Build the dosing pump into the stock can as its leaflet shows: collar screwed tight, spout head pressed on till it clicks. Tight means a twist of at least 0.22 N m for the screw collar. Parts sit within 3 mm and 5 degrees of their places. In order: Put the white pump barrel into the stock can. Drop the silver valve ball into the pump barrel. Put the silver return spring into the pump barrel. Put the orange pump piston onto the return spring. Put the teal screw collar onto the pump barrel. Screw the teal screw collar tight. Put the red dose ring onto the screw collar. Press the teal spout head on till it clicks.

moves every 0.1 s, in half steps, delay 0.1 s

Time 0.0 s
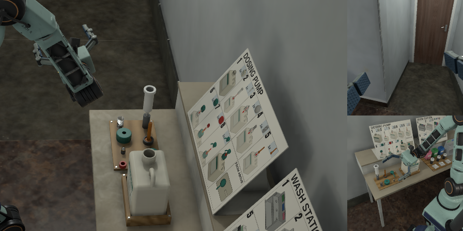C541 R443747601462507592588472539138e426669518

hold
R507502501499504502500
R516506500495510503494
R526512501489518507500
R536516501485524508490
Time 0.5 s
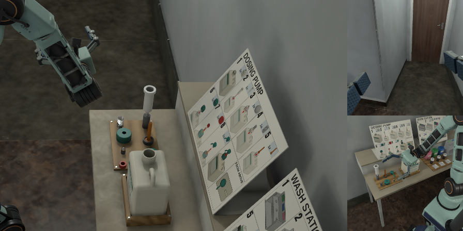C541 R447749601470511595592477531130e424668518

R541518504484526510500
R546518505483528511495
R547518503480530512500
R546518502481530510495
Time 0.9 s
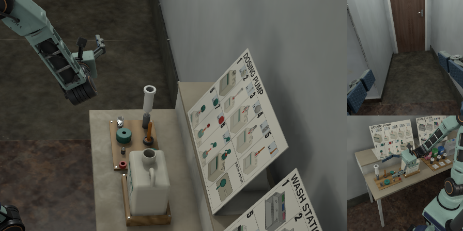C541 R457753602489522597598488513121e418666519

R546520502481530510500
R547520500481530510495
R547518500481530510500
R546520502481532510496
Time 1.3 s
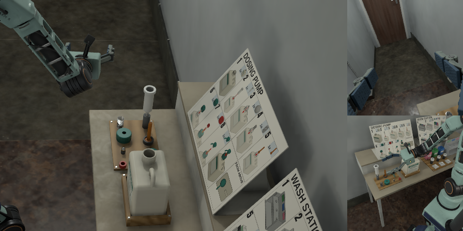C541 R466757602506533594600496495112e411664521

R546520502481530510500
R544520501481530513495
R545518499483530511500
R546518502481530510495
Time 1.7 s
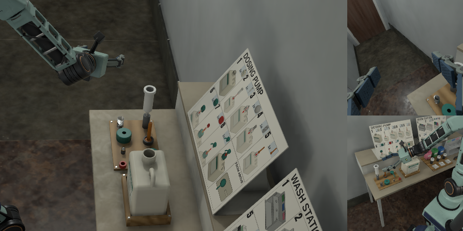C541 R476761602523547585596503473103e406663523

R546518502481530510500
R544520501481530510496
R545520499481530510500
R544520501480530512495
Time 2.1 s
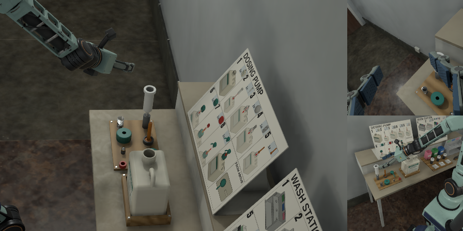C541 R486766603536560571587506452095e405663524

R544518501480530512500
R540516500482528509500
R536514501485526508496
R533512502488522508500
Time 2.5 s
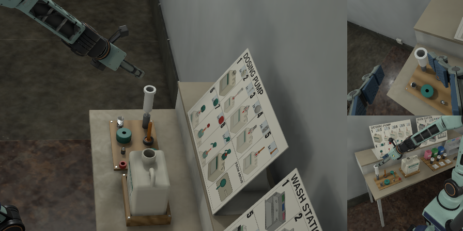C541 R496770603544573552574504433086e409664527

R531510503489520507500
R527512502489518507496
R534520503486522507500
R540530502486524507500
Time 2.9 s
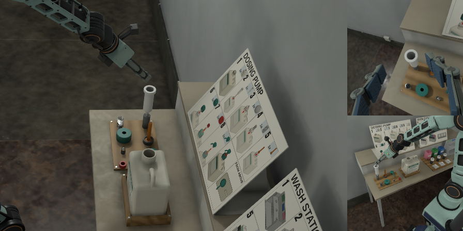C541 R502773603546579541564502423082e411665536

R533534507490516505500
R520534504496508502500
R510520501
R502506501
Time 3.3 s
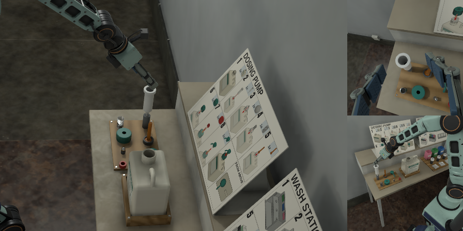C541 R507779604547582534558500419082e415668544

hold
hold
R500510506500500500492
R502522513500500500481
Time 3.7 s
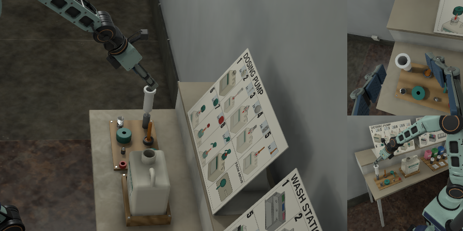C541 R507780605547582534558500419074e416669545

R506534518e514514530
R507540519500500500493
R510544519
R514544512
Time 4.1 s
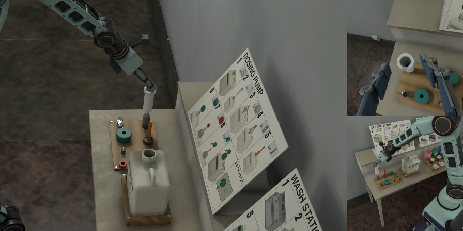C541 R509788609547582534558500419061e421672551

R514538509
R509528508
R505514504
hold
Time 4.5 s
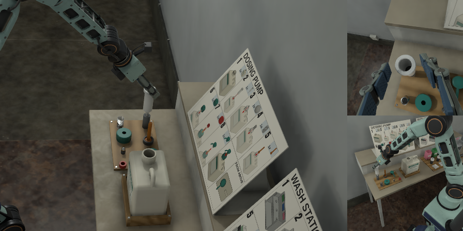C541 R511794610547582534558500419061e426676553

hold
R500498500498500499469
hold
R499500502
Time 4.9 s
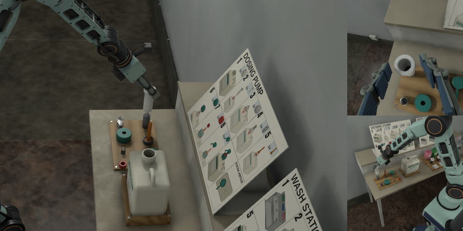C541 R511794610547582533558500419050e425676553

hold
hold
hold
hold
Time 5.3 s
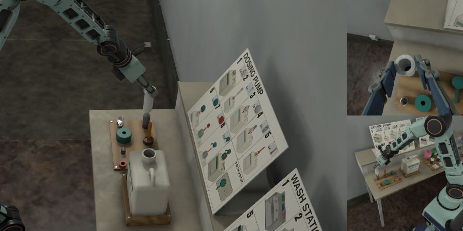C541 R511794610547581533558500419039e425676553

hold
R500478500
R500454500
R500438500
R502432501
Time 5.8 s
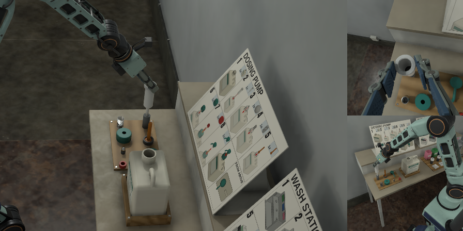C541 R511784610547582533558500419039e420673553

R500428500
R501428493
R501436464500506500500e457482482
R504444433500514500500e455480475
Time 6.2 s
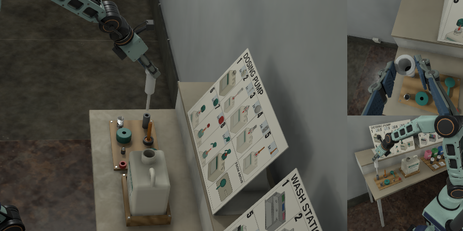C541 R511771607548582532557500418039e411669550

R501454412500518500500e457480467
R503462400500520500500e460482464
R504462399500520500500e461484462
R504462399498520499500e464488465
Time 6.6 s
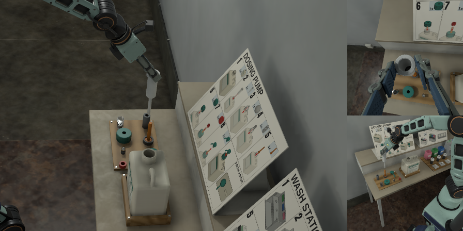C541 R512760584553581525543500410039e402665541

R505466405497520500500e469490466
R502468410499518502500e474492462
R505470420498516499500e476492469
R501474430498514499500e477496491
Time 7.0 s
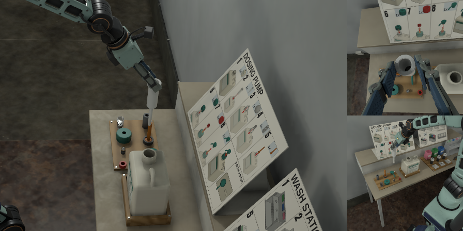C541 R512754567555581519533500405039e396662532

R500476438497514500500e472502518
R500472432497514500500e468506538
R503466413498516499500e469508552
R502474408500518500500e481510550
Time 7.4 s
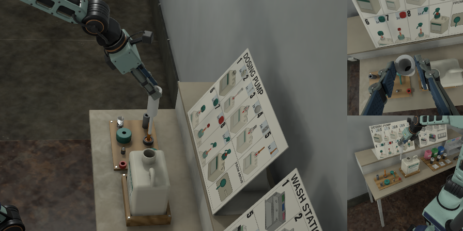C541 R512747548557581512521499402039e389663539

R504494412500518500500e497508529
R503520432498514499500e508502509
R501548464e518500500
R501566490
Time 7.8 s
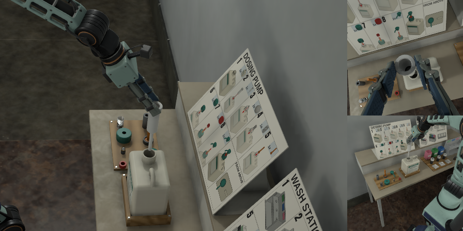C541 R513754537558581507513499401039e391664541

R500572500499502502500e531498485
R500566500e533500489
R499552502
R499534502
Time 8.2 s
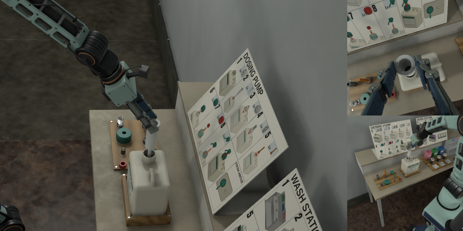C541 R513766537557582506512499401039e398664538

R499514502
hold
hold
hold
R503508500
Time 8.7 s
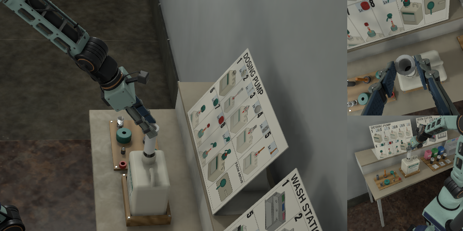C541 R513768537557582507513499401039e399664537

R504520501
R503528500
R500534500
R500546500e533504504
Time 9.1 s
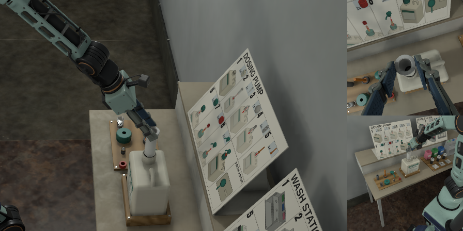C541 R513773537557582507512499401039e403664537

R500560500e545508509
R498564499e547510503
R498556499e545510491
R498544499e537508490
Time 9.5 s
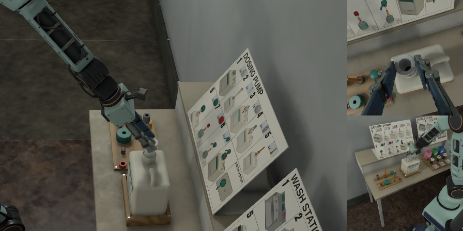C541 R513786537558581506512499401039e413666538

R498530499e526506494
R498518499
R500506500499500502500
hold
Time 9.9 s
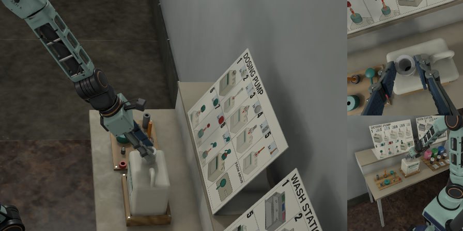C541 R513790537557582507513499401039e416667537

hold
R498500499500500500512
hold
hold
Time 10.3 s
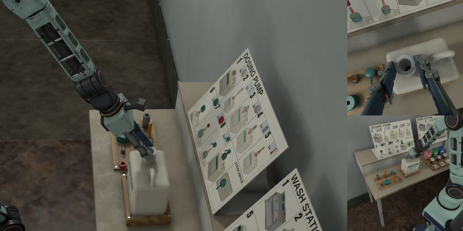C541 R513790537557582506512499401042e416667537

hold
hold
hold
R500486503
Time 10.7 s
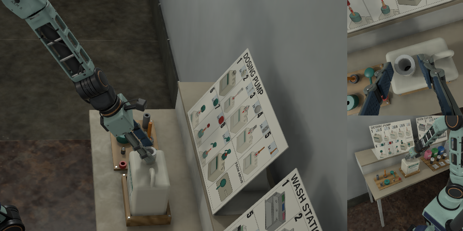C541 R513790537557582506513499401051e416667537

R499468504500498500500
R489460519500494500495
R473462545500488503500
R463482563500484503489e459492496
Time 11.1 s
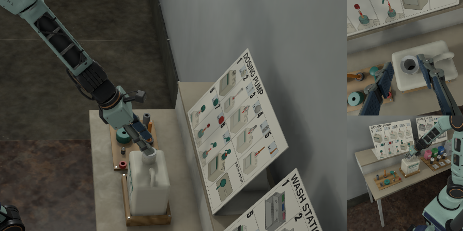C541 R510783542556582509518499402046e408665536

R458516572500482503500e486496488
R464534564500484503494
R478530542500490503500
R485526524500492503500
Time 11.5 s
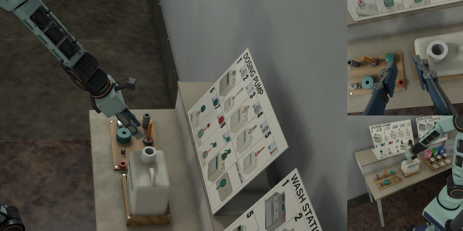C541 R503788555554583515528499404035e407664535

R489524519502492501500
R489524519500494500500e517504501
R486524520500494500500e509506521
R480536530502492501495
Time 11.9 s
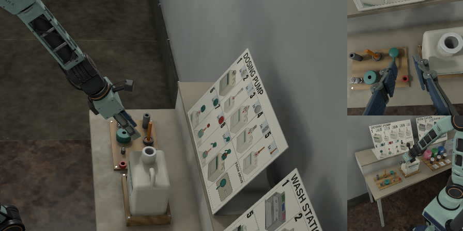C541 R500794560552584518533500406035e411665536

R478552539502490501500
R477564546500486500492
R474570549497486500500
R474574549499486502500
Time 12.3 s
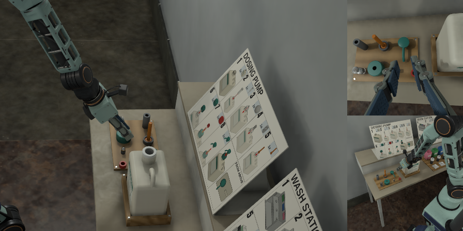C541 R495806569550584522541500409026e415672556

R481572544500488500497
R490564533500492500500
R499548523
R505532510502498501500
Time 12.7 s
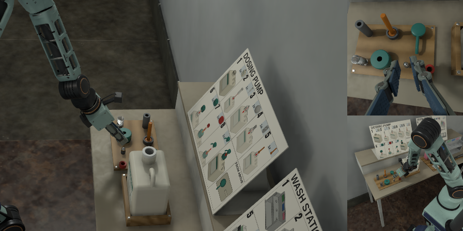C541 R493820576548584525547500412023e419684573

R503516503
hold
hold
R500500500
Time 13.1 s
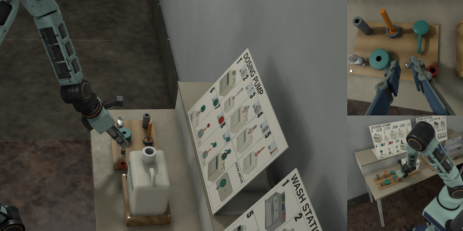C541 R493822577547584526547501412023e421686574

R503506500
R507522504
R512536505
R513538506
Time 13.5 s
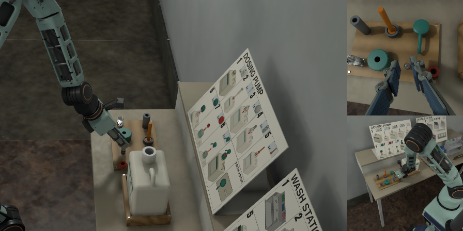C541 R495826577547584526547501412023e424690578

R510530506
R504516501
hold
hold
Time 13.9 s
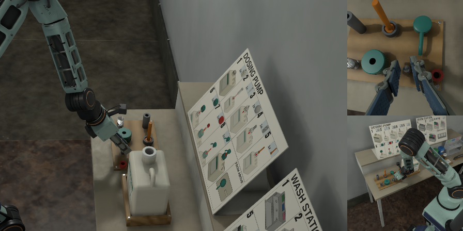C541 R496831578547584526547501412023e426695581

R500500500500500500485
hold
hold
hold
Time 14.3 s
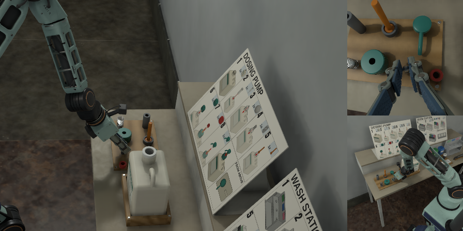C541 R496831578547584526547501412012e426695581

hold
hold
R500500500500500500495
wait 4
R501480498
R504458493500502500500
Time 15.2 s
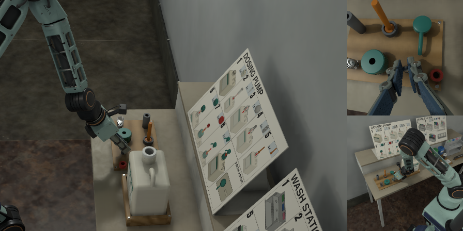C541 R496829578547584526547501412012e425693580

R510438479500508500500
R517428465500512500500
R520422454500514500500
R523420451500514500500
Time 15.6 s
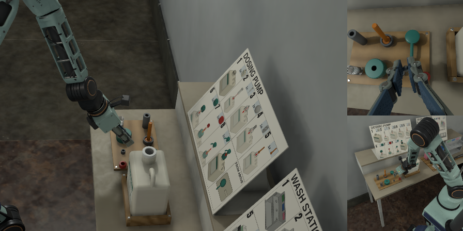C541 R499814571549584522540501408012e421679565

R525422448499516502500
R524430450499516502500
R521446460500512500500
R515466470500508500500e492482451
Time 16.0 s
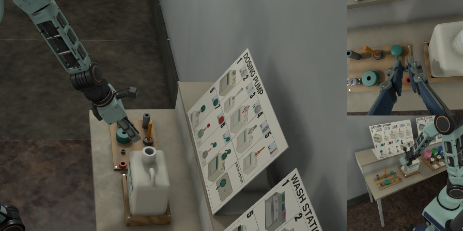C541 R504799560551584516530500405012e417669542

R512478479500506500500e493490471
R511478481500506500500
R512476479501506498500
R512476476500506500500
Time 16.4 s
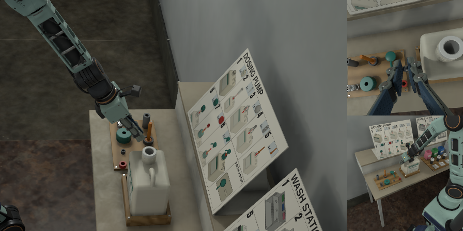C541 R507793555553584515526501403012e415667537

R521466460499510502500
R529454438499514502500
R532460428499516502500
R530476431500514500500
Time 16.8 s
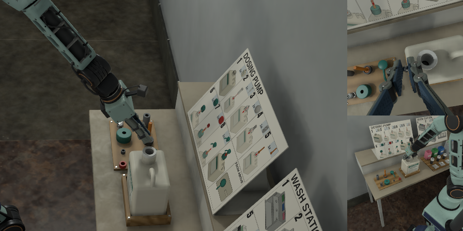C541 R512785543553585510517501401012e411666541

R522500453498510499500
R511522478
R504522495
hold
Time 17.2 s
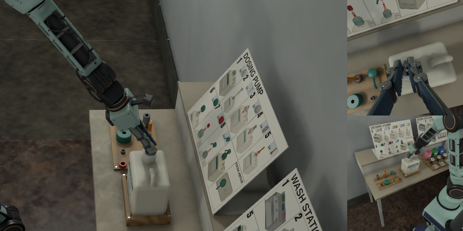C541 R515787537553584507512500401012e415667540

R497500500
hold
R500500500500500500515
hold
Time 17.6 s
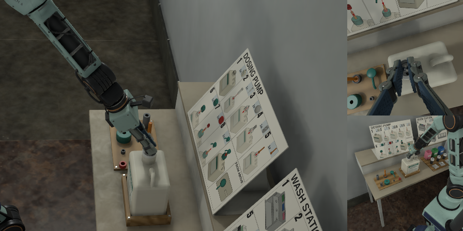C541 R515787537554584507512500401015e415667540

hold
hold
hold
hold
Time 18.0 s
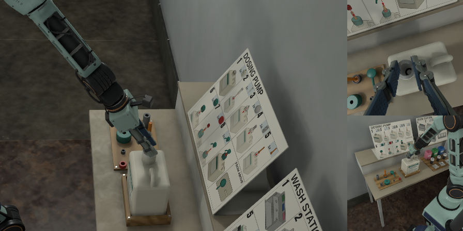C541 R515787537554584507512500401027e415667540

hold
R499484507500498500500
R494472519500494500500
R481486544500484500500
R470512569500472500504
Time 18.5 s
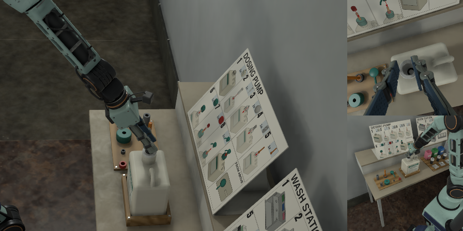C541 R513784542553584510519500402027e411666539

R467530582500466500500
R465536585500466500503
R462540588502464501500
R462542588503462500500
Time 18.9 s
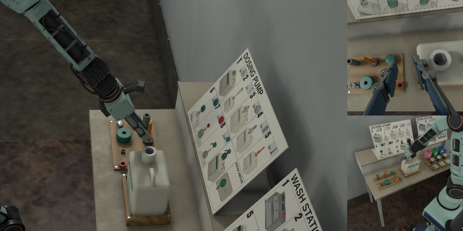C541 R505791561549584523543500410033e414666537

R465542585501464498500
R465542585501464498504
R462544588503462500500
R463544587503462500500
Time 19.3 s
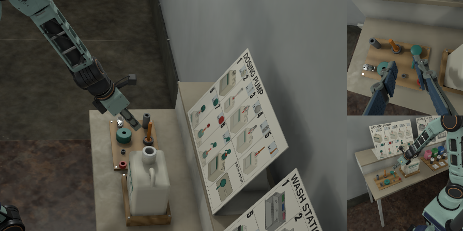C541 R498801580541583537566500425037e420670544

R463544587500462500500
R464544582500464500504
R469546576501468498500
R479548566501474498500e525538558
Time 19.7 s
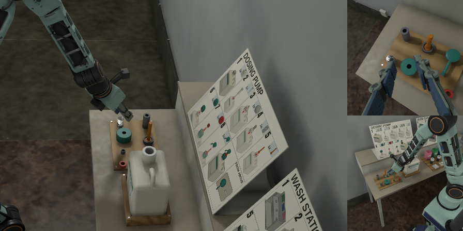C541 R491809596532583545582500443041e426676554

R492542543
R499534523500494500500
R502518507
hold
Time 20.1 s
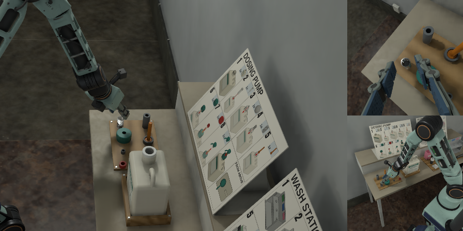C541 R489818604528583548587500451041e430682562

R500500500
hold
R502502501
R503518505
R505534512502500501500
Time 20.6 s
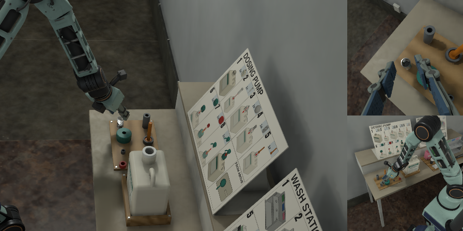C541 R489819605528583548587500451041e431684563

R506538515
R507532511
R505518507
hold
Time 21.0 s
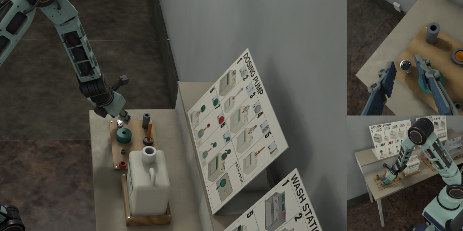C541 R491826607527583549587501451041e435689568

hold
R498500499500500500474
hold
R500500500
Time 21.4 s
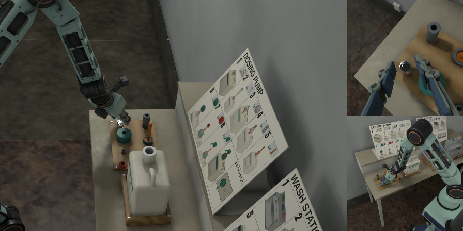C541 R491826607527583549587501451029e434689568

hold
hold
hold
R500500500500500500492
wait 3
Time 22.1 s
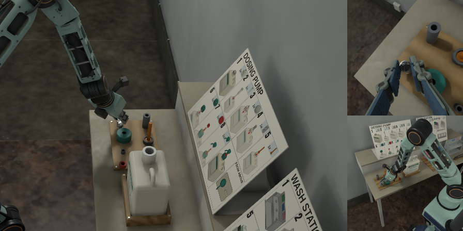C541 R491826607527583549587501451021e434689568

hold
R500478500
R500454497
R503438487500506500500
R510432472500512500500
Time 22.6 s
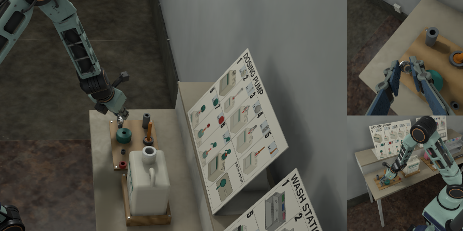C541 R491818606528583548586500449021e431683562

R518432447500520500500
R525436427500528500500
R527440418500532500500
R527442418499534502500
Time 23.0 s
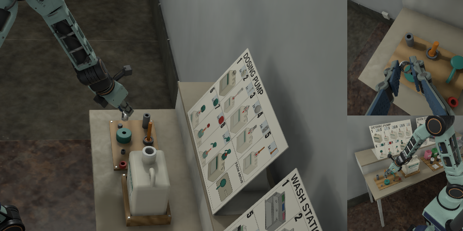C541 R496802590538583541573501431021e423673549

R529442417499534502500
R530442418500534500500
R530442415500534500500
R530444412500534500500
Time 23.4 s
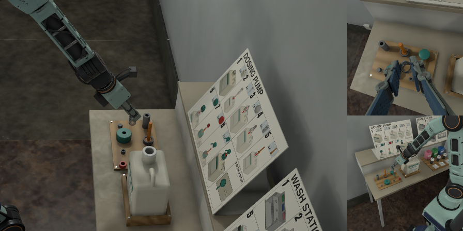C541 R502791573546583532556501417021e414666537

R531448414500534500500
R532452412497534500500
R531456411497534500500
R531460408500536500500
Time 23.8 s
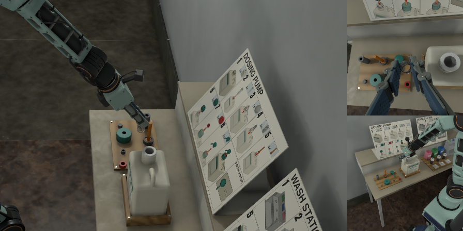C541 R508780554552583519533501406021e406664533

R530470412500534500500
R529482420497528500500
R518506447497518500500
R509524477500510500500
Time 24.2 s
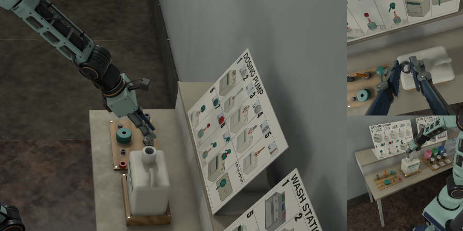C541 R514777537555583508513501401021e406664533

R504522493
hold
hold
hold
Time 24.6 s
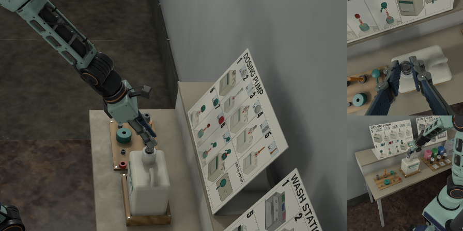C541 R514779537555583507512501401021e408664534

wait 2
R499506502
R499514502
R500520500
R500520500
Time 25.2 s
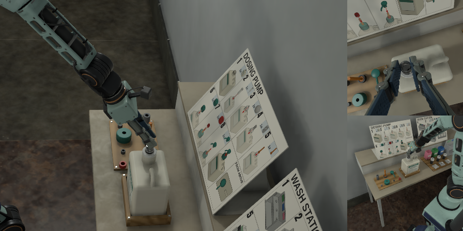C541 R514781537555583507512501401021e410665535

R499522502
R500522500
R500520500
R500518500
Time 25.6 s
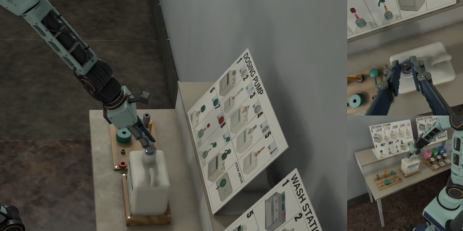C541 R514785537555583507512501401021e414666534

hold
R500504500
hold
R500500500
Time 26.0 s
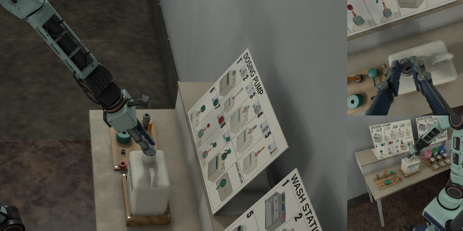C541 R514787537555583507512501401021e415666533

hold
hold
R500500500500500500514
hold
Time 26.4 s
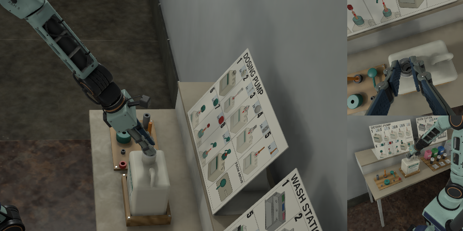C541 R514787537555583507512501401021e415666533

hold
hold
hold
hold
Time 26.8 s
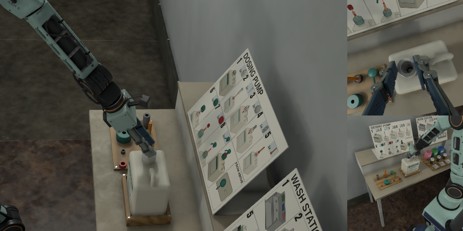C541 R514787537555583508512501401035e415666533

R499486510500498500500
R498476524500494500500
R495490556500488500500
R494516581498484499500
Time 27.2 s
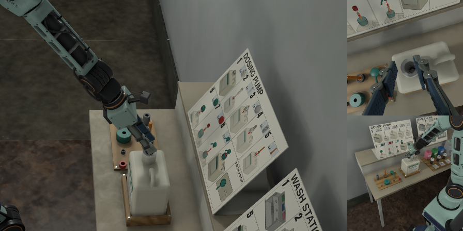C541 R514784541555583509515501401035e412665535

R494532594498480499500
R491536594501480498497
R491532582501482498500
R493528567501484498500
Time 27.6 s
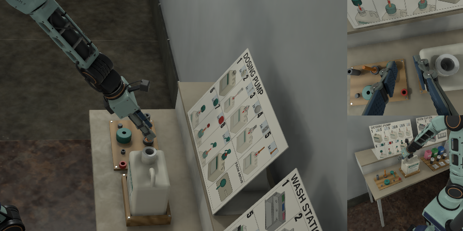C541 R512791561554583517529500404033e419668536

R494526563503486500500
R495532571503484500500
R493538589501480498500e565528485
R497546587501482498500e570536491
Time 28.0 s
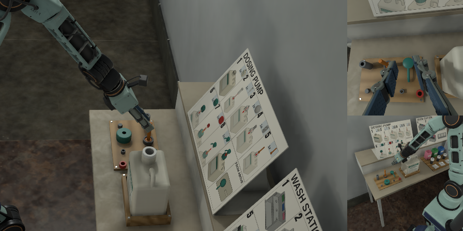C541 R511798576552582523540500408032e431672532

R501550577503484500500e571542500
R506546552502488501500e561540499
R509536526e549532494
R508522506e529520493
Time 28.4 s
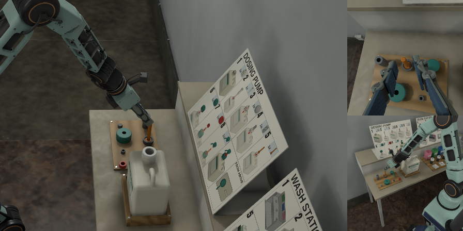C541 R511808590549582528549500413032e443680533

Re512508495
R500500500501500498500
hold
hold
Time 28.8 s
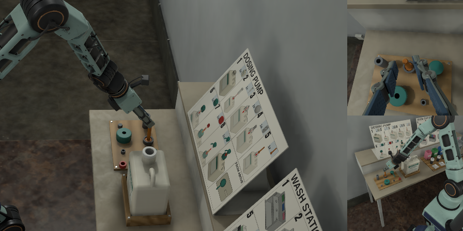C541 R512810591550582528549500413032e445681531

R506520505
R514538509
R516540509
R513530506
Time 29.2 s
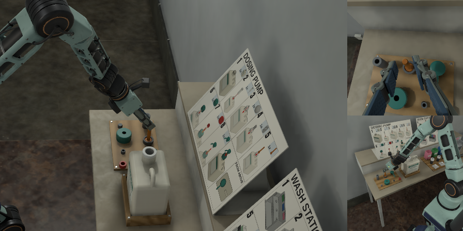C541 R514815592550582528549501413032e451686531

R507516504
hold
hold
R498500499500500500467
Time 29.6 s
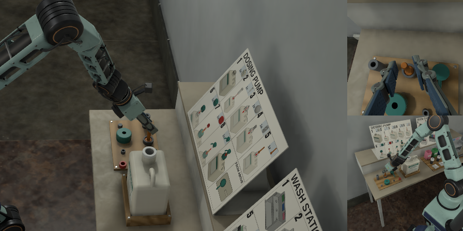C541 R515818593550582529549501413032e453688531

hold
hold
hold
hold
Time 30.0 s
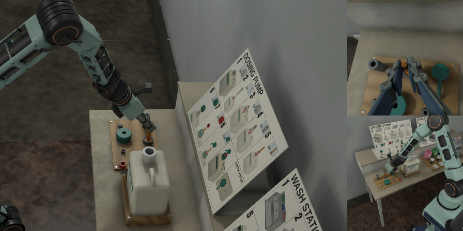C541 R515818592550582529549501413011e453688531

hold
hold
hold
R500480500
R500458497
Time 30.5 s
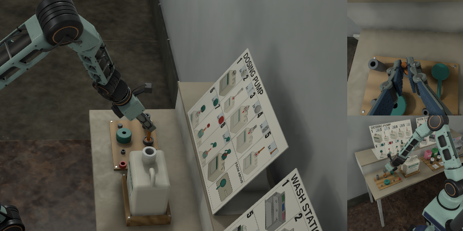C541 R515817592550582529549501413010e452687531

R499440486500502500500
R499432470500506500500
R499430452499512502500
R498434438499514502500e405450535
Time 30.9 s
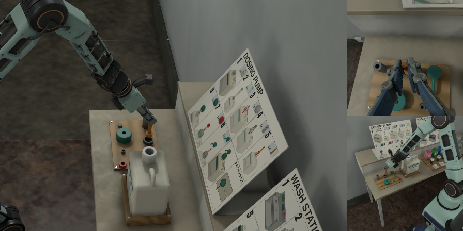C541 R515805588551582527546501411010e438676534

R500444445498512499500e413462544
R499456455498510499500e427478549
R501464459498510499500e440486546
R499462457500510500500e446488533
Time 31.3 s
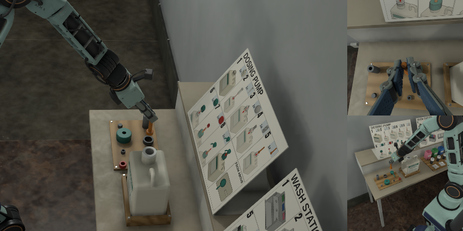C541 R515793577553582523539501408010e421670542

R501450443500514500500e443486515
R501440425497516500500e442484501
R500438419497516500500e445482490
R500440416499518502500
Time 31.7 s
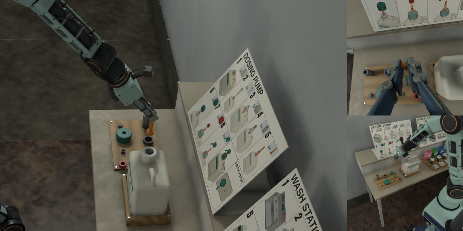C541 R514781563554582518530501405010e409666542

R500446413500518500500
R500450413498518499500
R501462415497516500500
R503476429497514500500e485498493
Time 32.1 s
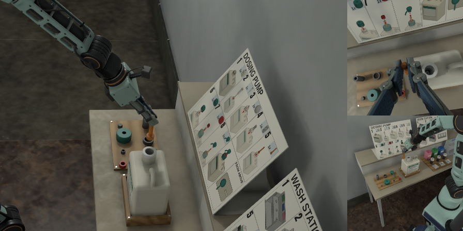C541 R513770545556582511518501402010e401663535

R502502454e501502508
R501522480
R504520493498502499500
hold
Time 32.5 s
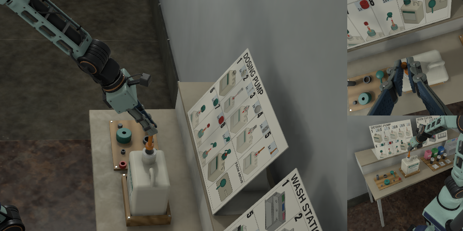C541 R514771537556582507513500401010e402664536

hold
hold
R500508500
R500516500
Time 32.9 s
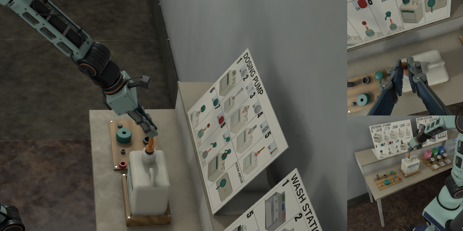C541 R514772537557582507512500401010e403664536

R502524501
R502528501
R500536500
R500540500
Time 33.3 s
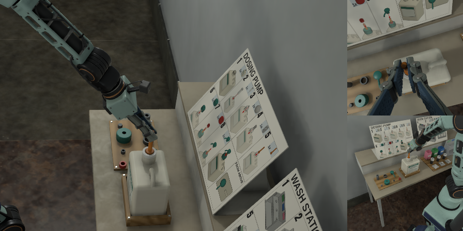C541 R514777537557582507512500401010e407665537

R500536500
R498524499
R498512499
hold
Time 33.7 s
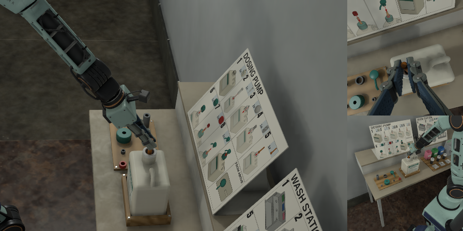C541 R514783537557582507512500401010e411665536

hold
R500500500500500500519
hold
hold
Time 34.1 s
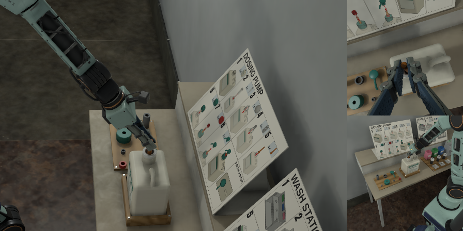C541 R514783537557582507512500401013e411665535

hold
hold
hold
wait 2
R492478501
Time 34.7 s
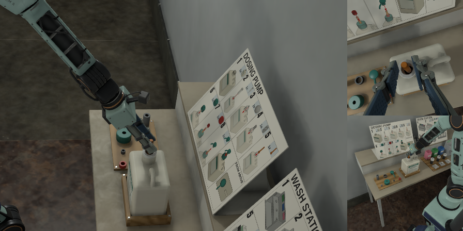C541 R514783537557582507512500401030e411665535

R482458500500498500503
R473456498497492503500
R473464498495486506500
R475474502492482506503e467490449
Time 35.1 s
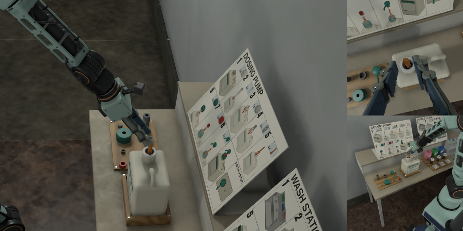C541 R509775537555583509518499402033e401663531

R474490512491474508500e484496460
R476506522489468509504
R479518537488466511500
R484526544487466512503
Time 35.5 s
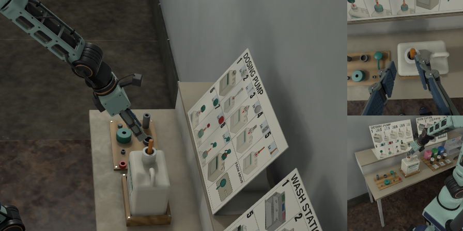C541 R503776543545588514543493410041e400663529

R487532549487466512500
R487538552488466511503
R488540555489466509500
R489542556488466511503
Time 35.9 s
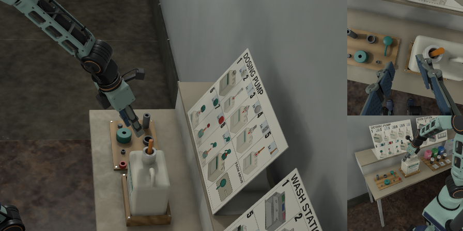C541 R501783553535592516562489423046e407665541

R492544559488466511500
R491548560488464511504
R491546558489466509500
R491546560489466509503
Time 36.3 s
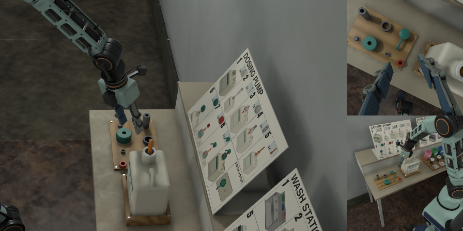C541 R499793566523596514581489443053e414671553

R492544559488466511500
R492546559488466511503
R492546559491466511500
R492546559489466509503
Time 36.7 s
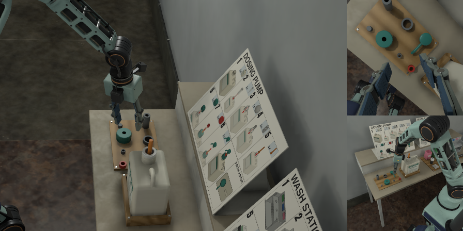C541 R497804579512599510594492467059e421679564

R493546557488466511500
R492546559488466511503
R492550553489470509500
R494554545494474508500
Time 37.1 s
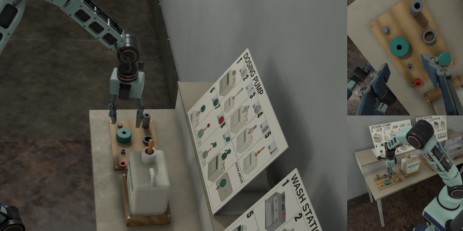C541 R496814591502600502600498492066e427690575

R496550526496484505500
R499538510
R499520504501498498500
hold
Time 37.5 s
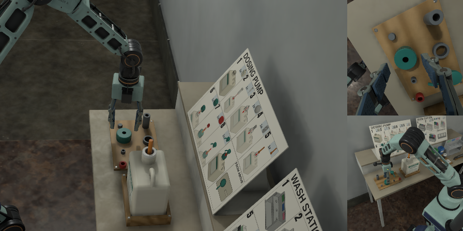C541 R495823595500600500600500500066e430696579

hold
hold
R500520497
R500538497
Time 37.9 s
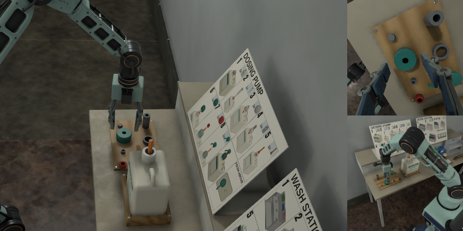C541 R495825595500600501600500500066e431696579

R500542497
R501534498
R501520498
hold
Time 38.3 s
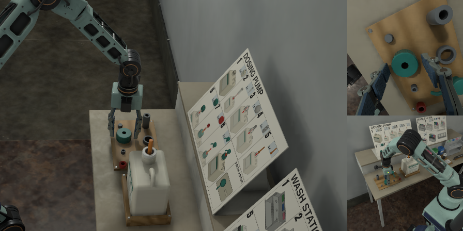C541 R495831595500600501600500500066e434700580

hold
R499498502500500500473
hold
R500500500
hold
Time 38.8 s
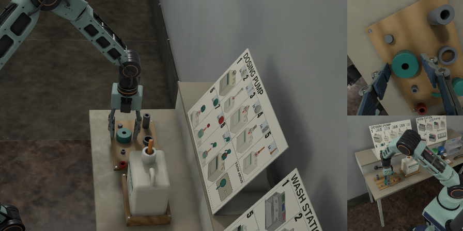C541 R495831595500600501600500500049e434700580

hold
hold
hold
hold
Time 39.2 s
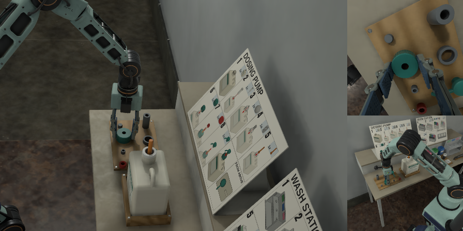C541 R495831595500600501600500500048e434700580

R501480496500498500500
R503458490500492500500
R508448478500480500500
R513448466500472500500e495468472
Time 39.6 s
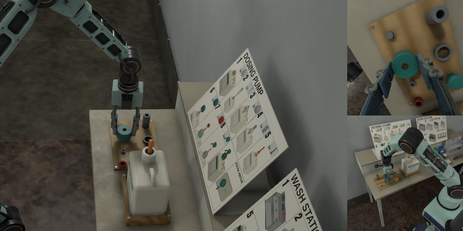C541 R496824592500600501600499507048e432695577

R515448460499468502500
R514450459499464502500
R514452459499464502500
R514452459500464500500
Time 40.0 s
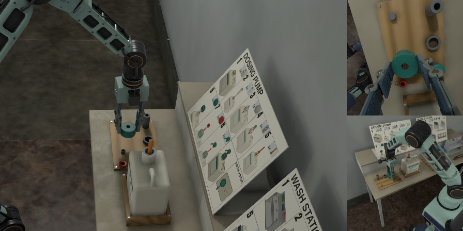C541 R499813583500600501594500533048e432688569

R514452459500464500500
R515450458500464500500
R515450458500464500500
R515450458499464502500
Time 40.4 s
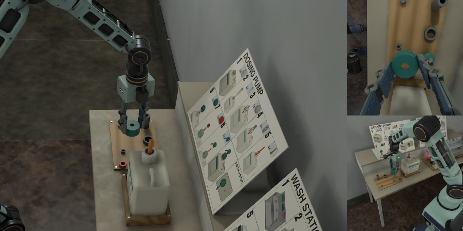C541 R502800573500600501580499560048e431682560

R515452460499464502500
R515452460500464500500
R515452458500466500500
R513452456500466500500
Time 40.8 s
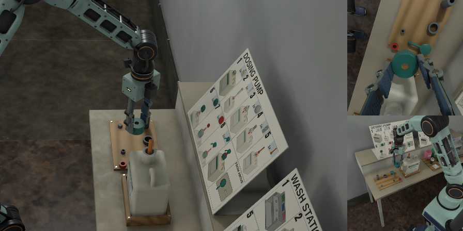C541 R505791565500600501563499577048e430677552

R515452458500464500500
R516452459498464499500
R515454458497464500500
R515456458499464502500
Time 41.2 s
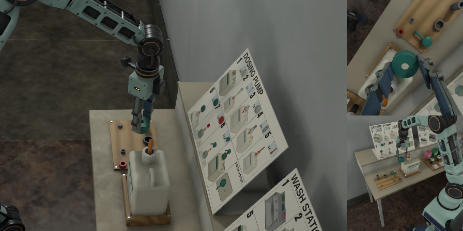C541 R509779554500600501536499593048e429674545

R516458456500464500500
R516460456500466500500
R516462453500464500500
R517468452500464500500
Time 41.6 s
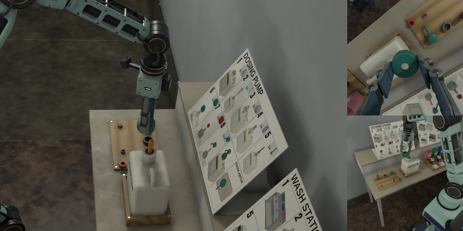C541 R513771544500600501510499600048e429673539

R516480453500468500500
R515490458500472500500
R509510471500482500500
R505526488
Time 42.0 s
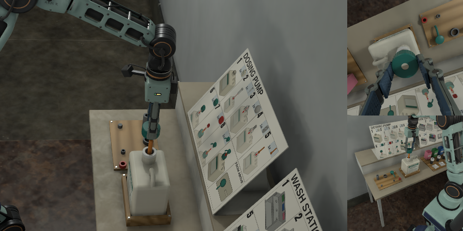C541 R515769536500600502492498600048e431673536

R501522498498498499500
hold
R500500500500500500500
hold
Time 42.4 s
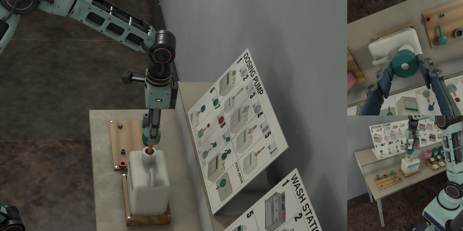C541 R515772536501600501492499600048e432673536

R500504500
R500516500
R500528503
R500530503
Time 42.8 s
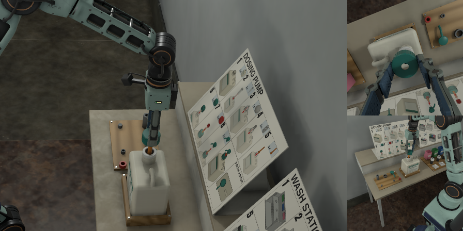C541 R515776537500600501492499600048e433674536

R500528500
R500526500
R500526500
R500528500
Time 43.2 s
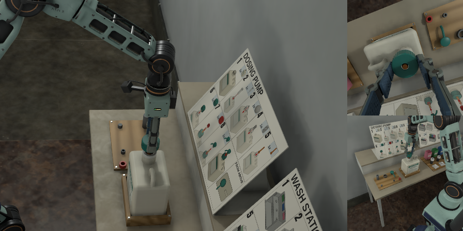C541 R515782537500600501492499600048e435675537

R500532500
R500530500
R500522500
R500510500
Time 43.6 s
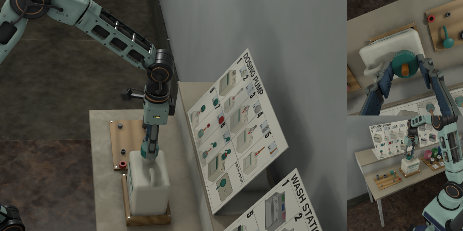C541 R515788537500600501492499600048e438677538

hold
R500502500
hold
R500502500500506500500
R500502500500532500500
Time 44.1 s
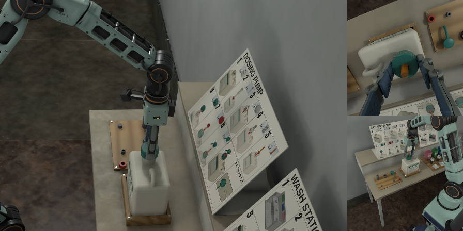C541 R515788537500600501492499600048e438677538

R500502500500562500500
R500502500500586500500e498506527
R500502500500600500500
R500502500500606500500
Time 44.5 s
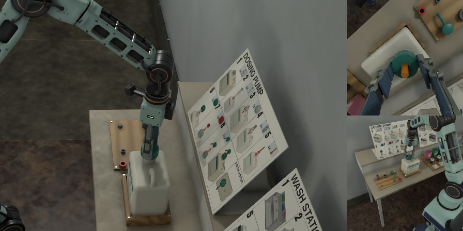C541 R515788537500600501551499586048e437678543

R500502500501606498500
R500502500501608498500
R501502498501608498500
R501502498501604498500
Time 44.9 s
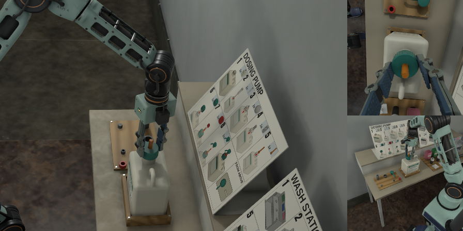C541 R515788537500600501595499533048e437680549

R501502498501606498500
R501502498501608498500e499516538
R501500498500608500500
R501500498500608500500
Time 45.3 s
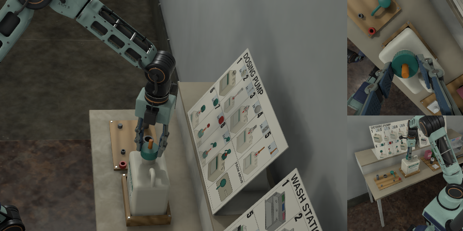C541 R515788537500600501589500454048e437684556

R501500498500604500500
R501500498500592500500
R501500498500576500500
R501500498500544500500
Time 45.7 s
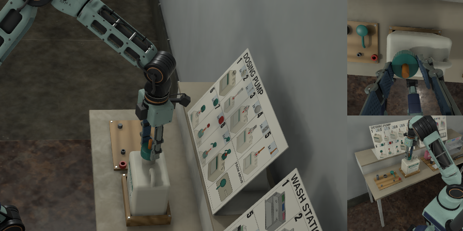C541 R515789537500600501529501404048e437687563

hold
R501500498500502500500
hold
hold
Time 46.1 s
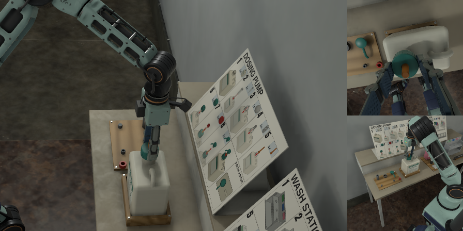C541 R515789537500600501522501403048e437688563

R501500498500498500510
hold
hold
hold
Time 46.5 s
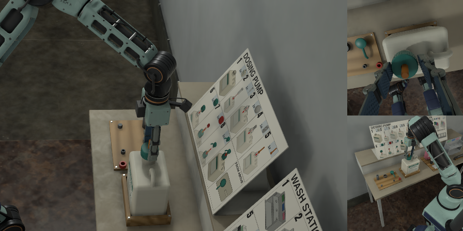C541 R516789537500600501523501403058e438688563

R499500502500494500500
R500500500500468500500
R500500500500440500500
R500500500500416500500
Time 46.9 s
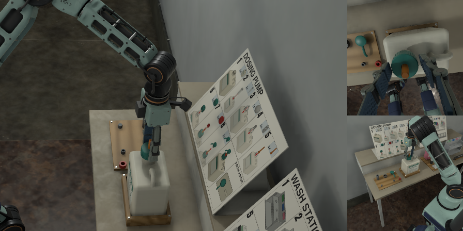C541 R515789537500600501545501411058e437686561

R500500500500402500500
R500500500500394500500
R500500500500394500500
R500500500500396500500
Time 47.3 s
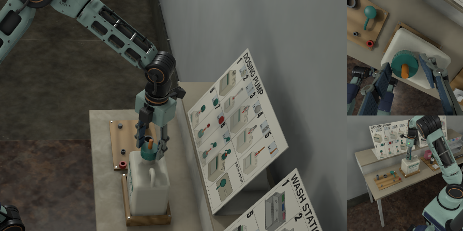C541 R515789537500600501591500459058e437682553

R500498500500396500500e498488475
R500500500500394500500
R500500500500396500500
R500500500500394500500
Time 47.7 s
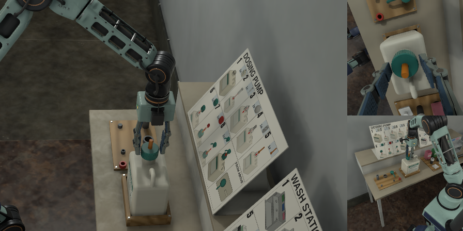C541 R515789537500600501593500536058e437680547

R500500500500396500500
R500500500500396500500
R500500500500396500500
R499500502500394500500
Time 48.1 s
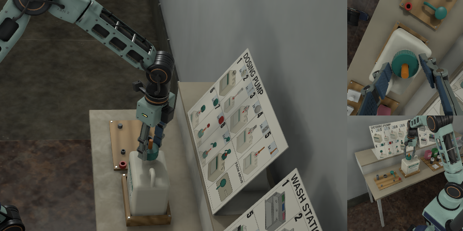C541 R516788537500600501529499596058e438678541

R500500500500396500500
R500500500500396500500
R500500500502396501500
R500500500502394501500e503498481
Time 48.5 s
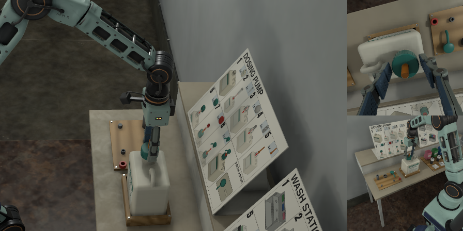C541 R515788537500600501461500592058e438677535

R500500500500394500500
R499500502501394498500
R500500500501396498500
R501500498500394500500
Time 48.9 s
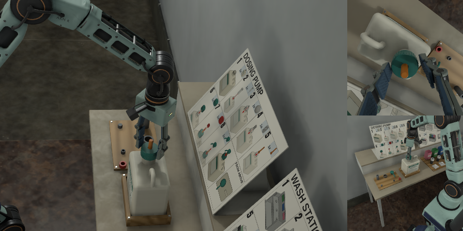C541 R515788537500600501407500536058e439676530

R500500500500394500500
R499500502500396500500
R500500500500398500500
R500500500500408500500
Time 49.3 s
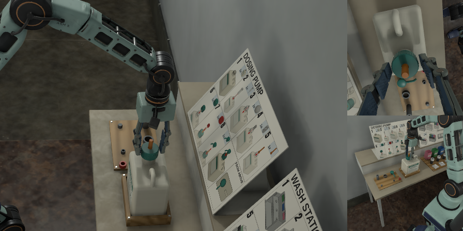C541 R515788537500600501409500459058e439676525

R500500500501426498500
R500500500501458498500
R500500500500486500500
R500502500500498500500
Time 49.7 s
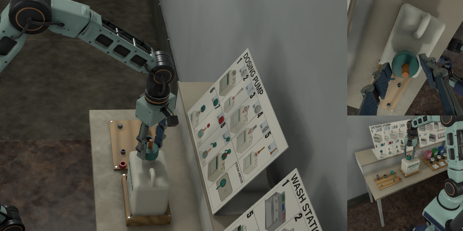C541 R515788537500600501436501423058e440676523

R500500500500500500481
hold
hold
hold
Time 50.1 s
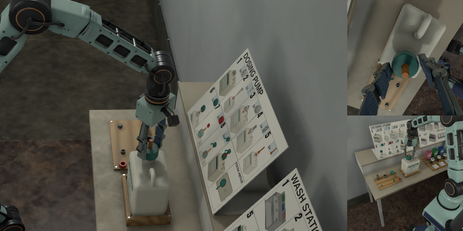C541 R515788537500600501436501423049e440676523

hold
hold
hold
hold
R500502500500532500500
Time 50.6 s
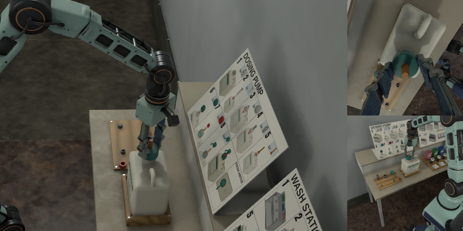C541 R515788537500600501436501423048e440676523

R500502500500564500500
R500502500500586500500
R500502500500598500500
R500502500499604502500
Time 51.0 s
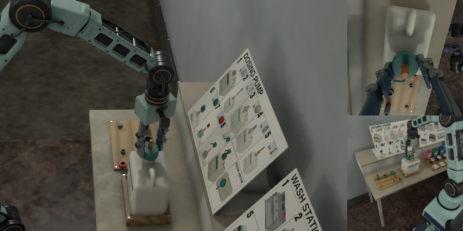C541 R515788537500600501404501473048e439676527

R500502500500606500500e498502530
R500502500500606500500
R500502500499604502500
R500502500502606501500
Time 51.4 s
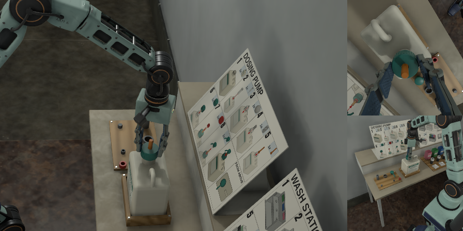C541 R515788537501600501409500541048e438676532

R500502500502606501500
R500502500500606503500
R500504500502606501500
R500504500502606501500
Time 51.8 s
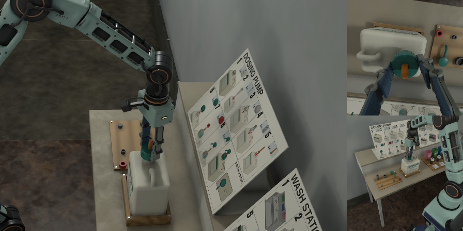C541 R515789537501600501466500594048e438677537

R500504500502606501500
R500504500502606501500
R500504500502606501500
R500504500500606500500
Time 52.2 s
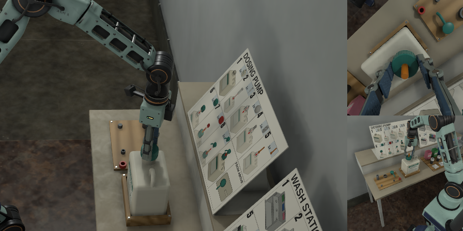C541 R515789537500600501553499585048e438678543

R500504500501606498500e498510533
R500504500501604498500
R500504500500604500500
R501504498500604500500
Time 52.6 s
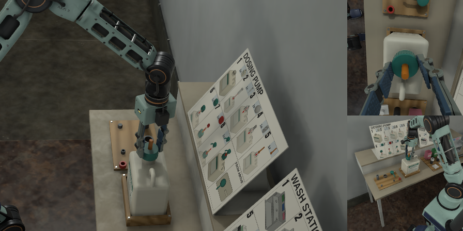C541 R515789537500600501598500521048e438681550

R501504498500604500500
R501504498500608500500
R501504498500606500500
R501504498500606500500
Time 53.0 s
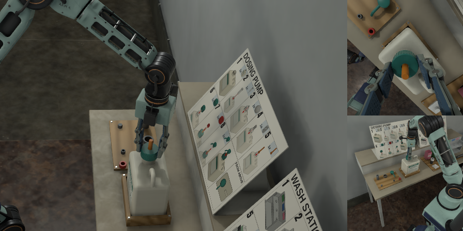C541 R515789537500600501583500444048e438684556

R501504498500602500500
R501504498500592500500
R501504498500576500500e501520530
R501504498500544500500
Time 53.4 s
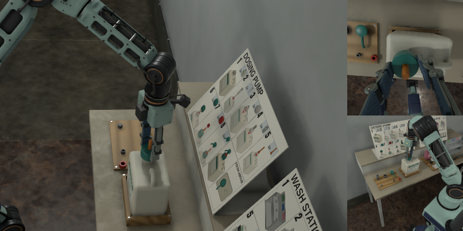C541 R515789537500600501529501404048e438688563

hold
hold
hold
R501502498500500500510
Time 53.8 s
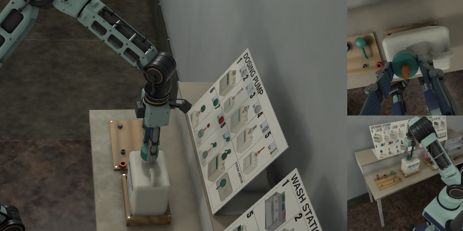C541 R515790537500600501522501403048e438688564

R501502498500500500509
hold
R500502500500498500500
R500502500500482500500
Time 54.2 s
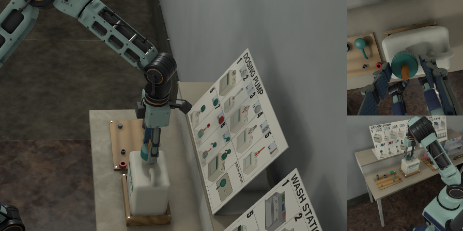C541 R516790537500600501524501403058e438689564

R500500500500452500500
R498500499500426500500
R500500500500408500500
R500500500500396500500
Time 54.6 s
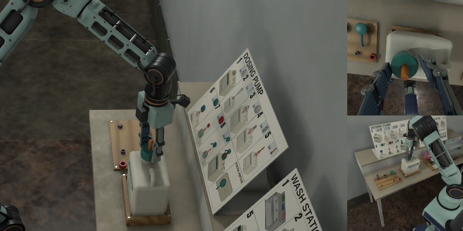C541 R515790537500600501568501426058e438685559

R500498500500396500500
R500500500500394500500
R500500500500394500500
R500500500500394500500e499488473
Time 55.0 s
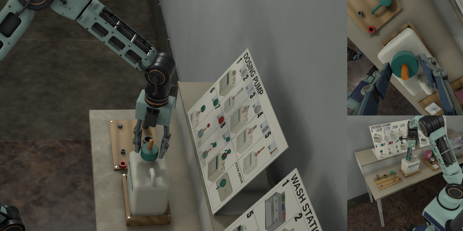C541 R516790537500600501600500496058e438682551

R500500500500394500500
R500500500500396500500
R500498500500396500500
R499498502500394500500
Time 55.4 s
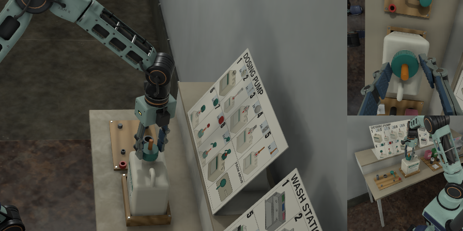C541 R515790537500600501572499569058e438679545

R500500500500394500500
R498502499500394500500
R500500500500394500500
R500498500500396500500
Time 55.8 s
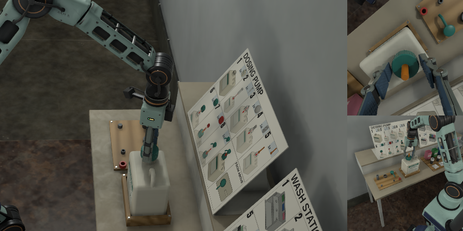C541 R515789537501600501500499600058e438678539

R500500500500396500500
R500500500500396500500e503498481
R500500500500396500500
R500500500500394500500
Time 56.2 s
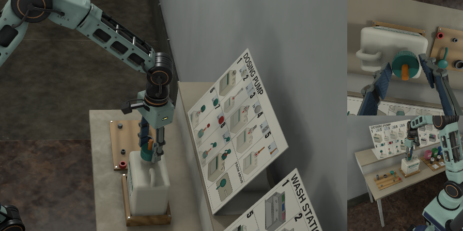C541 R515789537500600501428500570058e439677534

R500500500500396500500
R500500500500396500500
R500500500500394500500
R500500500500396500500
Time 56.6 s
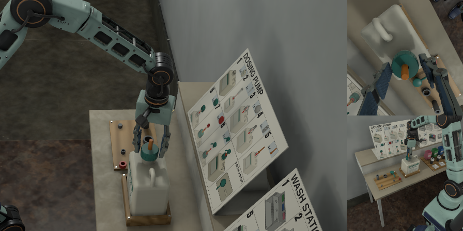C541 R515789537500600501400500498058e439677528

R500498500500394500500
R500498500500402500500
R500500500500416500500
R499502502500438500500
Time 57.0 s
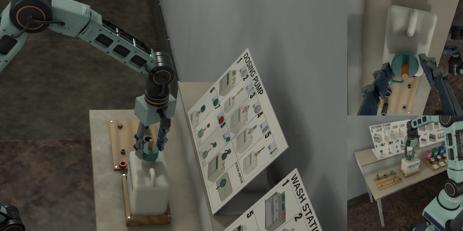C541 R515789537500600500427500431058e440677524

hold
R500500500500494500500
hold
R500500500500500500481
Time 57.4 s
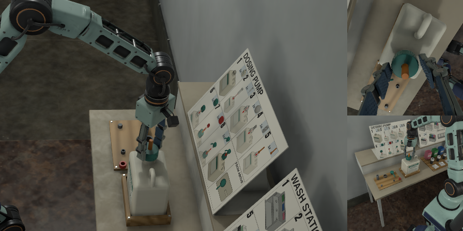C541 R515789537500600500437500423058e440677523

hold
hold
hold
hold
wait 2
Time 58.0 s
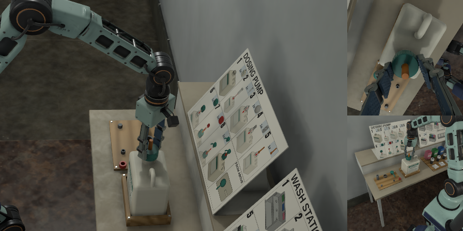C541 R515789537500600500436500423049e440677523

hold
hold
hold
R500500500500532500500
R500500500500564500500
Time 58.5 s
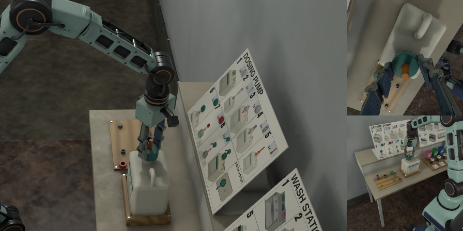C541 R515789537500600500434500424048e440677523

R500500500500588500500e498500524
R500502500500600500500
R500502500500604500500
R500502500500604500500
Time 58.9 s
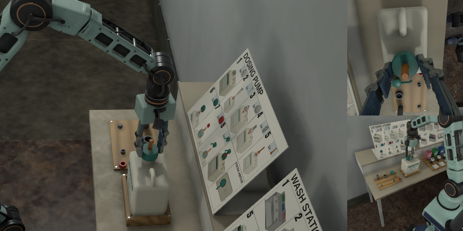C541 R515789537500600501400500493048e439677528

R498502499500606500500
R498502499500606500500
R498502499500606500500
R498502499500606500500
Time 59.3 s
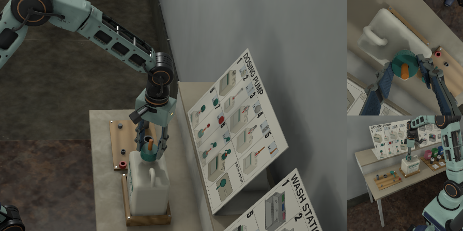C541 R516789537500600501419500559048e439677533

R498502499500604500500
R498502499500606500500
R498502499500606500500e500506531
R498502499500604500500
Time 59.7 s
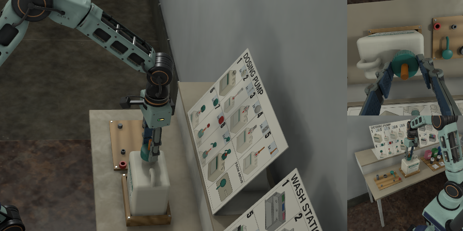C541 R516790537501600501496499600048e438678539

R498502499500606500500
R498504499502606501500
R500504500502606501500
R500504500500604500500
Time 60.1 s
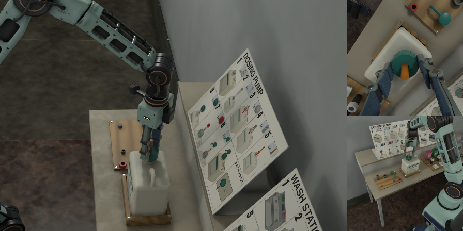C541 R516790537500600501562499579049e438679545

R500504500500604500500
R500504500500606500500
R500504500500606500500
R500504500500606500500e499516538
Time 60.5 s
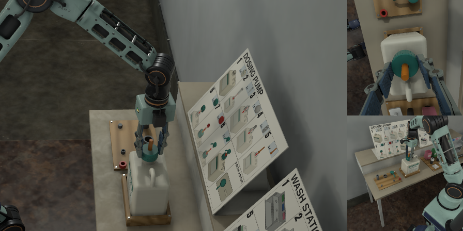C541 R515790537500600501599500511048e438681551

R500504500500606500500
R500504500500604500500
R500504500500604500500
R501504498500602500500
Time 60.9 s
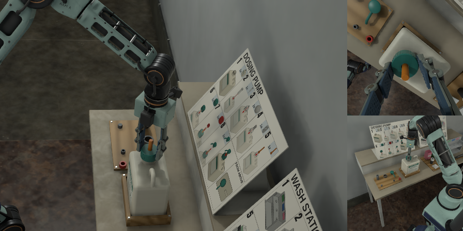C541 R515790537500600501577500436048e438685559

R501504498500592500500
R503504500500574500500
R503504500500544500500
R503504500500514500500
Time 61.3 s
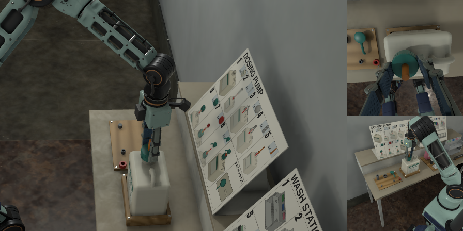C541 R515791537501600501524501403048e438688564

hold
hold
R501504498500500500510
R501504498500500500509
hold
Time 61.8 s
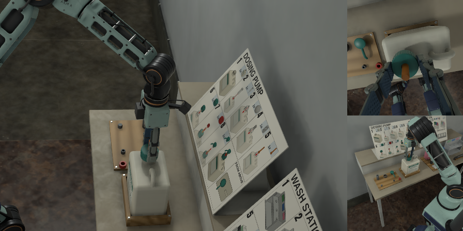C541 R515791537501600501522500402048e438688564

R503504500500498500500
R503502500
hold
R500500500500482500500
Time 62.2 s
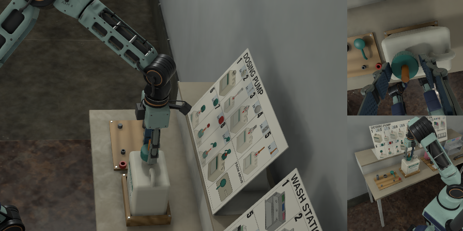C541 R516791537500600501523500403058e438689564

R500500500500452500500
R498500499500426500500
R498500499500406500500
R500500500500398500500e499484473
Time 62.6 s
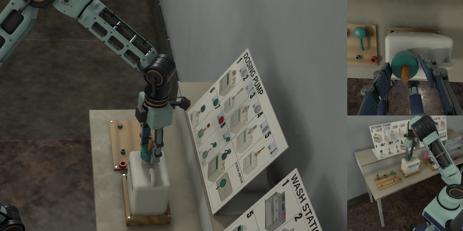C541 R515791537500600501560500420058e438685559

R500498500500396500500
R502500501500396500500
R500500500500394500500
R500500500500394500500
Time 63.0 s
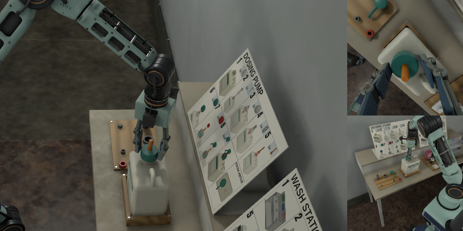C541 R516791537500600501599500487058e438682552

R500498500500394500500
R500500500500394500500
R499500502500394500500
R500500500500396500500
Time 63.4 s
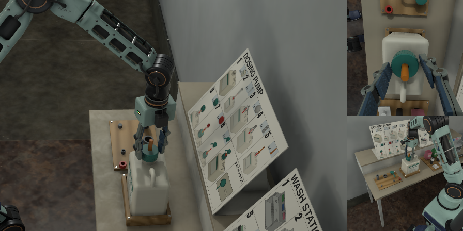C541 R515791537500600501571499570058e438679545

R500500500500396500500
R500500500500396500500
R499500502500396500500
R500498500500396500500e501496480
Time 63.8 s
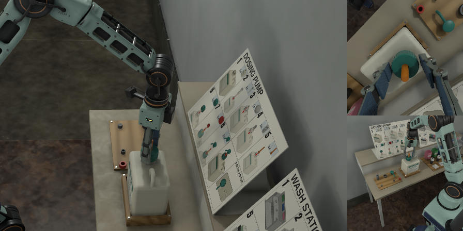C541 R515791537500600501510499599058e439678539

R500500500500396500500
R500500500500394500500
R500500500500394500500
R500500500500394500500
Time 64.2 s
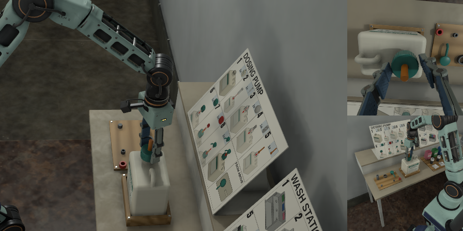C541 R515790537500600501435500576058e439677534

R500500500500396500500
R500500500500396500500
R500500500500394500500
R500500500500396500500
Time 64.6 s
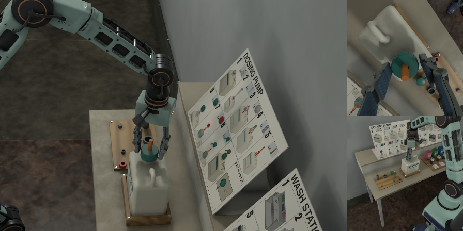C541 R515790537500600501400500507058e440677528

R500498500501394498500
R500498500501402498500
R500500500500414500500e502502488
R499502502500440500500
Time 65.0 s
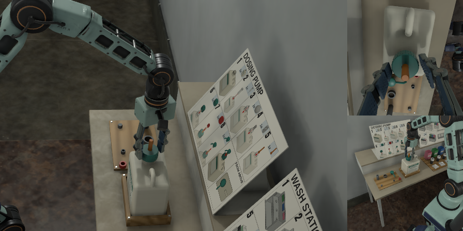C541 R515790537501600501423501437058e440677524

R499500502500472500500
hold
hold
R500502500500502500481
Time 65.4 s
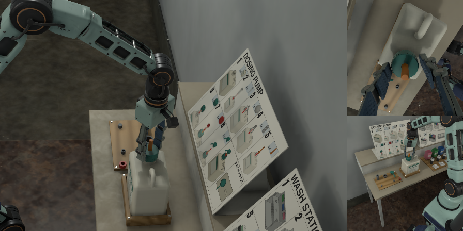C541 R515790537501600501437501423058e440677523

hold
hold
R500500500
hold
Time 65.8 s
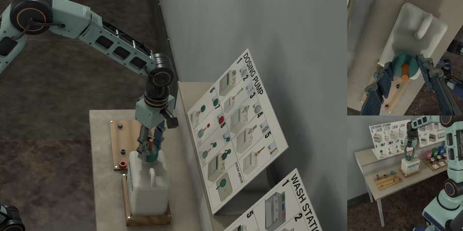C541 R515790537501600501436501423048e440677523

hold
hold
hold
R500500500500530500500
R500500500500564500500
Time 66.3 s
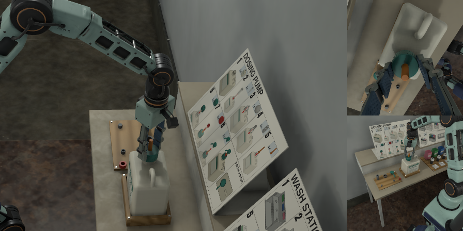C541 R515790537501600501429501429048e440677524

R500500500500586500500
R500502500502600501500
R500502500502606501500
R500502500500606500500
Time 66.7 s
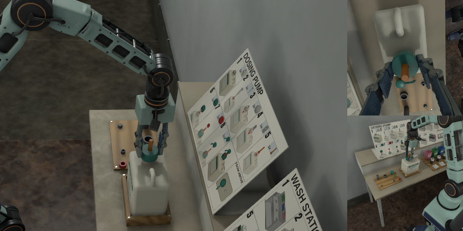C541 R515790537501600501400501493048e439677528

R500502500499604502500
R498502499500606503500
R498502499500606500500
R498502499499606502500
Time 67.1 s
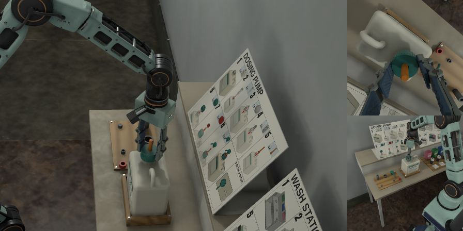C541 R516790537501600501425500566048e439677533

R498502499500606503500
R498502499502606501500
R498502499502606501500
R498502499502604501500e500508531
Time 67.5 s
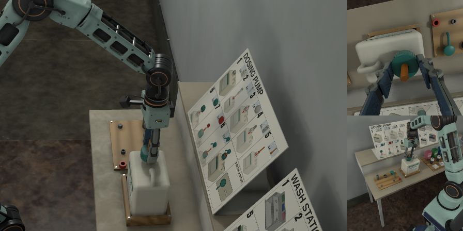C541 R516791537501600500495500600048e438678538

R498504499502606501500
R498504499502606501500
R500504500502608501500
R500504500503604500500
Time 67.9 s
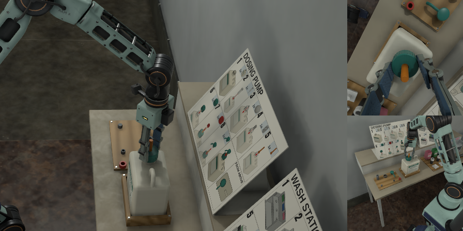C541 R516791537500600500569500572048e438680545

R500504500501604498500
R500504500501606498500
R500504500501606498500
R500504500501606498500
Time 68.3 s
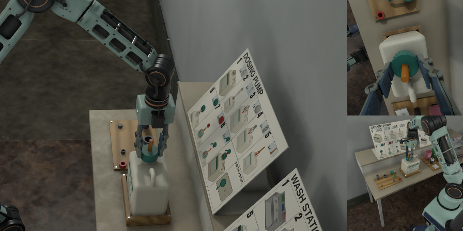C541 R515791537500600501600500501048e438682551

R500504500501606498500
R500504500501604498500
R500504500498606499500e499520541
R503504500498604499500
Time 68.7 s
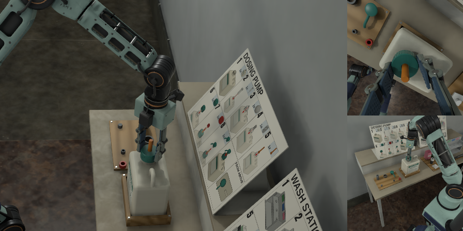C541 R515791537500600501563501422048e438686558

R503504500498592499500
R503504500498574499500
R503504500500544500500
R501504498500516500500
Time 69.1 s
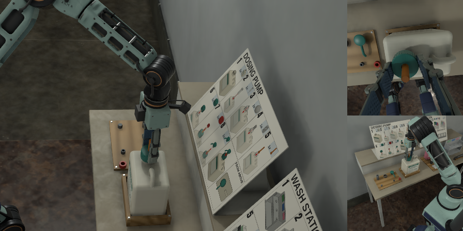C541 R515792537500600501525501403048e438689564

hold
hold
R501504498500506500511
hold
hold
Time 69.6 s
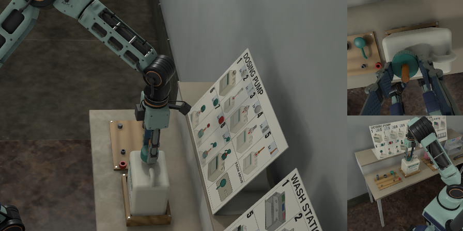C541 R515792537501600501524501403052e439689564

hold
hold
hold
R500478500
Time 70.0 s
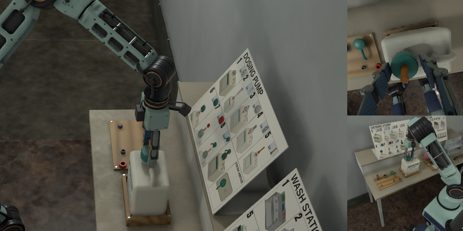C541 R515792537501600501522501403059e439689564

R496458502
R474454509501498493497
R448466521503496487494
R427494530504494483500
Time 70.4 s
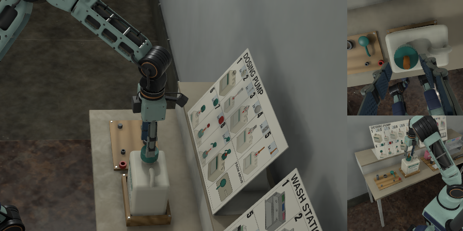C541 R510784539506600502524501403053e428681562

R419524534507494480497
R421546541508494478500
R430558543508492475496
R450564541508492475500
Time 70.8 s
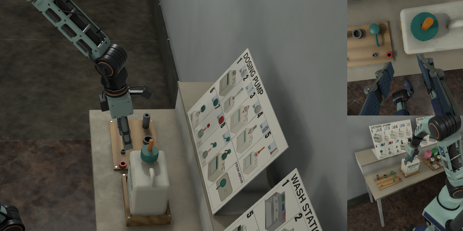C541 R492794549526596510530502405046e409670554

R469564539508494478500
R484556531506496481496
R493542520503496487500e530500473
R501532514505498491500e532506487
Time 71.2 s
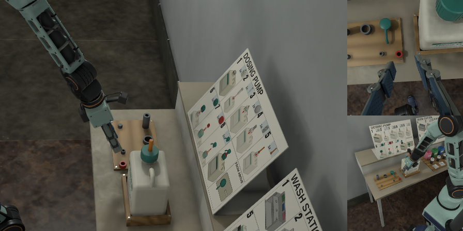C541 R489805555537592514533501406042e412668547

R502530513504498493500
R502530513502498494500
R502532513502498494500
R509536518503496490497
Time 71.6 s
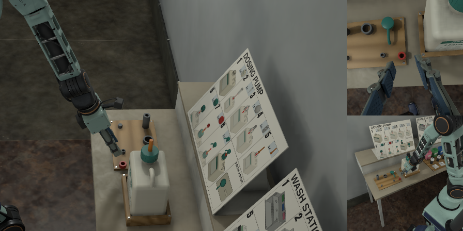C541 R489811558541590516534501406042e418672552

R519550521503496487497
R527560520503498487500
R524552515502498491500
R515534507
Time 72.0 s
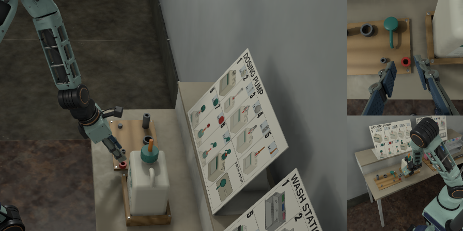C541 R494823562547586519536500407039e424687573

R506516502
hold
hold
R503512503
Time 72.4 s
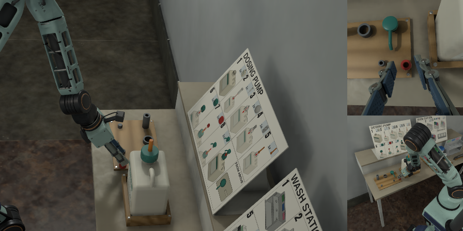C541 R494825562548586519536501407039e425689575

R507524504
R510530503
R509528502
R507524504
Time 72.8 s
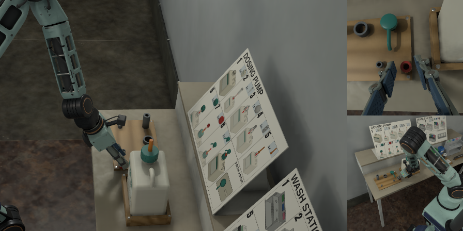C541 R496831563547586519536501407039e429696580

R506520502
R502512501
hold
hold
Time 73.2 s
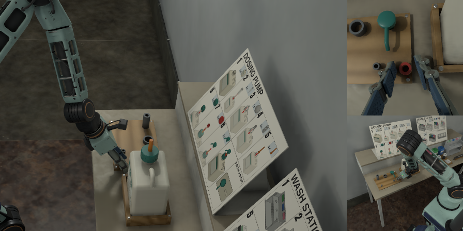C541 R497833563548586519536501407039e430698581

R500500500500500500477
hold
hold
hold
hold
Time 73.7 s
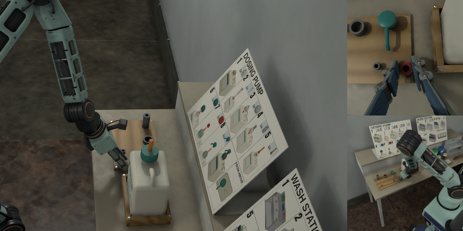C541 R497833563548586519536501407023e430698581

hold
R500500500500500500491
hold
hold
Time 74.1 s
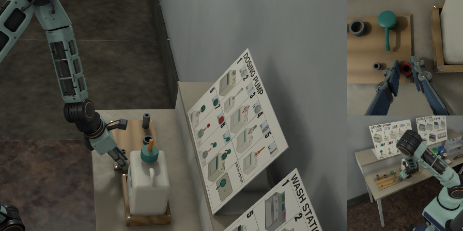C541 R497833563548586519536501407022e430698581

hold
hold
R501478498
R503452497500502500500
R505426494500506500500
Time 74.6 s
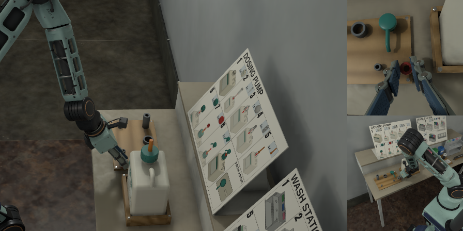C541 R497826563548586519535501406022e428693578

R508410491500508500500
R509400486500508500500
R510404485500510500500
R510430488
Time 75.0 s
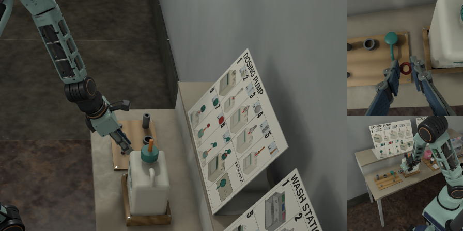C541 R499807560549586516529501404022e418674556

R509462492500504500500
R507476495
R504478495499502502500
R500480494500504503500
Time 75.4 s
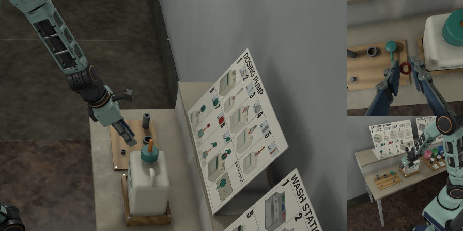C541 R500800559549586514527500404022e416668544

R505476494
R510472495501502498500e486490480
R510470495e472496518
R511462491500504500500
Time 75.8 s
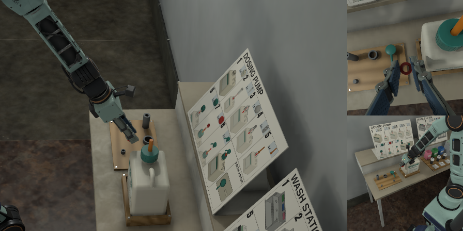C541 R502794557550586514526501403022e412666539

R511456481498506499500
R515452476498506499500
R518450476499508502500
R528442461499510502500
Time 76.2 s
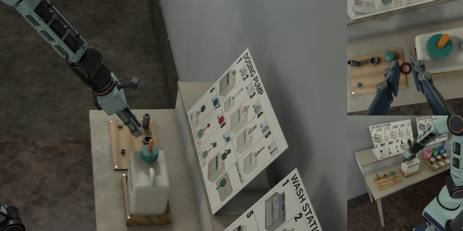C541 R505783552550586511520500402022e404666543

R541434446498512499500
R544442435500510500500
R546458437500510500500
R533490455
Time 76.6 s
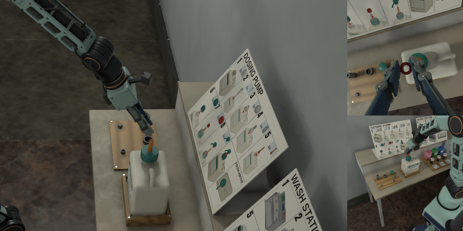C541 R515772538550586507513501401022e404666543

R514518480498504499500
R505520494498502499500
hold
hold
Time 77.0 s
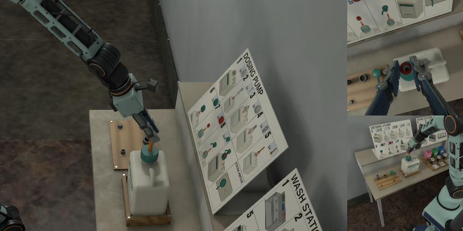C541 R516775537551586506512500401022e408667544

hold
R498506499
R497514497
R497522497
R497526500
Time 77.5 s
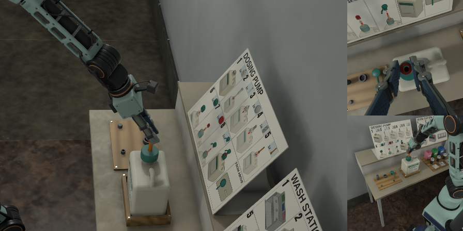C541 R515777537551586506512500401022e409667544

R500532500
R500536500
R500532500
R498524499
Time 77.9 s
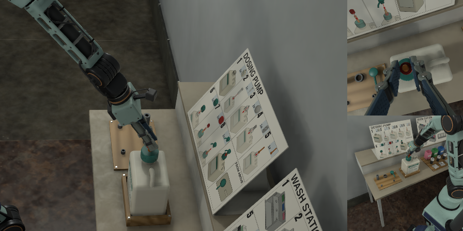C541 R515784537551586506512500401022e413668544

R498512499
hold
hold
R500500500500500500514
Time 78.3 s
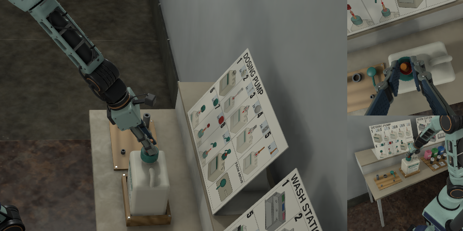C541 R515786537551586506512500401022e414668544

hold
hold
hold
hold
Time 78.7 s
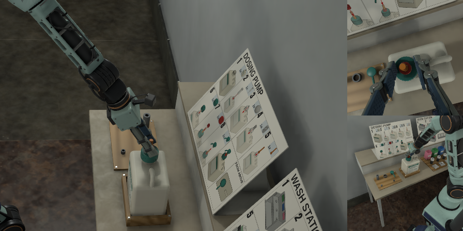C541 R515786537551586506512500401037e415668544

hold
R490478499
R479460500
R471456512500498500503
R472462524e449484480
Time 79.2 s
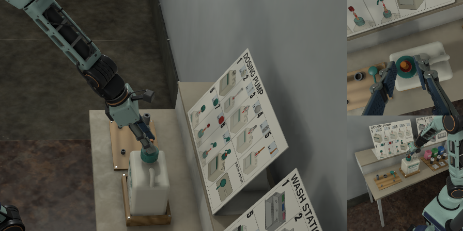C541 R512780537551586507512500401037e407666542

R473474535500498500506
R478506557500496497500
R485540579500492497504
R498566580500492497500e537516539
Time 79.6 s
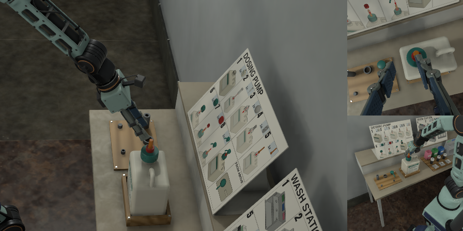C541 R506780550552585508516500401047e402665543

R505572562503494497503e554518532
R505556538501496498500e546514510
R502534520501496498500e534506494
R503522515e529504488
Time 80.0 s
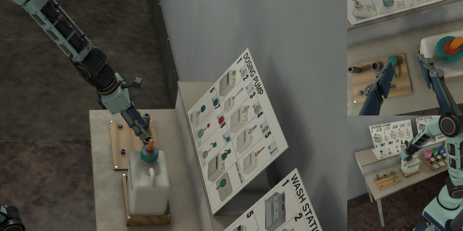C541 R508792560553584511519500402050e412668547

R502522513502498501500e527504486
R504522514502498501500e523506498
R502524513500498500500e518510516
R502522513500498500500e512514536
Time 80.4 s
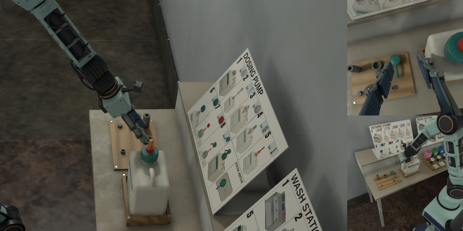C541 R508797563553584512521501402050e417670548

R506532521501496498503e507528569
R512558536501494498500
R519578545501494496505
R523580541501496496500
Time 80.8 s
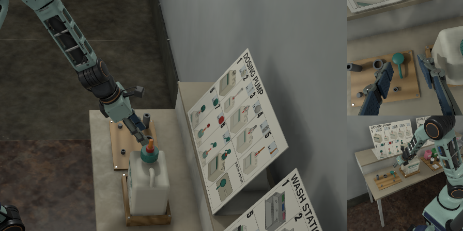C541 R510810570553584514524501403055e421681568

R521570531501496496500
R516554516
R511534509
R505516504
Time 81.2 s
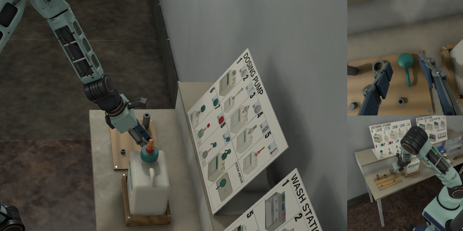C541 R514821574554583515526501403055e426695581

hold
hold
R507518501
R513536503
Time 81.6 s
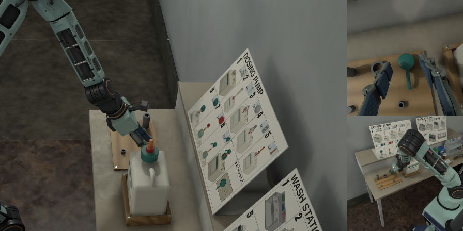C541 R515823574554583516526501403055e427697582

R515540504
R513530503
R507518501
hold
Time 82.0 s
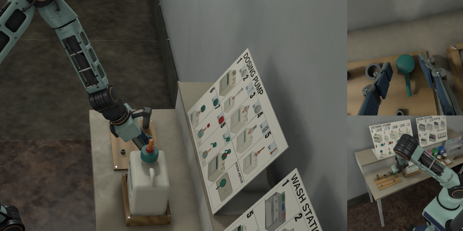C541 R518831575554583515526501403055e430704586

hold
R500500500500500500471
hold
hold
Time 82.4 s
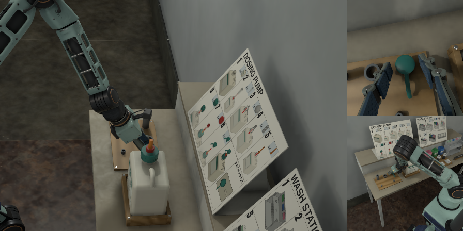C541 R518831575554583515526501403050e430704586

hold
hold
hold
hold
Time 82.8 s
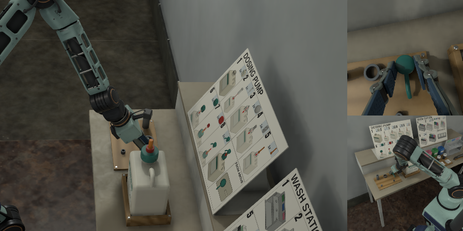C541 R518831575554583515526501403036e430704586

hold
R500478500
R500456500
R498438493
R497428485
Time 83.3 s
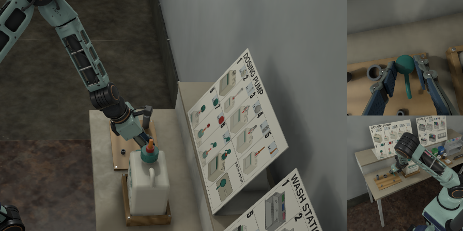C541 R518822575554583515526501403035e428696580

R498418472
R497414463e478420411
R496420465
R496426468499502502500
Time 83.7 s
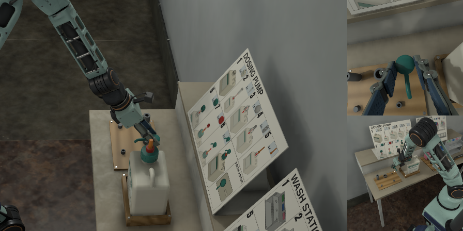C541 R517804568554582516526501403036e423679562

R497430469e475448408
R499432467e462464449
R496438468500500500500e456478481
R497434463e451480487
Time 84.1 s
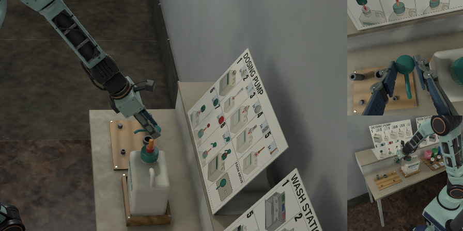C541 R516791562554583515525501403036e416670548

R496426452e446480478
R494424440e449478465
R493430431e455480454
R494444427e464482446
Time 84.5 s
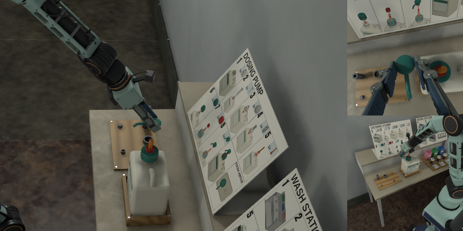C541 R514773548554583515525501403035e404665540

R492462425e474486447
R495488444
R498516472
R501522493498502499500
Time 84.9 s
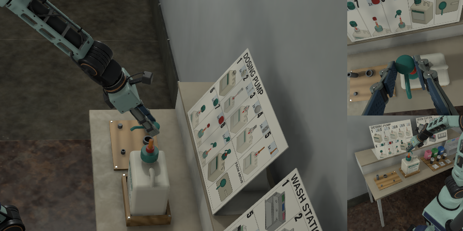C541 R513770536554583515525501403036e402663533

R501512498
hold
hold
hold
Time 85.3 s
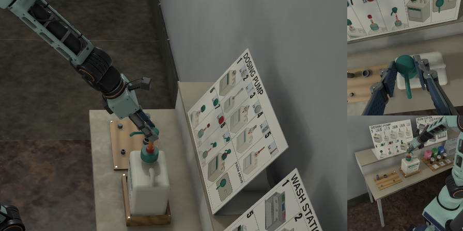C541 R513771536555583514524500403036e403664533

hold
R500508500
R500516503
R502518501
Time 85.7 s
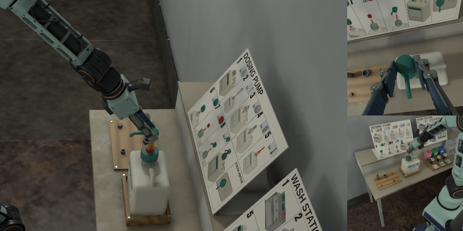C541 R513773536555583514524500403036e404664534

R500518500
R500518500
R500522500
R500522500
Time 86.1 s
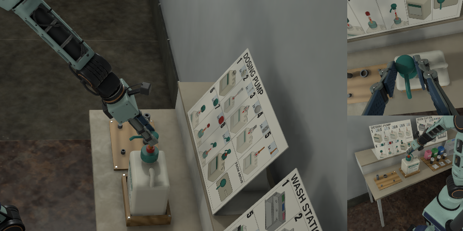C541 R514776536555582514524500403036e407664535

R497524500
R500520500
R499516502
hold
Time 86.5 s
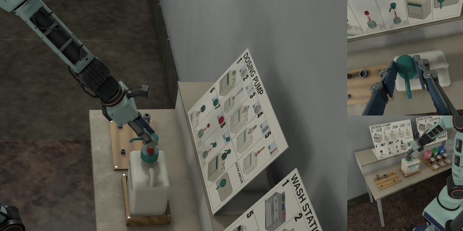C541 R514777536556582515524501403036e408665535

hold
R499508502
R497500500
R499498502
hold
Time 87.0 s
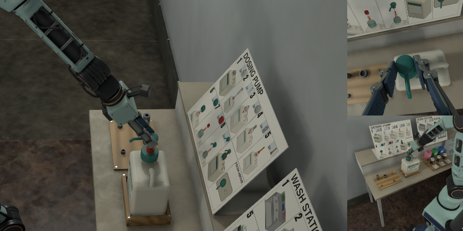C541 R513777536555582514524500403036e407665535

hold
R500500500500500500515
hold
hold
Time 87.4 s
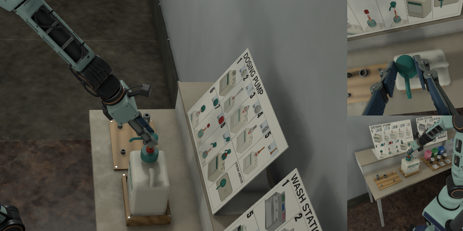C541 R513777537555583514524500403044e407665536

hold
hold
hold
R494476498
R487456497500500500508
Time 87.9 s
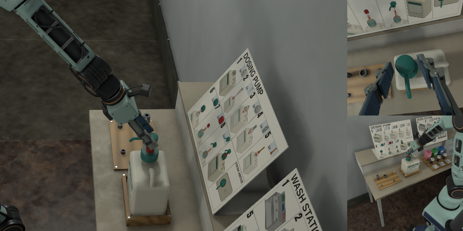C541 R513777536554583514524500403051e405664534

R483456496e460486442
R486470498e471490429
R488476498e477496415
R488476495e480500428
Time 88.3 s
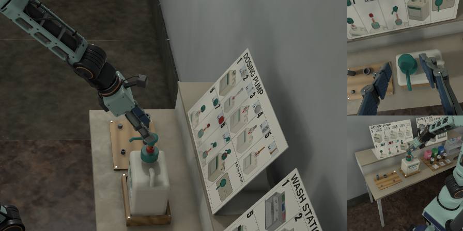C541 R510768536555583514524500403059e398662519

R490472494e478500455
R490470497e475500477
R487468497500500500508e471500488
R481462494e462500492
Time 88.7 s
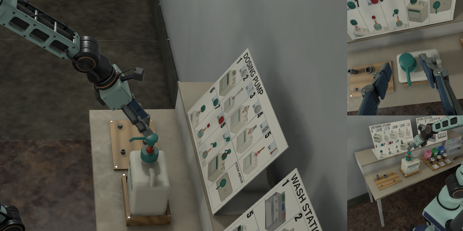C541 R508762535555582514524500403059e392662512

R481462494e463502495
R487476497
hold
hold
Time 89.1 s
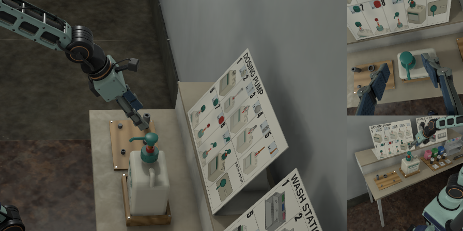C541 R504755534555582514524500403067e387662511

hold
hold
hold
hold
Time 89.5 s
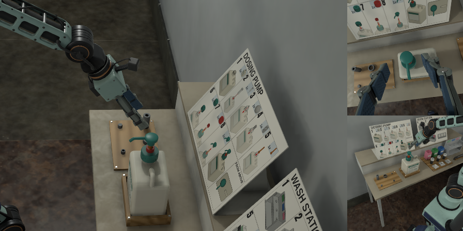C541 R504755534555582514524500403067e387662511

hold
hold
hold
hold
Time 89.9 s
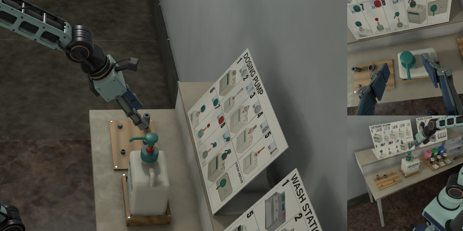C541 R504755534555582514524500403067e387662511

hold
hold
hold
hold
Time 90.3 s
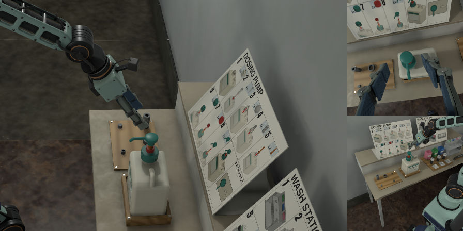C541 R504755534555582514524500403067e387662511

done
